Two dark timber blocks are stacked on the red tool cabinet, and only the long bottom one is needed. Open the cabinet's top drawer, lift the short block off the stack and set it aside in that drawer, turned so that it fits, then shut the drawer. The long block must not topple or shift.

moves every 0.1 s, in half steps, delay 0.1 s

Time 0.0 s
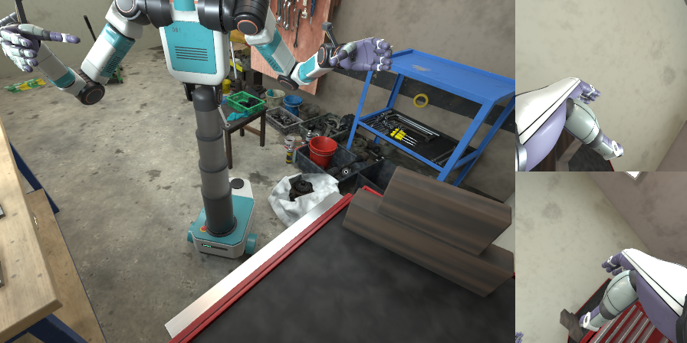C541 R395546392598507482483487402093t515490622i521603619m504605623r487605619l472601598e343608479 L559554403458493409415537537093t515510622i521397619m504395623r487394619l472398598e537611521

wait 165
R500502500 L500502500
R500510500e491504505 L500510500e497514497
R500522500e483512508 L500522500e496528495
R500532500e485522507 L500532500e496540495
R500538500e488530507 L500538500e495542497
R500548500e490536510 L501548502e494540502
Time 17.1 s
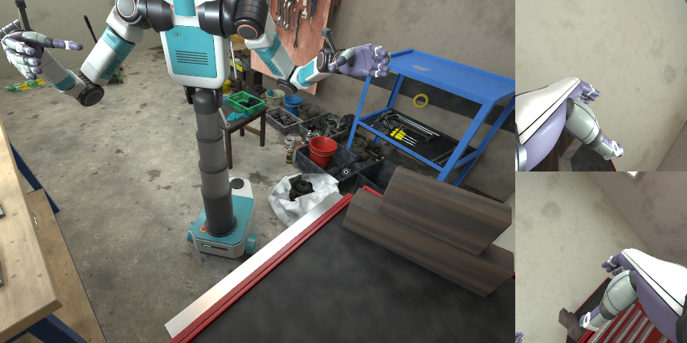C541 R395552392598507482483487402093t515490622i521603619m504605623r487605619l472601598e340613481 L559560403458493409415537537093t515510622i521397619m504395623r487394619l472398598e536618520

R500550500e492538512 L501550502e494540505
R500544503e492536506 L500544500e497540503
R500538500e493536503 L500538500e499540498
R500538500e493536501 L500540500e497540500
R500540500e494538502 L498542501e498540501
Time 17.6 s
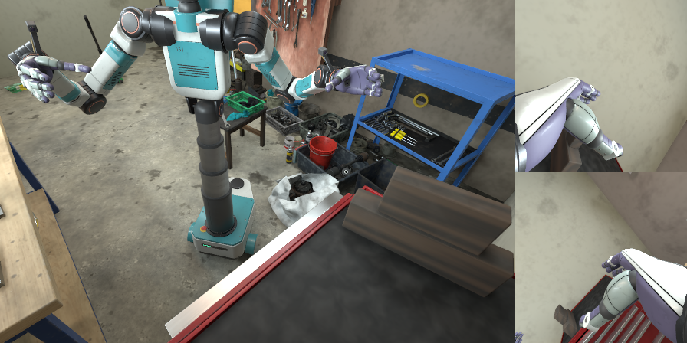C541 R395565392598507482483487402093t515490622i521603619m504605623r487605619l472601598e338623483 L559572403458493409415537536093t515510622i521397619m504395623r487394619l472398598e535629520

R500542500e494538502 L498542501e498540501
R500540500e493536501 L500538500e499540498
R500540500e494536502 L500538500e499538498
R501538502e494536499 L500538500e499538498
R500538503e494538499 L501538502e500538500
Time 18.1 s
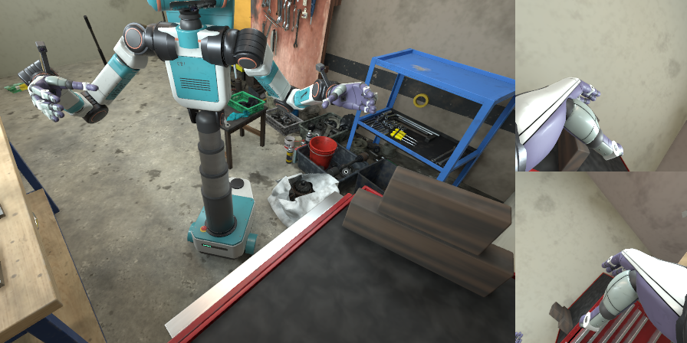C541 R395576392598507482483487402093t515490622i521603619m504605623r487605619l472601598e337634483 L559584403458493409415537537093t515510622i521397619m504395623r487394619l472398598e534640521

R498542501e494538502 L500542500e498538501
R500542500e494538502 L500542500e497536503
R500538500e494536499 L500538500e498536501
R500538500e494536499 L501538502e498534501
R500538500e493536501 L500538500e498534501
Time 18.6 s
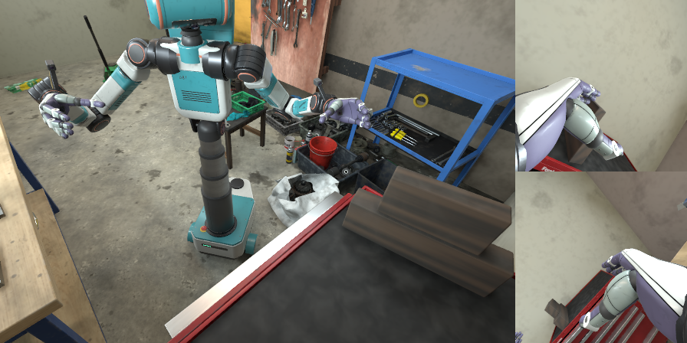C541 R395588392598507482483487402093t515490622i521603619m504605623r487605619l472601598e335644484 L559595403458493409415537537093t515510622i521397619m504395623r487394619l472398598e534650521

R501536502e493534501 L500538500e498534501
R501534502e492534499 L500536500e498534501
R500532500e490532498 L501534502e498534501
R498526501e488528494 L500526503e499538496
R500514503e490516498 L500514503e499526496
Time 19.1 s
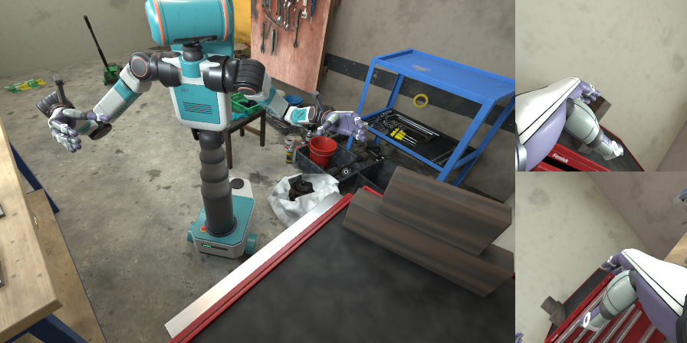C541 R395597392598507482483487402093t515490622i521603619m504605623r487605619l472601598e332653483 L559605403458493409415537537093t515510622i521397619m504395623r487394619l472398598e534660521

Re494504499 Le500510497
hold
hold
hold
hold
hold
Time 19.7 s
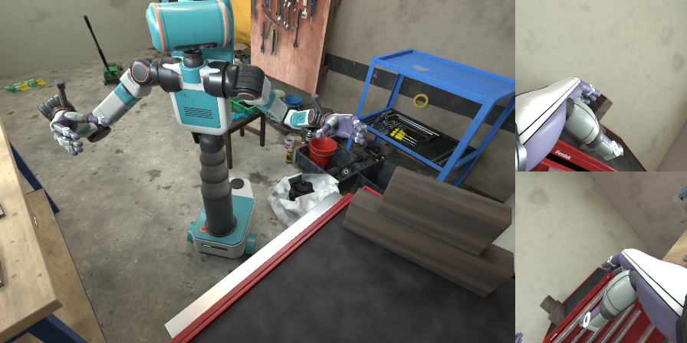C541 R395598392598507482483487402093t515490622i521603619m504605623r487605619l472601598e332654483 L559606403458493409415537537093t515510622i521397619m504395623r487394619l472398598e534661521

hold
hold
hold
hold
hold
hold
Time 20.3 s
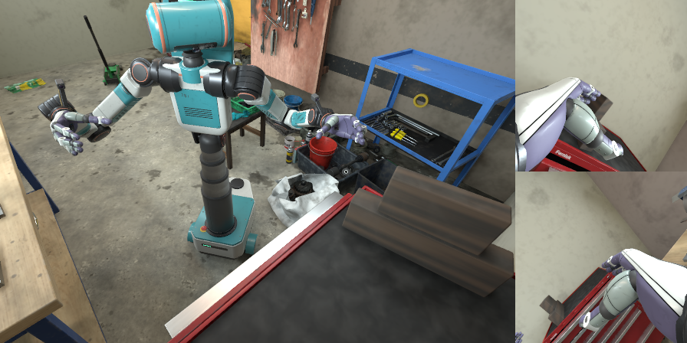C541 R395598392598507482483487402093t515490622i521603619m504605623r487605619l472601598e332654483 L559606403458493409415537537093t515510622i521397619m504395623r487394619l472398598e534661521

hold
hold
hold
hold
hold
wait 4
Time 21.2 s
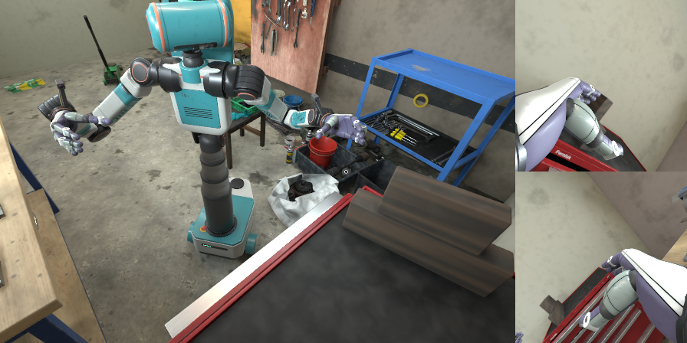C541 R395598392598507482483487402093t515490622i521603619m504605623r487605619l472601598e332654483 L559606403458493409415537537093t515510622i521397619m504395623r487394619l472398598e534661521

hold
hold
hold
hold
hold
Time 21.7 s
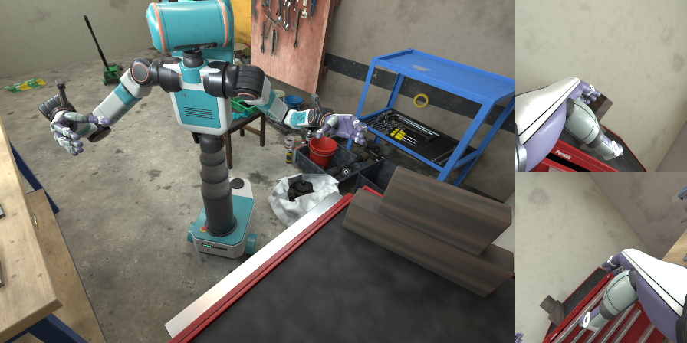C541 R395598392598507482483487402093t515490622i521603619m504605623r487605619l472601598e332654483 L559606403458493409415537537093t515510622i521397619m504395623r487394619l472398598e534661521

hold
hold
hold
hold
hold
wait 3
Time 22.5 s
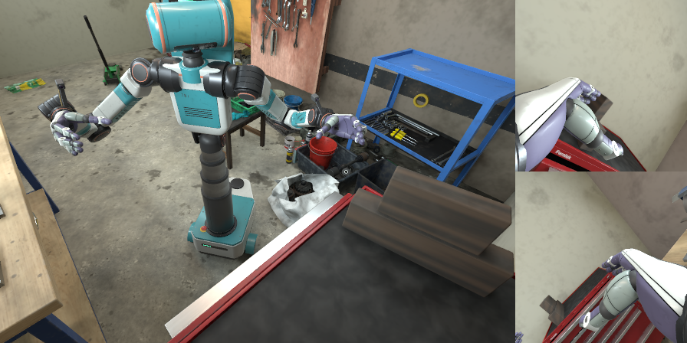C541 R395598392598507482483487402093t515490622i521603619m504605623r487605619l472601598e332654483 L559606403458493409415537537093t515510622i521397619m504395623r487394619l472398598e534661521

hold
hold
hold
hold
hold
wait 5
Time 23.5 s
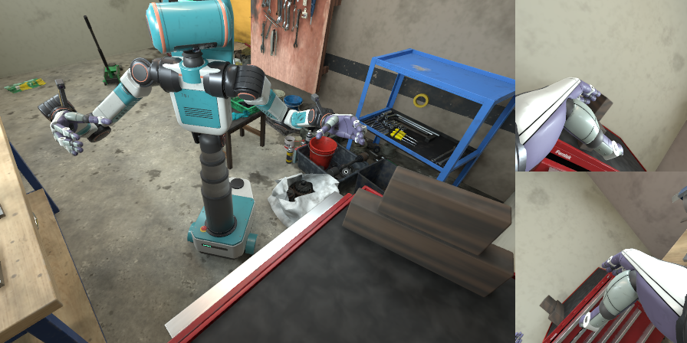C541 R395599392598507482483487402093t515490622i521603619m504605623r487605619l472601598e332654483 L559606403458493409415537537093t515510622i521397619m504395623r487394619l472398598e534661521

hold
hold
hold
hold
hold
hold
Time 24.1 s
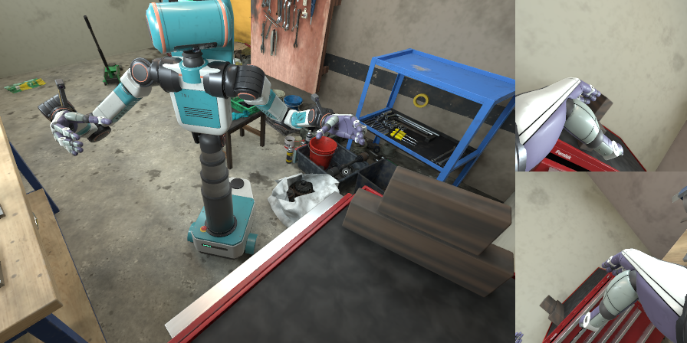C541 R395599392598507482483487402093t515490622i521603619m504605623r487605619l472601598e332654483 L559606403458493409415537537093t515510622i521397619m504395623r487394619l472398598e534661521

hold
R507504497497500503500i500499500m500499500 L503496495502502496500t500499500i500501500m500501500r500501500
R514508492495500504500t500504500i500496501m500496500r500496500l500497502 L507490489504504489500t500496500i500504501m500504500r500504500l500503502
R521512485493500508500t500508500i500493502m500493500r500492500l500495503 L512486480508506481500t500495500m500505500r500505500
R526516479490500510500t500511500i500491503m500490500r500490500l500493504 L513482474510508477500t500495500m500505500r500505500l500503502e568438502
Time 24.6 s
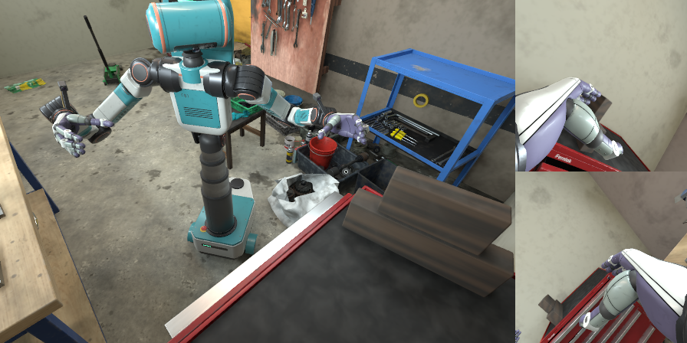C541 R398601389598510482484482403089t515496622i521598620m504600623r488600620l472598600e333655481 L560604400455501411420544541091t515506622i521400620m504399623r488399620l472401600e542654522

R533522474489500512500t500511500m500489500r500489500l501492504 L516476469511510473500e566448486
R539526471487502516500t500511500i500494502m500489500r500489500l501491504 L518474465512510470500t500499500r500501500e558468466
R543528468485502517500t500511500i500493501m500489500r500489500l501491503 L518474465512510467500i500497499e551486449
R546530465484502515500i500493501m500495500r500496500l500496501 L516474466512510467500t500495501i500499500m500501500
R548532464483502517500t500500499i500496501m500495500r500496500l500497501 L516472466512512467500t499500500i500498500m500499500
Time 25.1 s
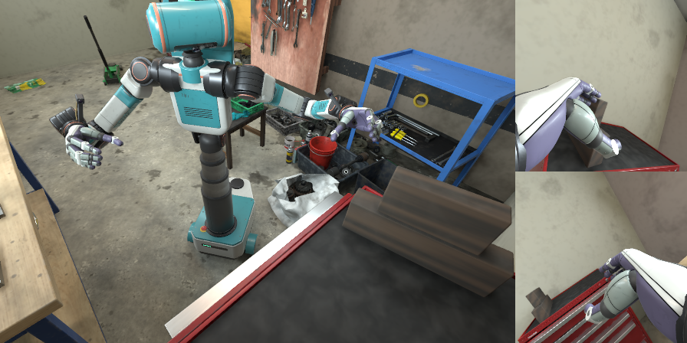C541 R408608381596521479486469406062t515510622i521588623m504586623r488586620l473587605e339658473 L564599391450523417438558553089t515503622i521399620m504401623r488401620l472402600e557645512

R548530467484500518500t500499500i500495500m500498500l499500500 L516472466512512467500t500501500i500502501m500499500
R548530467484500518500t500499500l500501500 L516472466512510467500m500499500
R546530465484502518500t500501500l500499500 L515474465513510469500t500499500i500499500m500501500
R546530465484502518500m500499500 L515474465513510469500t500493500i500501500m500502500
R546530465484502518500t500507500i500497501m500498500 L515472465512510467500t500501500m500501500
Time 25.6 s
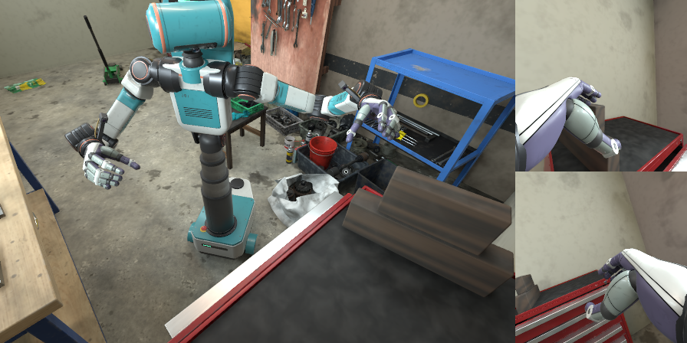C541 R421617371591533474493452412059t515510622i521583623m504584623r488584620l472586605e347661463 L568592382452548426465567566087t515502622i521399620m504401623r488401620l472402600e570634497

R546532465485502517500t500502500i500501500m500499500 L515474465512510467500t500502500i500502501
R546530465484500515500i500501500m500501500 L514474466512510470500m500499500
R548530467483500517500m500501500 L514474466512510470500
R548530467484502518500 L514476466512512467500
R548532467484502518500 L512478464512512467500
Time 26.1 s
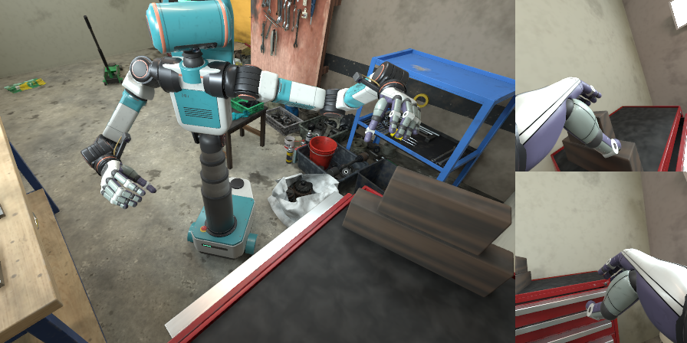C541 R434626361584544468501439421057t515512622i521584623m504584623r488584620l472585605e355662455 L572586372463569438493565576088t515503622i521401621m504401623r488401620l472402600e577621482

R546530465483500517500 L512480464512510467500e515442449
R546532465484500518500e512482467 L512482464512510467500e510446448
R548530467484502518500e504472463 L512484464513510469500e505456439
R548530467483502517500e511476466 L512488464513510469500e501462438
R548532467484502515500e520482464 L512492464512510467500
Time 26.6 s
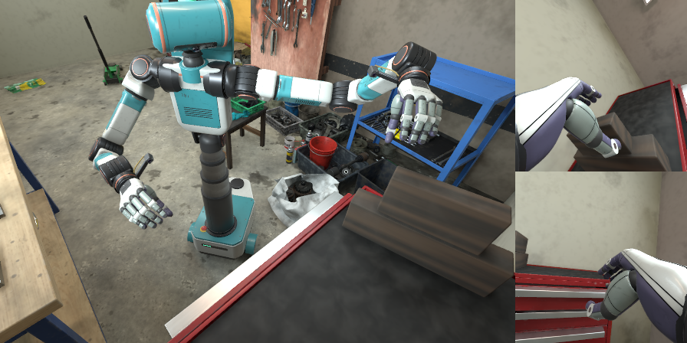C541 R448636349575552458513427432057t515512622i521584623m504584623r488584620l472585605e359658445 L577582361482585451523552582088t515503622i521401621m504401623r488401620l472402600e579608466

R546532465484502518500e529486466 L514492466512510467500
R546530465484500518500e537492470 L514494466512512467500
R548530467484500518500e541496472 L511498466512512467500
R548532467484502518500e544496472 L512502464512510467500
R548532467483502517500e544492472 L512502464512510467500
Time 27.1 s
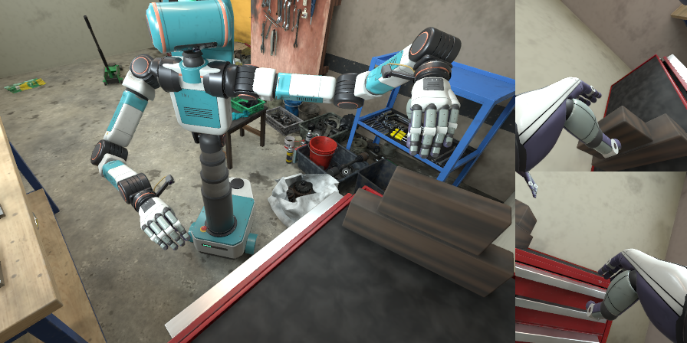C541 R459645340565557451525422443057t515512622i521584623m504584623r488584620l472585605e369655436 L581582353503592461544534583088t515503622i521401621m504401623r488401620l472402600e577596452

R548530467484502515500e541486472 L511502466512510467500
R545530469485500517500e541488475 L511504466512510467500
R539526471487500516500e542492479 L511504466512510470500
R532522476489502512500e539494484 L510502468511510473500
R528516480490502510500e533494486 L510502474510510474500
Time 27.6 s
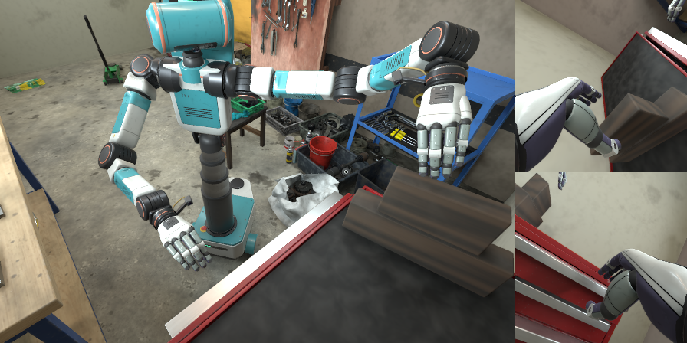C541 R470653331557559442536419453057t515512622i521584623m504584623r488584620l472585605e380652429 L585583343527591470559509580088t515503622i521401621m504401623r488401620l472402600e571586440

R521512488493500508500e527496491 L506502482506506479500
R514510492494500505500e517498496 L504502489504504486500
L501498494
R502500499 L502498499
R500498500
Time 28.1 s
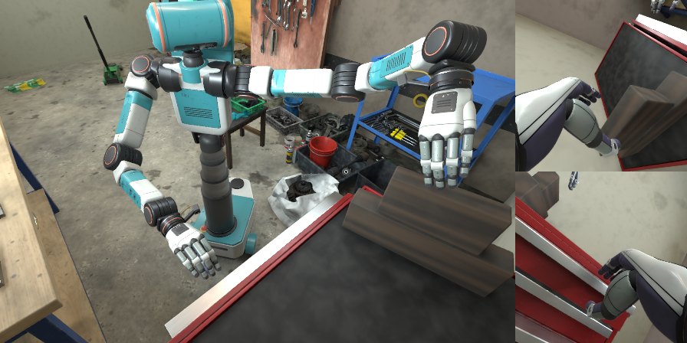C541 R474655329554558440539419457057t515512622i521584623m504584623r488584620l472585605e384651428 L586584340536589472562500578088t515503622i521401621m504401623r488401620l472402600e569583436

hold
hold
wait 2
L498498501
hold
hold
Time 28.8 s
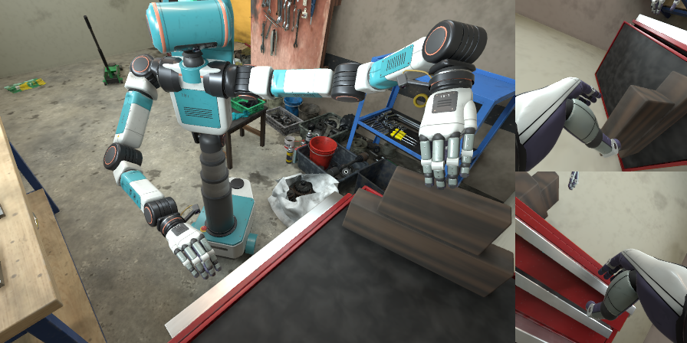C541 R474655329554559440539419456057t515512622i521584623m504584623r488584620l472585605e384651428 L586583340536589472562500578088t515503622i521401621m504401623r488401620l472402600e569583436

hold
hold
hold
hold
hold
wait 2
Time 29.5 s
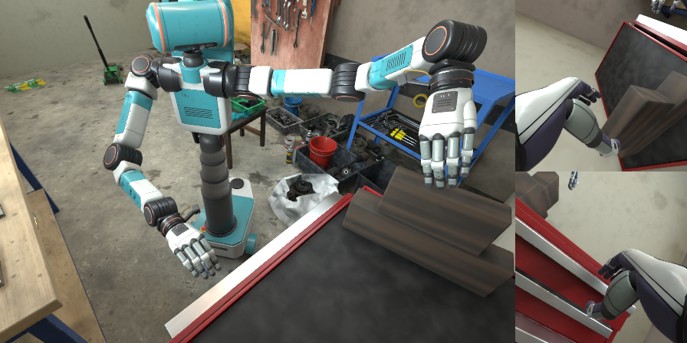C541 R474655329554559440539419456057t515512622i521584623m504584623r488584620l472585605e384651428 L586583340536589472562500578088t515503622i521401621m504401623r488401620l472402600e569583436

hold
hold
R510500490t500502500i500499500m500497500r500498500l500504499
R521500478t500504500i500496500m500495500r500496500l500502500
R533500468t500504500m500495500r500496500 L501500502
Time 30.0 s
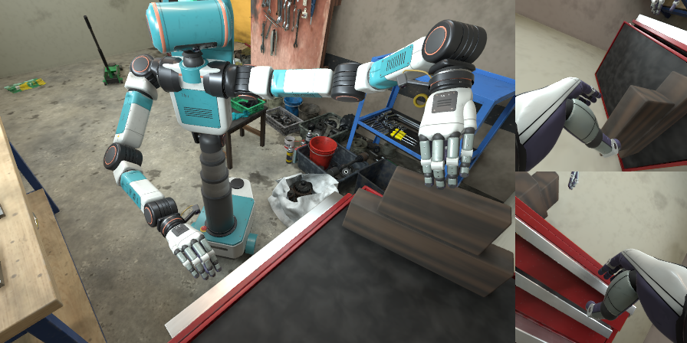C541 R475655327554559440539419456055t515513622i521583623m504582623r488583620l472587605e387649426 L586583340536589472562500578088t515503622i521401621m504401623r488401620l472402600e569583436

R535502464t500503500i500496500m500495500r500495500
R532502469t500502500i500496500m500495500r500495500l500497501
R522502477i500496500m500495500r500495500l500496501
R511498488t500502500i500496500m500495500r500494500l500496501
R503500497i500494500m500501500r500494500l500496501
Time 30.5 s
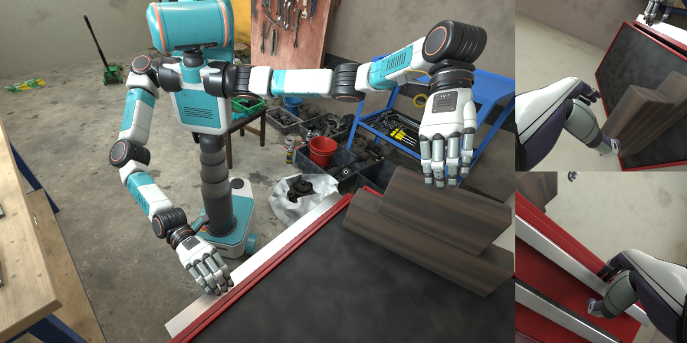C541 R483656319554558440539419457044t515517622i521577623m504574623r488576620l472584606e397642420 L586584340536589471562500578088t515503622i521401621m504401623r488401620l472402600e569583436

Rt500502500i500494500m500502500r500494500l500498500
Rt500503500i500494500r500494500l500499500
Rt499504500i500499500r500499500l500499500
Rt499504500l500498501
R500502500t500505500r500500499l500495501
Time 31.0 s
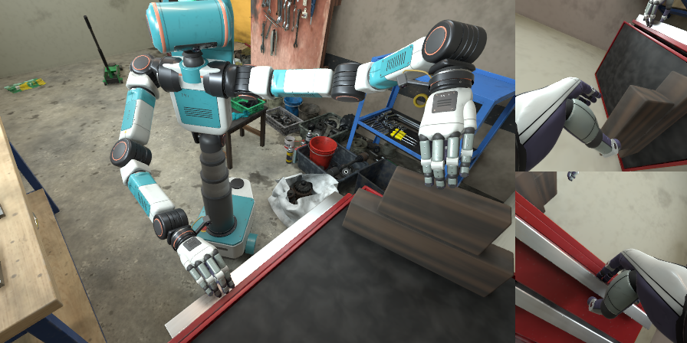C541 R483655319554558439539419457039t515520622i521573623m504575623r488571620l472581606e397642420 L586584340536589472562500578088t515503622i521401621m504401623r488401620l472402600e569583436

Rt500505500l500492501
Rt500504500i500499500l500498500
Rt500504500l500497501
Rt500504500l500496501
Rt500504500l500491501
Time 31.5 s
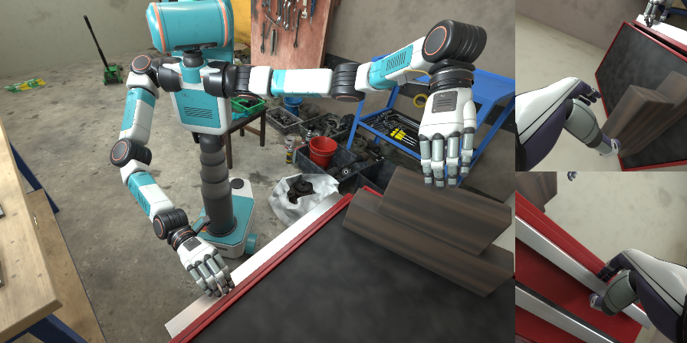C541 R483656319554558440539419457033t515527622i521574623m504576623r488571619l472575607e397642420 L586583340536589472562500578088t515503622i521401621m504401623r488401620l472402600e569583436

Rt500504500l501494500
Rt501510497i500490499m500496500l501498500
Rt502521491i499483497m500493498r500497499
Rt504530486i499477495m500490497r500495499
hold
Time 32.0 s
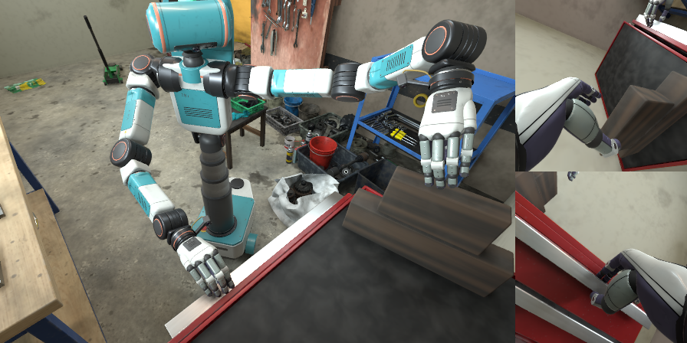C541 R483656319554558439539419457028t515530622i521572623m504574622r487571619l473569608e397642420 L586584340536589472562500578088t515503622i521401621m504401623r488401620l472402600e569583436

Rt503530486i500478495m500491498l500499500
hold
hold
hold
hold
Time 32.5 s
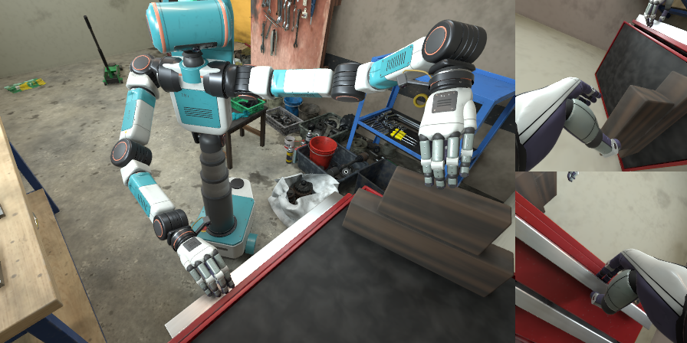C541 R483656319555557439538418457027t515530622i522571623m504573622r487570619l473568608e397642421 L586583340536589472562500578088t515503622i521401621m504401623r488401620l472402600e569583436

R489502512
R476502524
R461502541
R449500554
R439500565
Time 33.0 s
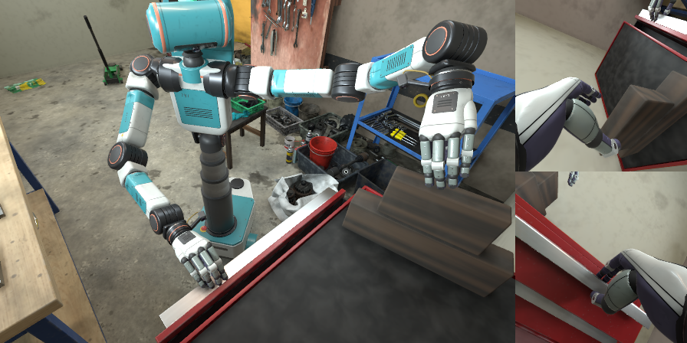C541 R476656326555557439538418457027t515530622i522572623m504574623r487570619l473568608e387650427 L586584340536589472562500578088t515503622i521401621m504401623r488401620l472402600e569583436

R434500571
R433500572
R433500572
R434500571
R434500571
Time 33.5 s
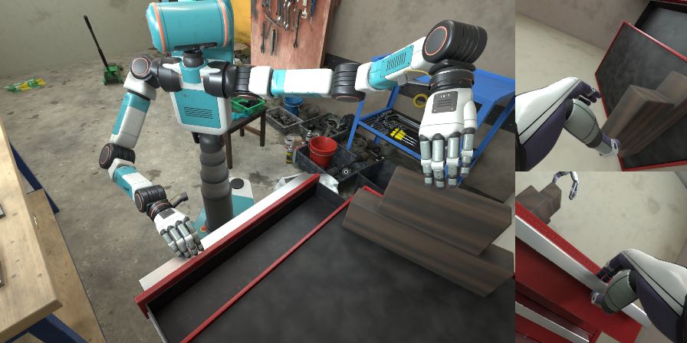C541 R459656346554557439538418457027t515530622i522572623m504574623r487570619l473568608e368661443 L586584340536589472562500578088t515503622i521401621m504401623r488401620l472402600e569583436

R434500571
R436500570
R441500563
R449500554
R461500541
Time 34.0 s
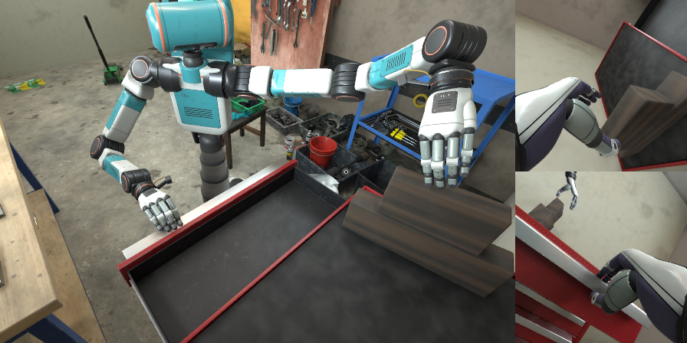C541 R442656364555557439538418457027t515530622i522572623m504573623r487570619l473568608e351663460 L586583340536589472562500578088t515503622i521401621m504401623r488401620l472402600e569583436

R474500529
R487500513
hold
hold
hold
hold
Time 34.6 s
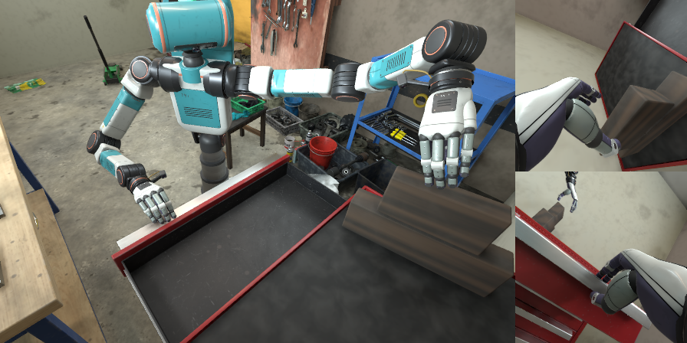C541 R439656368555557439538418458027t515530622i522572623m504573622r487570619l473568608e347662464 L586583340536589472562500578088t515503622i521401621m504401623r488401620l472402600e569583436

hold
hold
hold
hold
hold
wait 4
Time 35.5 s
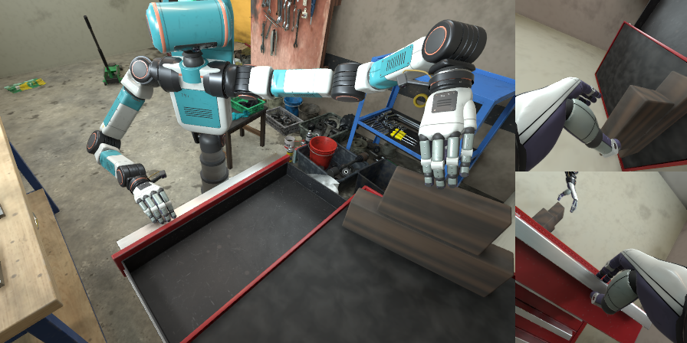C541 R439656368555557439538418458027t515530622i522571623m504573622r487570619l473568608e347662464 L586583340536589472562500578088t515503622i521401621m504401623r488401620l472402600e569583436

hold
hold
hold
hold
hold
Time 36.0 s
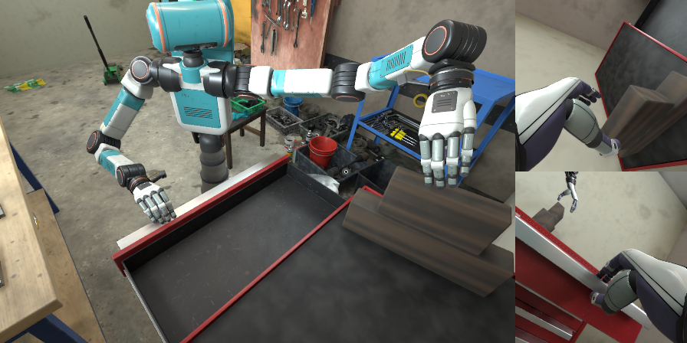C541 R439656368555557439538418458027t515530622i522571623m504573622r487570619l473568608e347662464 L586583340536589472562500578088t515503622i521401621m504401623r488401620l472402600e569583436

Ri498478494r501495499
hold
hold
R500502500
hold
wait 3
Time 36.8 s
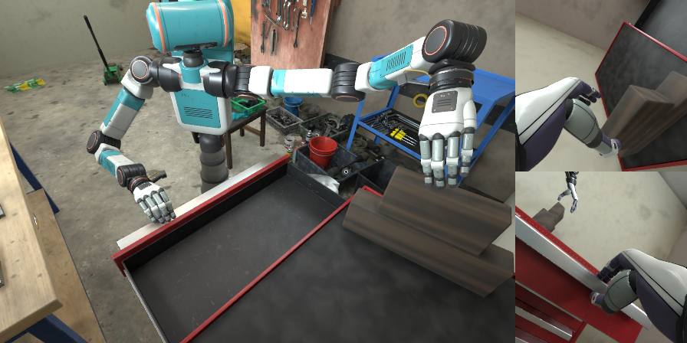C541 R439656368555557439538418458027t515530622i520571623m504573622r488569619l473568608e348662464 L586583340536589472562500578088t515503622i521401621m504401623r488401620l472402600e569583436

hold
hold
hold
hold
hold
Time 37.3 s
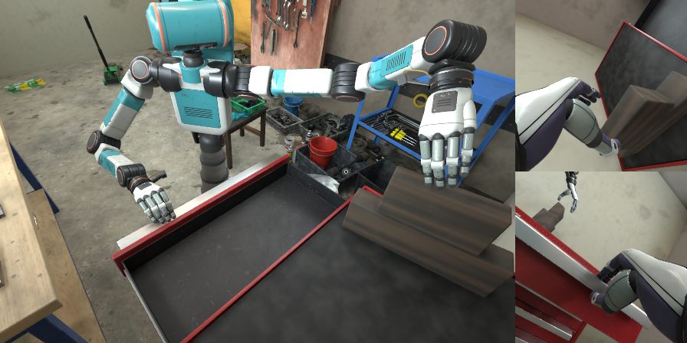C541 R439656368555557439538418458027t515530622i520571623m504573622r488569619l473568608e347662464 L586583340536589472562500578088t515503622i521401621m504401623r488401620l472402600e569583436

hold
hold
hold
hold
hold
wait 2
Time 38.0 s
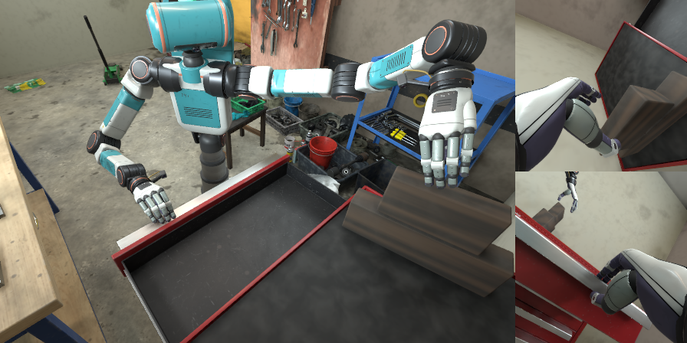C541 R439656368555557439538418458027t515530622i520571623m504573622r488569619l473568608e348662464 L586583340536589472562500578088t515503622i521401621m504401623r488401620l472402600e569583436

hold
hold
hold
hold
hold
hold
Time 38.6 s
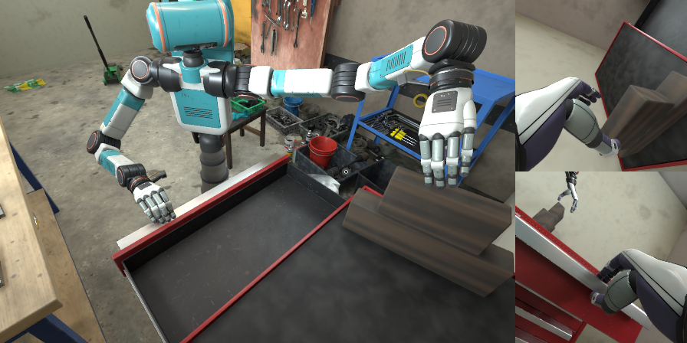C541 R439656368555557439538418458027t515530622i520571623m504573622r488569619l473568608e348662464 L586583340536589472562500578088t515503622i521401621m504401623r488401620l472402600e569583436

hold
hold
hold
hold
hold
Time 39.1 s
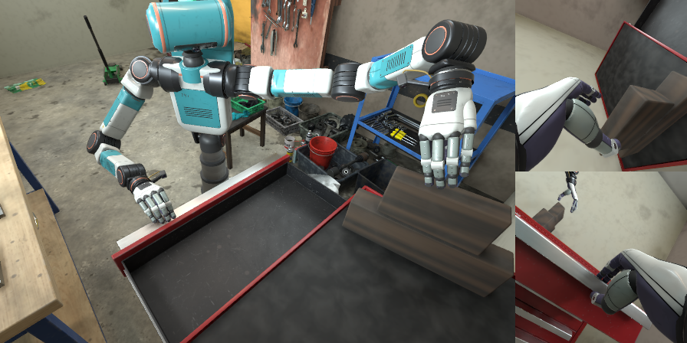C541 R439656368555557439538418458027t515530622i520571623m504573622r488569619l473568608e348662464 L586583340536589472562500578088t515503622i521401621m504401623r488401620l472402600e569583436

Rt502527488i500480496m501493499r500496499 L505510496m500501500
R498502501t501513496i500491499m500497500r500498500 L509526492t500497500i500504501m500504500r500504500l500503501
Rt500499500i499500500m499500500r500501500 L517540489m500505500l500504502
R498502501i499500500m500500499l500501500 L521548488t500496500i500504501m500505500r500504500l500502501
R498502501t500499500m500501500 L523554487t500496500i500503501m500505500r500504500
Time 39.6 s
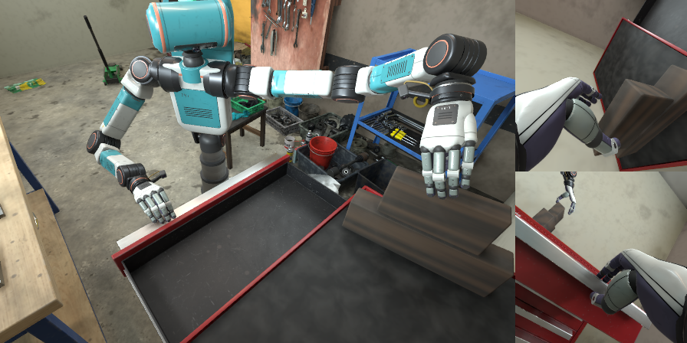C541 R439656368555558439539418457031t515529622i520574623m503574623r488571619l473568608e347662464 L589592338536589472562500578081t515501622i521405622m504405623r488405620l472405602e570586436

R497502503t500499500i500500499r500501500l500502500 L520552486m500505500r500504500l500502501e504506505
R493502508t500498500i500500499m500502500r500501500l500503500 L515540490t500497500i500503501m500505500r500504500l501504501
R485502517t500494500i500504500m500506500r500505500l500507499 L511526494t500497500i500504501m500505500r500504500l501504502
R474500531504500502500t500488500i501507500m500510500r500508500l499511498 L506514498t500497500i500505501m500505500r500504500
R470498542507500505500t500486500i501510500m500512500r500513499l500510498 Lt500497500i500505501m500505500r500504500l500499500
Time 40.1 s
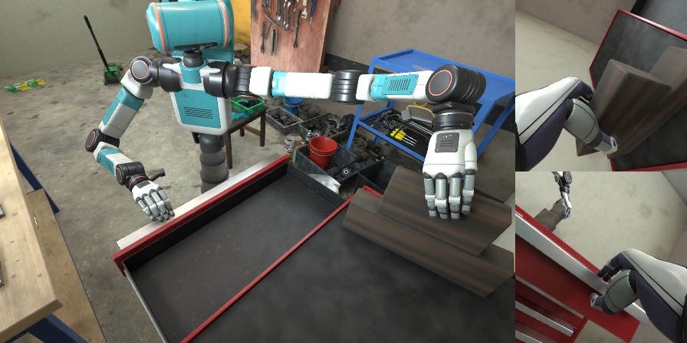C541 R436656372554559440540420456042t515523622i520579623m504581623r488577619l473576608e344661468 L593602335536589472562500578070t515496622i521410623m504413623r488410620l472409603e570587437

R479500548513500513500t500486500i501511499m500511500r500513500l500512497 Lt500497500i500505500m500505500r500504500l500502501
R493504549521500519500t500487500i500510499m500510500r500511500l500512496 Lt500497500i500501500m500505500r500504500l500504501
R503506549523500522500i500505500l500510497 Lt500496500i500498500m500505500r500504500
R506508546523500522500i500501500m501503500r500502500 Lt500496500i500497500m500505500r500505500l500503501
R504508540522500521500m501500500l500501500 Lt500496500m500505500r500505500l500499500
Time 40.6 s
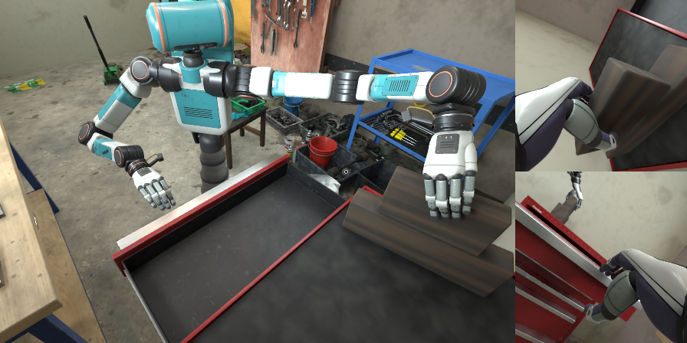C541 R434659386541579454553439441072t515506622i521591622m504594623r487591619l472592603e338656471 L593601336536589472562500578060t515490622i521411623m504421623r488417620l472413605e570587437

R502506534519500518500m500498500 L500498500t500496500m500505500r500505500
R503504526516498513500m500497500 L500496500t500496500m499500500r500505500l500501501
R502502519509498508500m500497500 Lt500496500m500499500r500505500l500504501
R500500510504500505500m500497500 L501496502r500505500
L500494503t500497500r500505500l500503501
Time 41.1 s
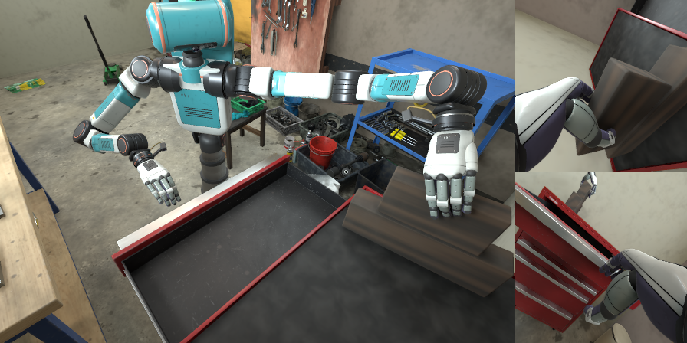C541 R434660392533587462558450436071t515505622i521590622m504591623r488591619l472591604e337653468 L593601335536589472562500578055t515486622i521411623m504421623r488423620l472415605e570587437

Rm500499500 L498494501r500501500l500501500
L500494500t500497500
R501500502 L500494500t500495499i500503501m500503500r500498499l500503501
L498494501t501483496i500510501m500507499l500504501
L500494503t502472492i499517501m500510498r500502499
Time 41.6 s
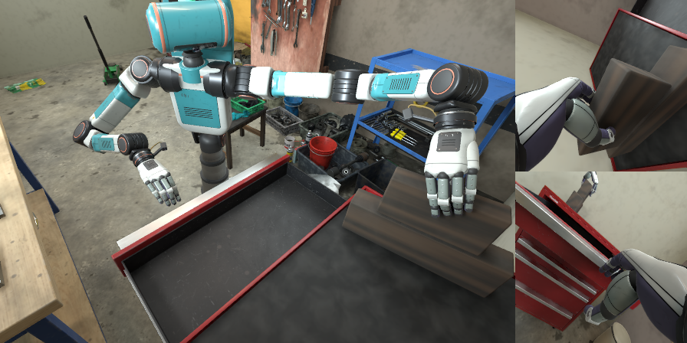C541 R434660392533587462558450436070t515505622i521590622m504590623r487591619l472591604e337653468 L593600335536589472562500578050t516483622i521413623m504422623r488422619l472418606e570586436

L500492503t502470490i499517500m500511497r500504500
Lt502469490m500512497r500504500l500502500
Lt502468489i500509500r500504500
Lm500512497
hold
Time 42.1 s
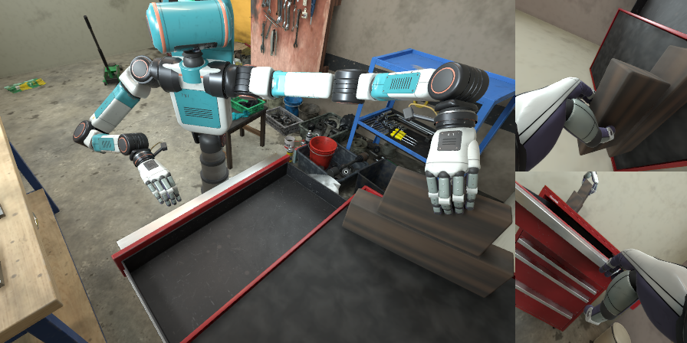C541 R434660392533586462558450436070t515505622i521590622m504590623r487591619l472591604e337653468 L593600335536589472562500578046t516482622i521420624m504423623r488424619l472422607e570586436

hold
L498492501
L498478501
L497460503
R498498501 L489440509502498499500
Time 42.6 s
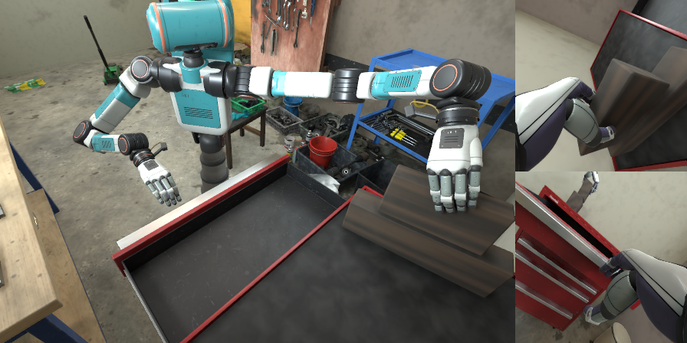C541 R434660392533587462558450436070t515505622i521590622m504590623r487591619l472591604e337653468 L593596335536589472562500578046t517482623i521420624m504423623r488424619l472422607e569584435

L477426516504494499500
L451442535508486501500t500468488r500502500
L427472553514478501500
L419490563517474502500
L414496562520472502500
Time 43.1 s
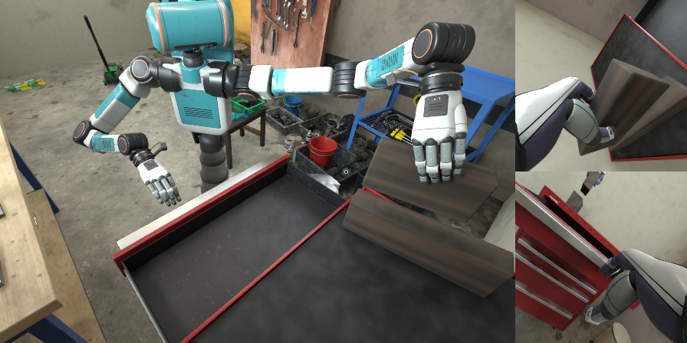C541 R434660392533587462558450436070t515505622i521590622m504590623r487591619l472591604e337653467 L580586346539591486550492586046t516482622i521420624m504423623r487424619l472422607e571583439

L411498562520472502500
L412498563518474503500t499469489
L415498563518474503500
L415498563520474502500e495494491
L414496562520474502500
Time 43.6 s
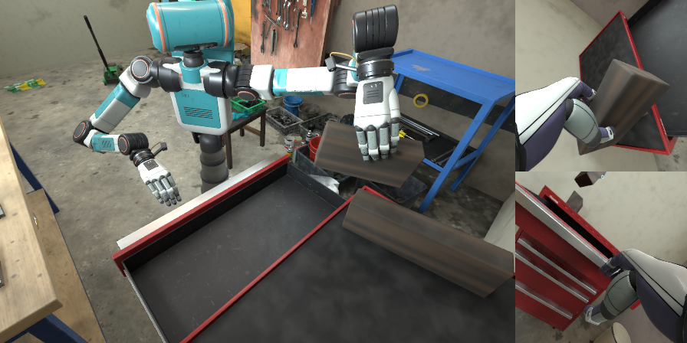C541 R434660392533587462558450436070t515505622i521590622m504590623r487591619l472591604e337653467 L557586365538592511527477594046t515482622i521420624m504423623r487424620l472422607e572583441

L415500561520472502500
L421504558520474502500
L426508552520476502500e490468498
L431518548521474504500e489456506
L433530551521470504500e491460508
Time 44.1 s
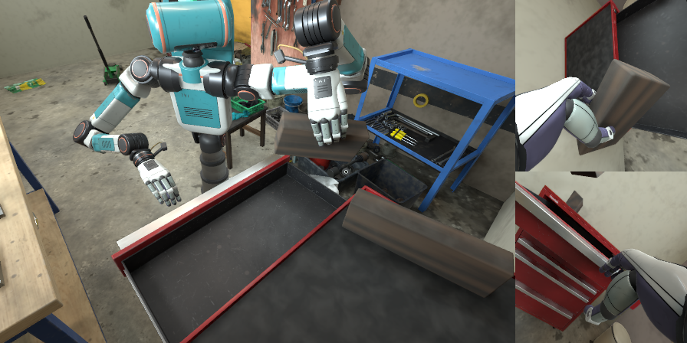C541 R434660392533587462558450436070t515505622i521590622m504590623r487591619l472591604e337653467 L536589381531588536504461592046t515482622i521420624m504423623r487424620l472422607e569576440

L440548546522468502500e492468506
L446562538522470502500e491468505
L457578530521470504500e493476503
L469590522521470504500e494482502
L481598515521472504500e490482498
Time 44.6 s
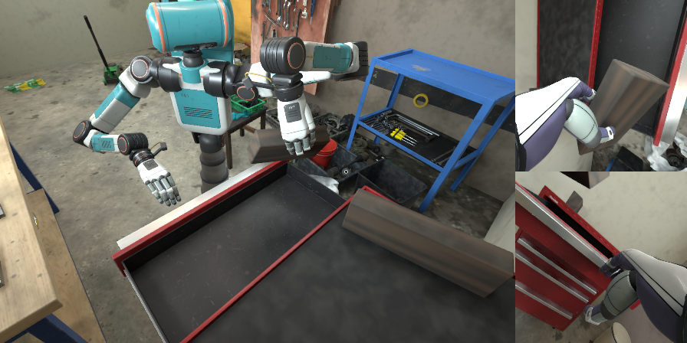C541 R434660392533586462558450436070t515505622i521590622m504590623r488591619l472591604e337653467 L522608392516579559479444580046t515482622i521420624m504423623r487423620l472422607e567569441

L491602508518474503500e492492491
L495602504517474502500
L497604503516476500500
L498598501514478501500
L497586503513480503500
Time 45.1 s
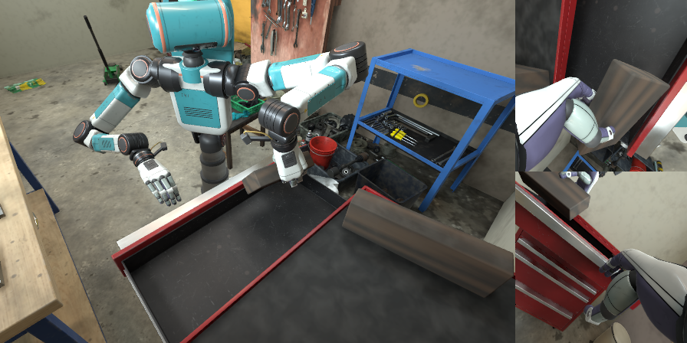C541 R434660392533587462558450436070t515505622i521590622m504590623r487591619l472591604e337653468 L520640394498567574461431561046t515482622i521420624m504423623r487423620l472422607e565570435

L497566503510484502500
L498546501506490501500
L500524500503494500500
L500506500
hold
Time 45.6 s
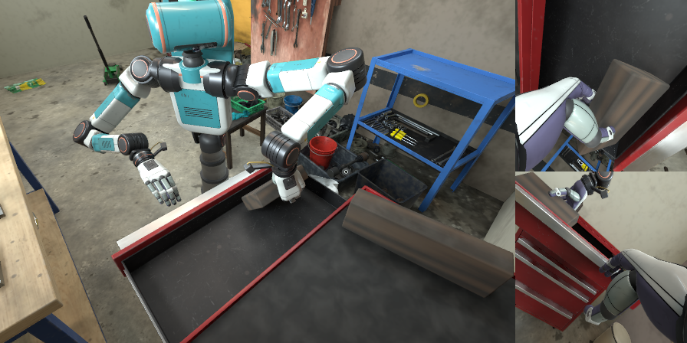C541 R434660392533587462558450436070t515505622i521590622m504590623r487591619l472591604e337653468 L520649394493564577457428555046t515482622i521420624m504423623r487423620l472422607e563573431

Lt499469489m501511498r501504499
hold
hold
L501496502501500502500
hold
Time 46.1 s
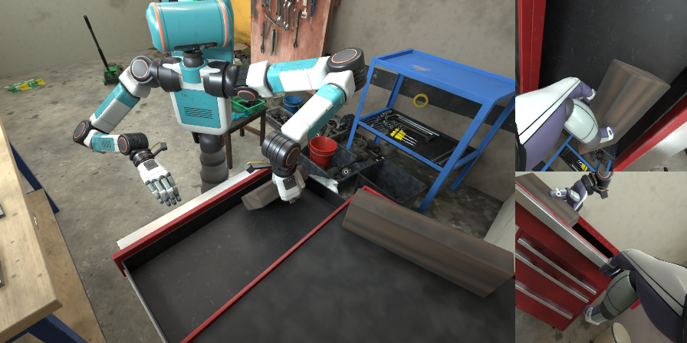C541 R434660392533586462558450436070t515505622i521590622m504590623r488591619l472591604e337653468 L520649394493564577458428555046t515482622i521420624m504423623r488423619l472422607e563573431

L500496500
hold
hold
hold
hold
hold
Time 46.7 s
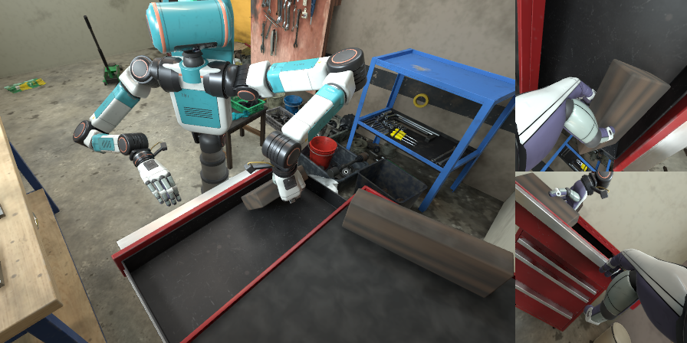C541 R434660392533586462558450436070t515505622i521590622m504590623r488591619l472591604e337653468 L520649394492564577458428555046t515482622i521420624m504423623r488423619l472422607e563573431

hold
hold
hold
hold
hold
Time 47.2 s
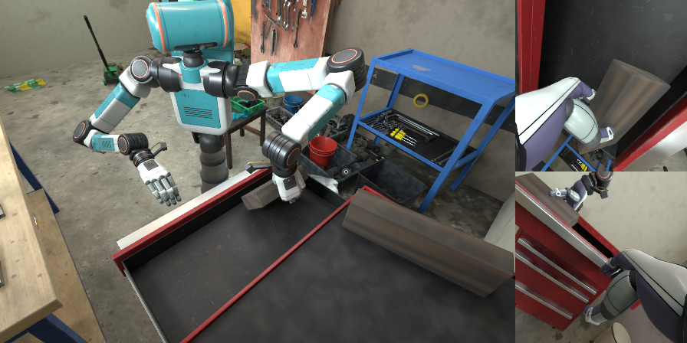C541 R434660392533586462558450436070t515505622i521590622m504590623r487591619l472591604e337653468 L520649394492564577458428555046t515482622i521420624m504423623r488423619l472422607e563573431

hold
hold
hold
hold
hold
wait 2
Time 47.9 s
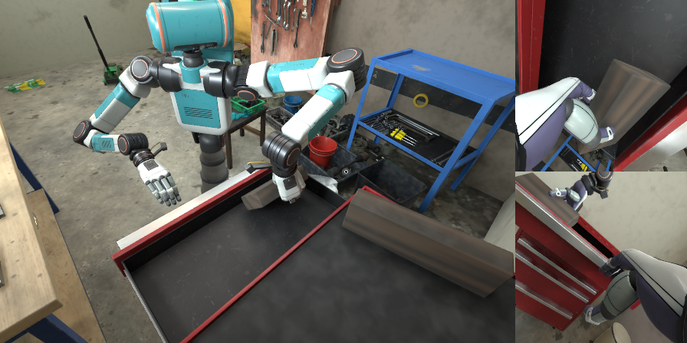C541 R434660392533586462558450436070t515505622i521590622m504590623r487591619l472591604e337653468 L520649394492564577458428555046t515482622i521420624m504423623r488423619l472422607e563573431

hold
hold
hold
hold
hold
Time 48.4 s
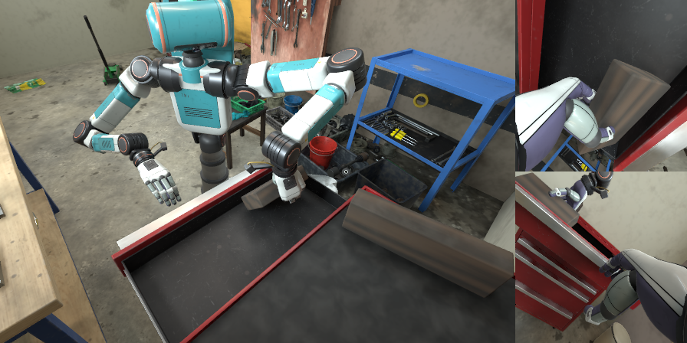C541 R434660392533586462558450436070t515505622i521590622m504590623r487591619l472591604e337653468 L520649394492564577458428555046t515482622i521420624m504423623r488423619l472422607e563573431

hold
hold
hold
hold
Lt501470490i501508500r499504500
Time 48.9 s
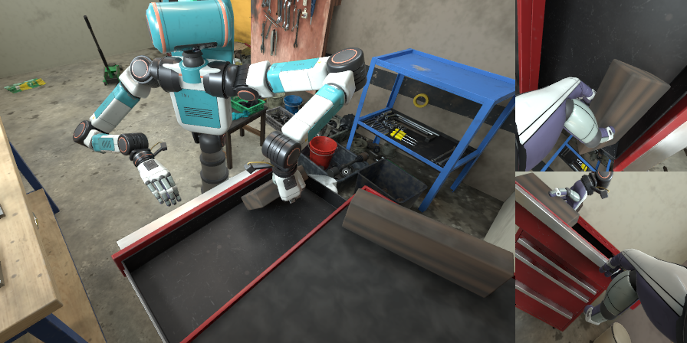C541 R434660392533586462558450436070t515505622i521590622m504590623r487591619l472591604e337653468 L520649394492564577458428555046t515482622i521420624m504423623r488423619l472422607e563573431

hold
hold
hold
hold
hold
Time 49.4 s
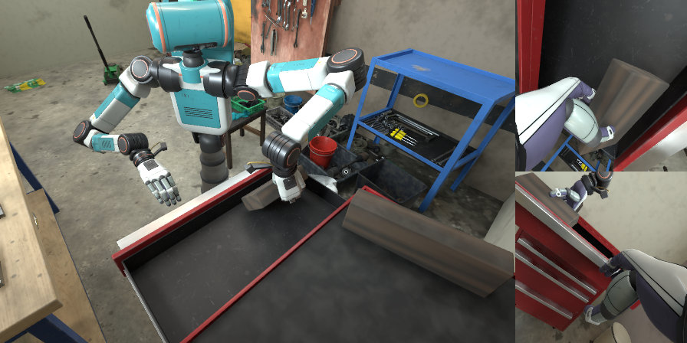C541 R434660392533586462558450436070t515505622i521590622m504590623r488591619l472591604e337653468 L520649394492564577458428555046t516481622i522419624m504422623r487423620l472422607e563573431

hold
hold
hold
Lt499471490i500509500r501505499
hold
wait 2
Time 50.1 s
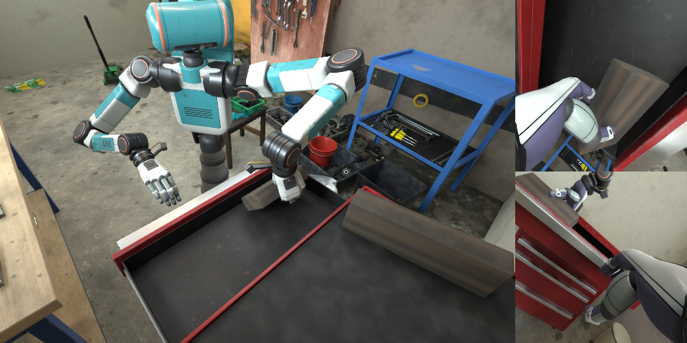C541 R434660392533586462558450436070t515505622i521590622m504590623r487591619l472591604e337653468 L520649394492564577458428555046t516481622i522419624m504422623r488423619l472422607e563573431

hold
hold
hold
hold
hold
L498500501503498503500
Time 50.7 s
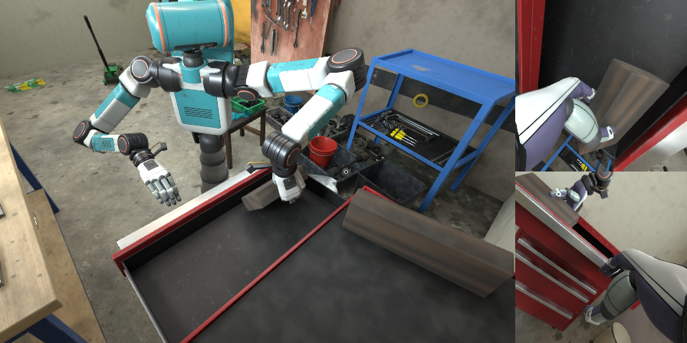C541 R434660392533586462558450436070t515505622i521590622m504590623r487591619l472591604e337653468 L520649394492564577458428555046t516481622i522419624m504422623r488423619l472422607e563573431

L498506501507498505500
L500512500508498507500
L500514500507498505500
L501512502504498505500
L498508501
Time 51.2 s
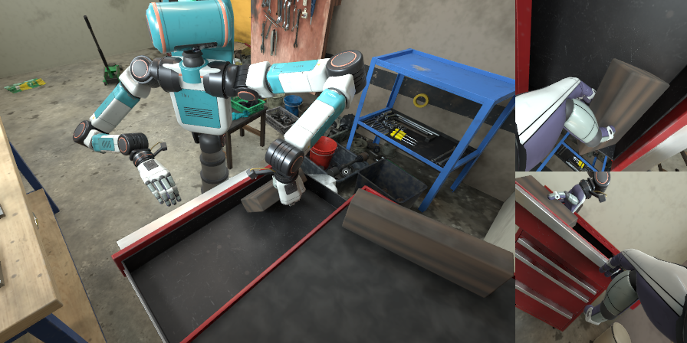C541 R434660392533586462558450436070t515505622i521590622m504590623r487591619l472591604e337653468 L520652394488559580460424550046t516481622i522419624m504422623r488423619l472422607e563574430

L498504501
hold
hold
L502498499503500500500t498474492i500508500m500511498r500504500
L503502497505500503500t499488497i500504500m500505499r500502500
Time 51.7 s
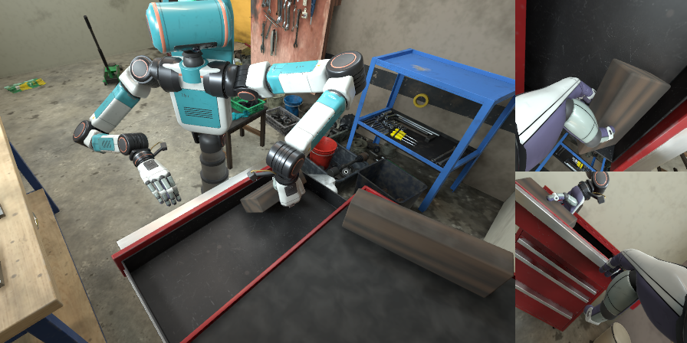C541 R434660392533586462558450436070t515505622i521590622m504590623r488591619l472591604e337653468 L519653394488558580460423550046t515481622i522419624m504422623r488423619l472422607e562575429

L505504496507500505500t500501500i500499500m500500499r500500499
L506504495508500509500m500499500r500499500l500499500
L508506494509500511500i500499500m500499500
L508508494510500510500t500500499i500499500m500499500r500499500l500498500
L508510491507500505500t500501500i500499500m500498500r500498500l500497500
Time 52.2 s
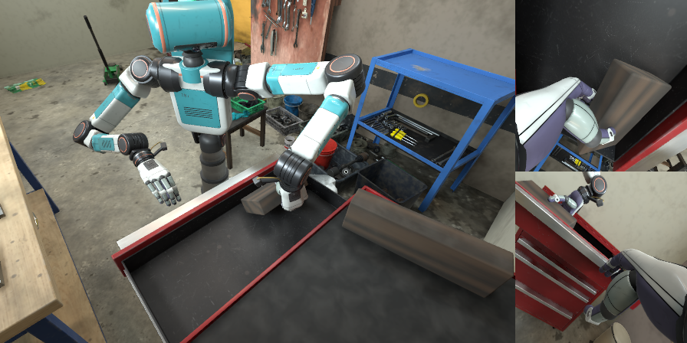C541 R434660392533586462558450436070t515505622i521590622m504590623r487591619l472591604e337653468 L521655392484550585467416543051t515484622i522417624m504420623r488421619l472420607e561576427

L510512490t500505499i500494499m500495500r500494500l501495499
L511512488500500500500t500511500i500487498m500492500r500491500l501492498
L511512488i499485497l500492498
L511514488t500505500i499487497
L511512488i499492498l500498499
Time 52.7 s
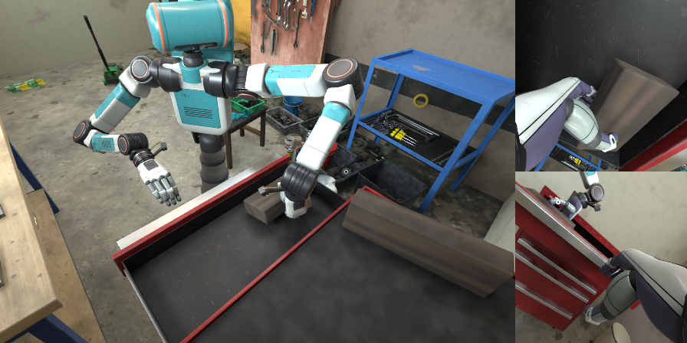C541 R434660392533586462558450436070t515505622i521590622m504590623r488591619l472591604e337653468 L524659389483548586467415541071t515494622i521404621m504412623r488411619l472411604e560577424

L514510489t500499500
L516510487t500499500i500489497l500501500
L516508487i500487496
L514506489i500484495m500501500l500502501
L512504490i500482495
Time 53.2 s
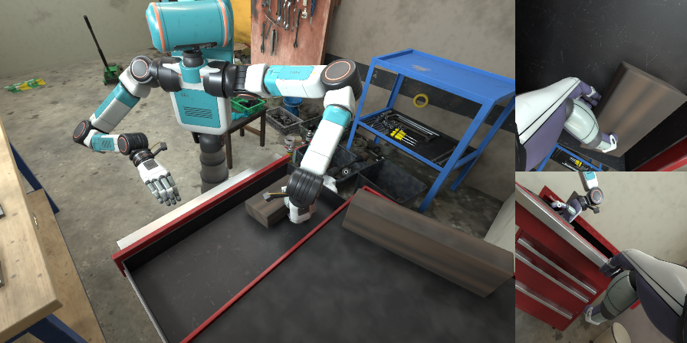C541 R434660392533586462558450436070t515505622i521590622m504590623r487591619l472591604e337653468 L527660386483549586467415542068t515493622i521409622m504411623r488412619l472412604e559578422

L512504490i500480494m500502500
L514502486i500479493l500499500
L514494486499500498500i500478493
L512474490496500495500i501478492
L508452494493500495500i501480492
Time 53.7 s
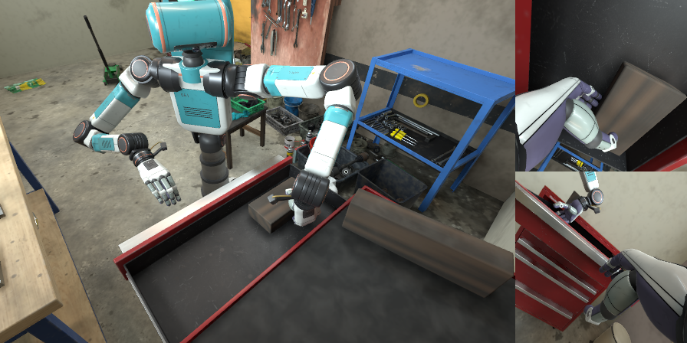C541 R434660392533586462558450436070t515505622i521590622m504590623r487591619l472591604e337653468 L530657383484550585466416543074t515493622i520395618m504412623r488412619l472412604e558577422

L501426502490500490500i501492496
L495406507485500484500i500510505e516470539
L490396510481500482500i500516507
L490394510479500481500i500515506
L497394505480500478500i500510503
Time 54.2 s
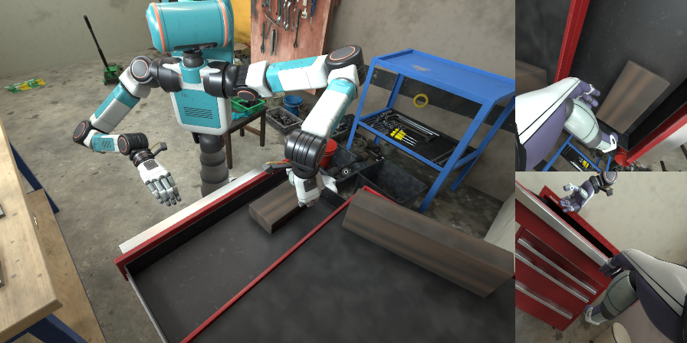C541 R434660392533586462558450436070t515505622i521590622m504590623r488591619l472591604e337653467 L529633384491565576456429555072t515493622i521400620m504412623r488412619l472412604e562569432

L502396499480500478500i500506502
L507406492479500481500i500504501e482440525
L508420491482500484500i500503501e475434526
L508440494487500487500i500503501e474444521
L505462496492500491500e482466512
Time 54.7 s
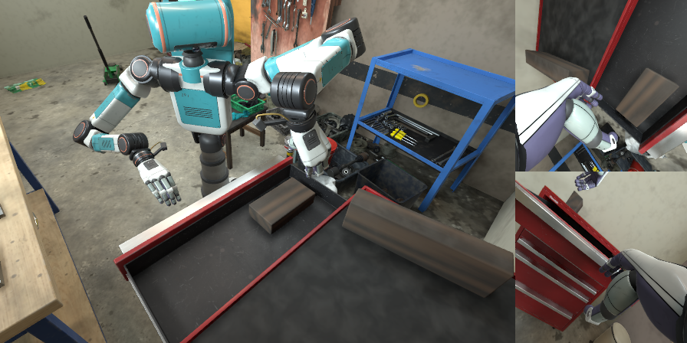C541 R434660392533586462558450436070t515505622i521590622m504590623r487591619l472591604e337653468 L531610382503578562445449566068t515493622i521407622m504412623r488412619l472412604e557553440

L503480497496500495500i500503501
hold
Li500503501
hold
Li500502500
hold
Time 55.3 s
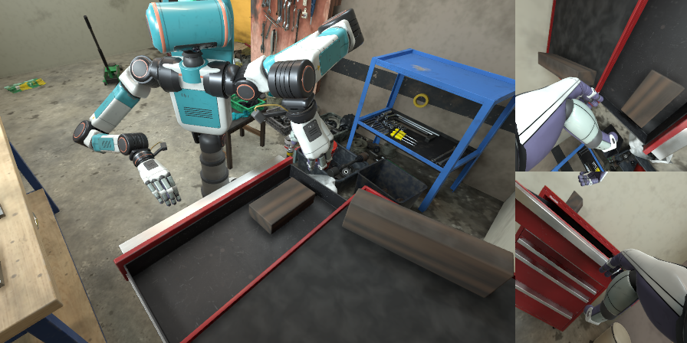C541 R434660392533586462558450436070t515505622i521590622m504590623r487591619l472591604e337653468 L531608381505579561444451567066t515493622i521412623m504412623r488412619l472412604e557552440

hold
hold
hold
hold
hold
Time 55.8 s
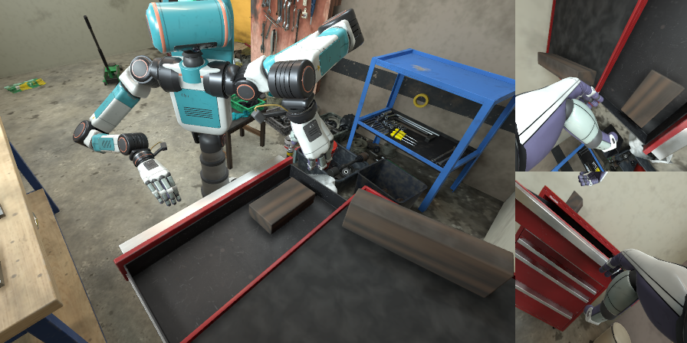C541 R434660392533586462558450436070t515505622i521590622m504590623r488591619l472591604e337653468 L531608381505579561444451567065t515493622i521413623m504412623r488412619l472412604e556552440

hold
hold
hold
R502500499
R511498488
R522498480
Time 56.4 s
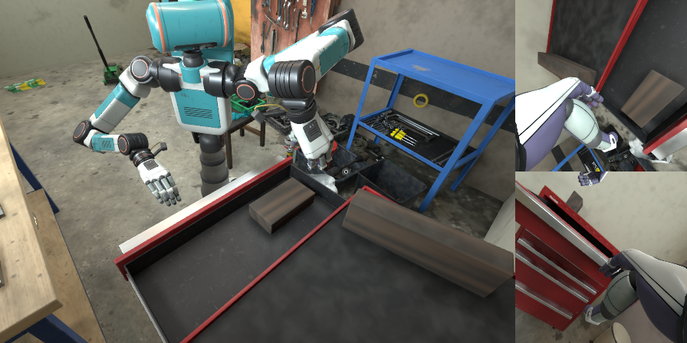C541 R435660391533586462558450436070t515505622i521590622m504590623r488591619l472591604e338654466 L531608381505579561444451567065t515493622i521413623m504412623r488412619l472412604e557552440

R528498475
R530498471
R532498466e538514464
R537500463e543514460
R548498451e552510450
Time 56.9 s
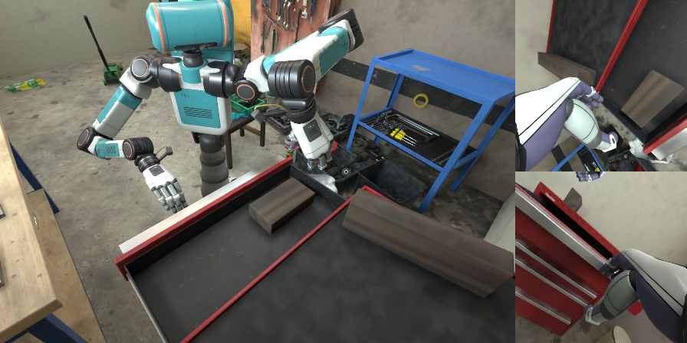C541 R442660383533587463558450436068t515505622i521587623m504588623r488590619l472591604e347657456 L531608381505579561444451567065t515493622i521413623m504412623r488412619l472412604e557552440

R561500435e565504440
R570500428i500505499m500504500e570496433
R572500427e562478427
R569498426i500505499m500504500e562472430
R569498426500500500500e561464435
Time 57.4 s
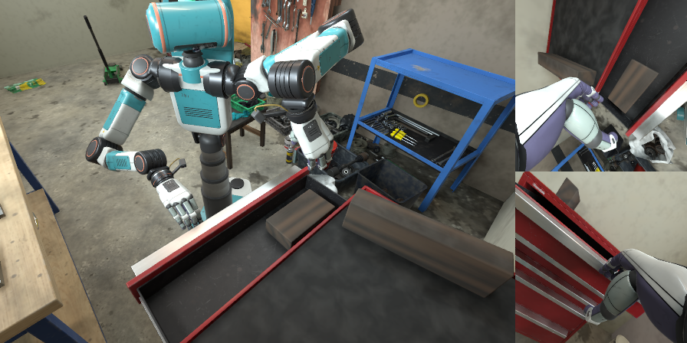C541 R459660365533587463558450436068t515505622i521588622m504589623r488590619l472591604e364654438 L531608381505579561444451567065t515493622i521413623m504412623r488412619l472412604e557552440

R569498426i500505499m500504500e559454437
R567498428e557442434
R567498428e559434437
R567498430i500503499m500504500e566432444
R559498437i500501500e566440457
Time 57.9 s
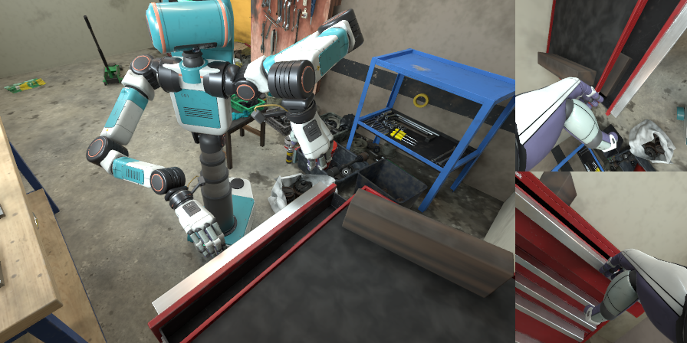C541 R477660344533587463558450435069t515505622i521589622m504590623r488591619l472591604e380637420 L531608381505579561444451567065t515493622i521413623m504412623r488412619l472412604e557552440

R548498448i500499500
R534498462i500498501
R523498474i500499501e534476488
R518498481i500501501e524474488
R514498486m500499500e519480492
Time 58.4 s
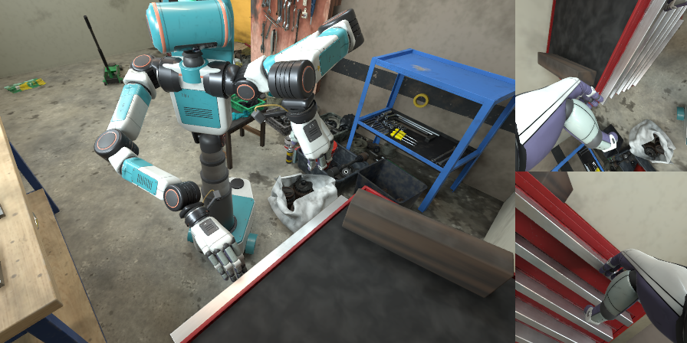C541 R488660332533587463558450436071t515505622i521589623m504593623r488591619l472591604e393628414 L531608381505579561444451567065t515493622i521413623m504412623r488412619l472412604e556552440

R507500492m500499500e512490496
R502500499e502494499
R492494509i500504499e483492498
R479484522i500505499e460486499
R461468541i500502500
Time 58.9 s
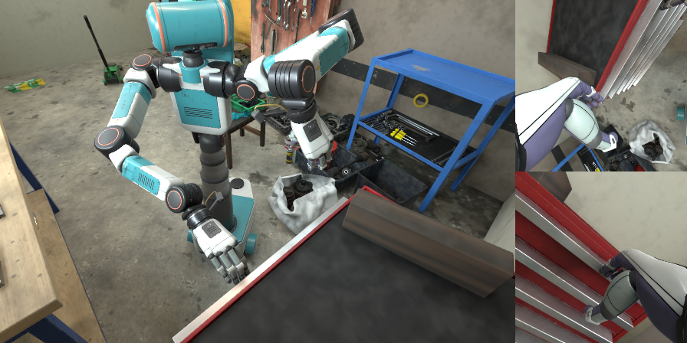C541 R488659332533587463558450436070t515505622i521589623m504590623r488591619l472591604e390625414 L531608381505579561444451567065t515493622i521413623m504412623r488412619l472412604e557552440

R449460554
R447458558i500499500m500499500
R450458556
R460468545
R471478531e466502512
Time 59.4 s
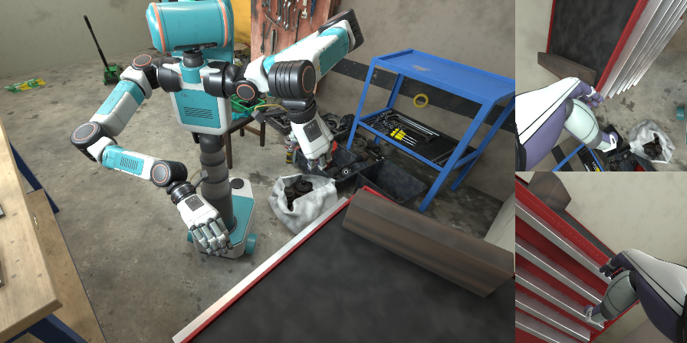C541 R475648346533586462558450436070t515505622i521590623m504590623r488591619l472591604e370624418 L531608381505579561444451567065t515493622i521413623m504412623r488412619l472412604e556552440

R486488514e483508508
R497496505 L500500500
hold
hold
hold
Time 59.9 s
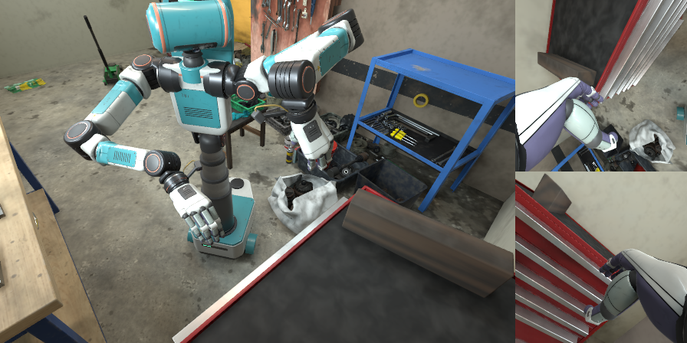C541 R473646349533587463558450435070t515505622i521590622m504590623r488591619l472591604e369625419 L531608381505579561444451567065t515493622i521413623m504412623r488412619l472412604e556552440

hold
hold
hold
hold
hold
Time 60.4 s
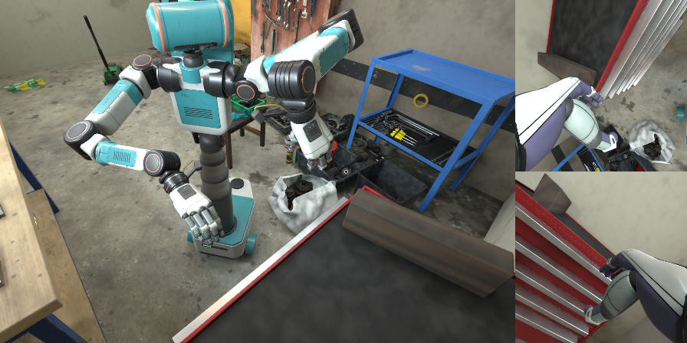C541 R472646349533587463558450435070t515505622i521590622m504590623r488591619l472591604e369625419 L531608381505579561444451567065t515493622i521413623m504412623r488412619l472412604e556552440

hold
hold
hold
hold
hold
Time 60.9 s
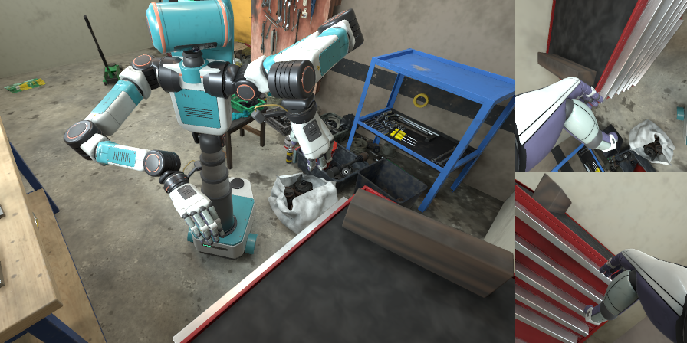C541 R473646349533587463558450435070t515505622i521590622m504590623r488591619l472591604e369625419 L531608381505579561444451567065t515493622i521413623m504412623r488412619l472412604e556552440

hold
hold
hold
hold
hold
hold
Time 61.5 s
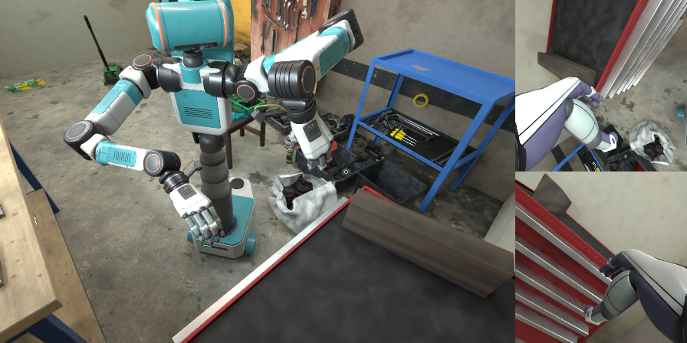C541 R473646349533587463558450435070t515505622i521590622m504590623r488591619l472591604e369625419 L531608381505579561444451567065t515493622i521413623m504412623r488412619l472412604e556552440

hold
hold
hold
hold
hold
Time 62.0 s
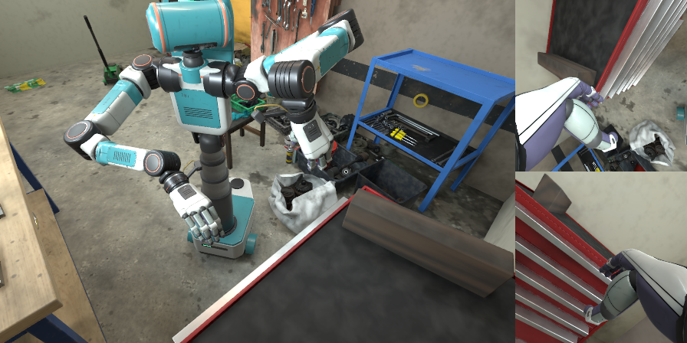C541 R473646349533587463558450435070t515505622i521590622m504590623r488591619l472591604e369625419 L531608381505579561444451567065t515493622i521413623m504412623r488412619l472412604e556552440

hold
hold
hold
hold
hold
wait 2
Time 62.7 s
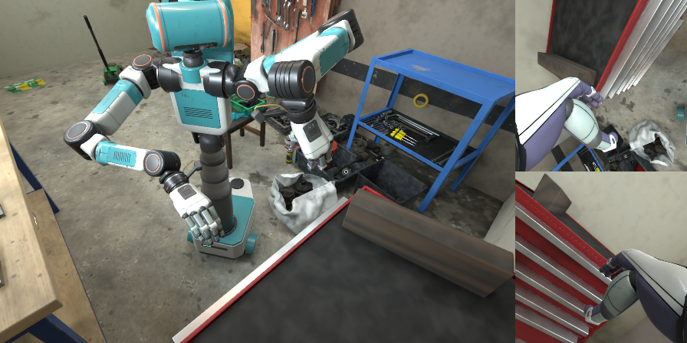C541 R473646349533587463558450435070t515505622i521590622m504590623r488591619l472591604e369625419 L531608381505579561444451567065t515493622i521413623m504412623r488412619l472412604e556552440

hold
hold
hold
hold
hold
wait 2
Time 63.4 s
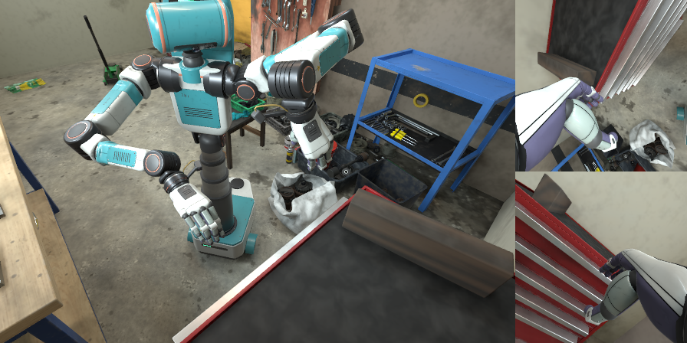C541 R473646349533587463558450435070t515505622i521590622m504590623r488591619l472591604e369625419 L531608381505579561444451567065t515493622i521413623m504412623r488412619l472412604e556552440

hold
hold
hold
hold
hold
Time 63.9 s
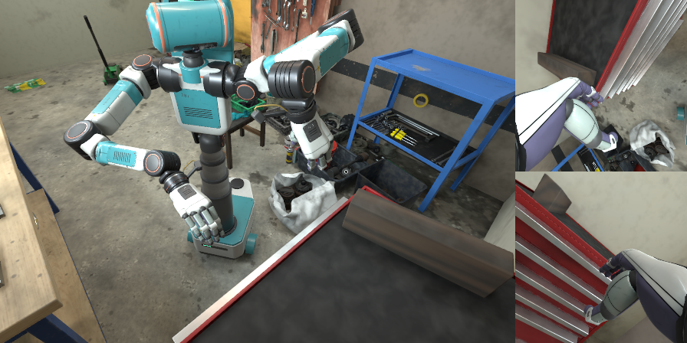C541 R473646349533587463558450435070t515505622i521590622m504590623r488591619l472591604e369625419 L531608381505579561444451567065t515493622i521413623m504412623r488412619l472412604e556552440

hold
hold
hold
hold
hold
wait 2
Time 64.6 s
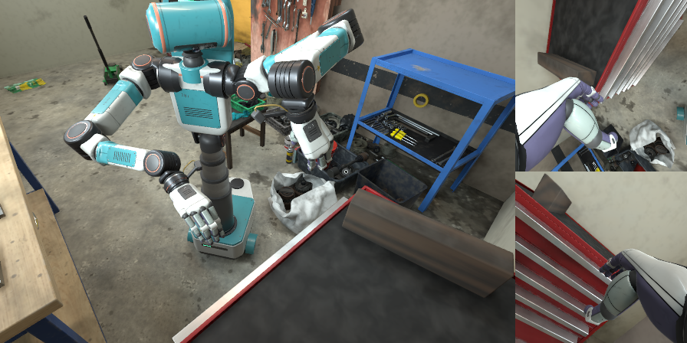C541 R473646349533587463558450435070t515505622i521590622m504590623r488591619l472591604e369625419 L531608381505579561444451567065t515493622i521413623m504412623r488412619l472412604e556552440

hold
hold
hold
hold
hold
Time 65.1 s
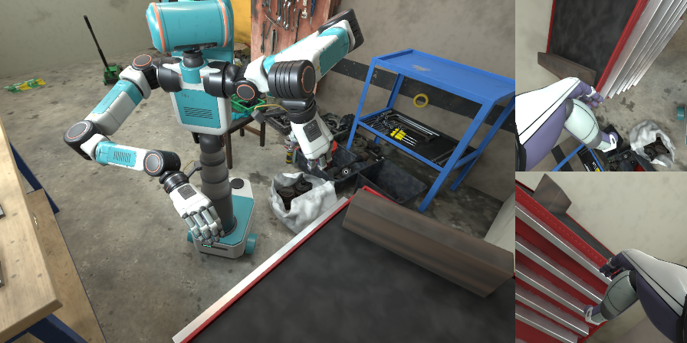C541 R473646349533587463558450435070t515505622i521590622m504590623r488591619l472591604e369625419 L531608381505579561444451567065t515493622i521413623m504412623r488412619l472412604e556552440

hold
hold
hold
hold
hold
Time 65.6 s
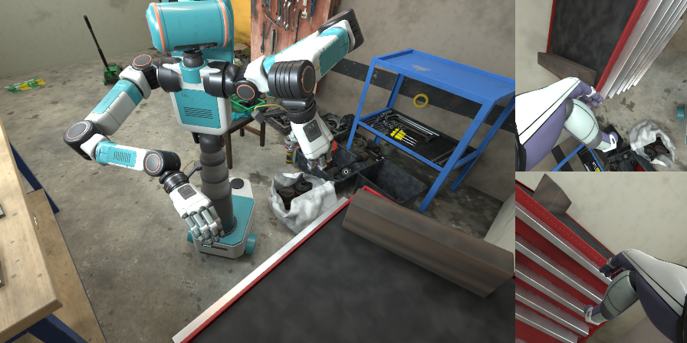C541 R473646349533587463558450435070t515505622i521590622m504590623r488591619l472591604e369625419 L531608381505579561444451567065t515493622i521413623m504412623r488412619l472412604e556552440

hold
hold
hold
hold
hold
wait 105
done
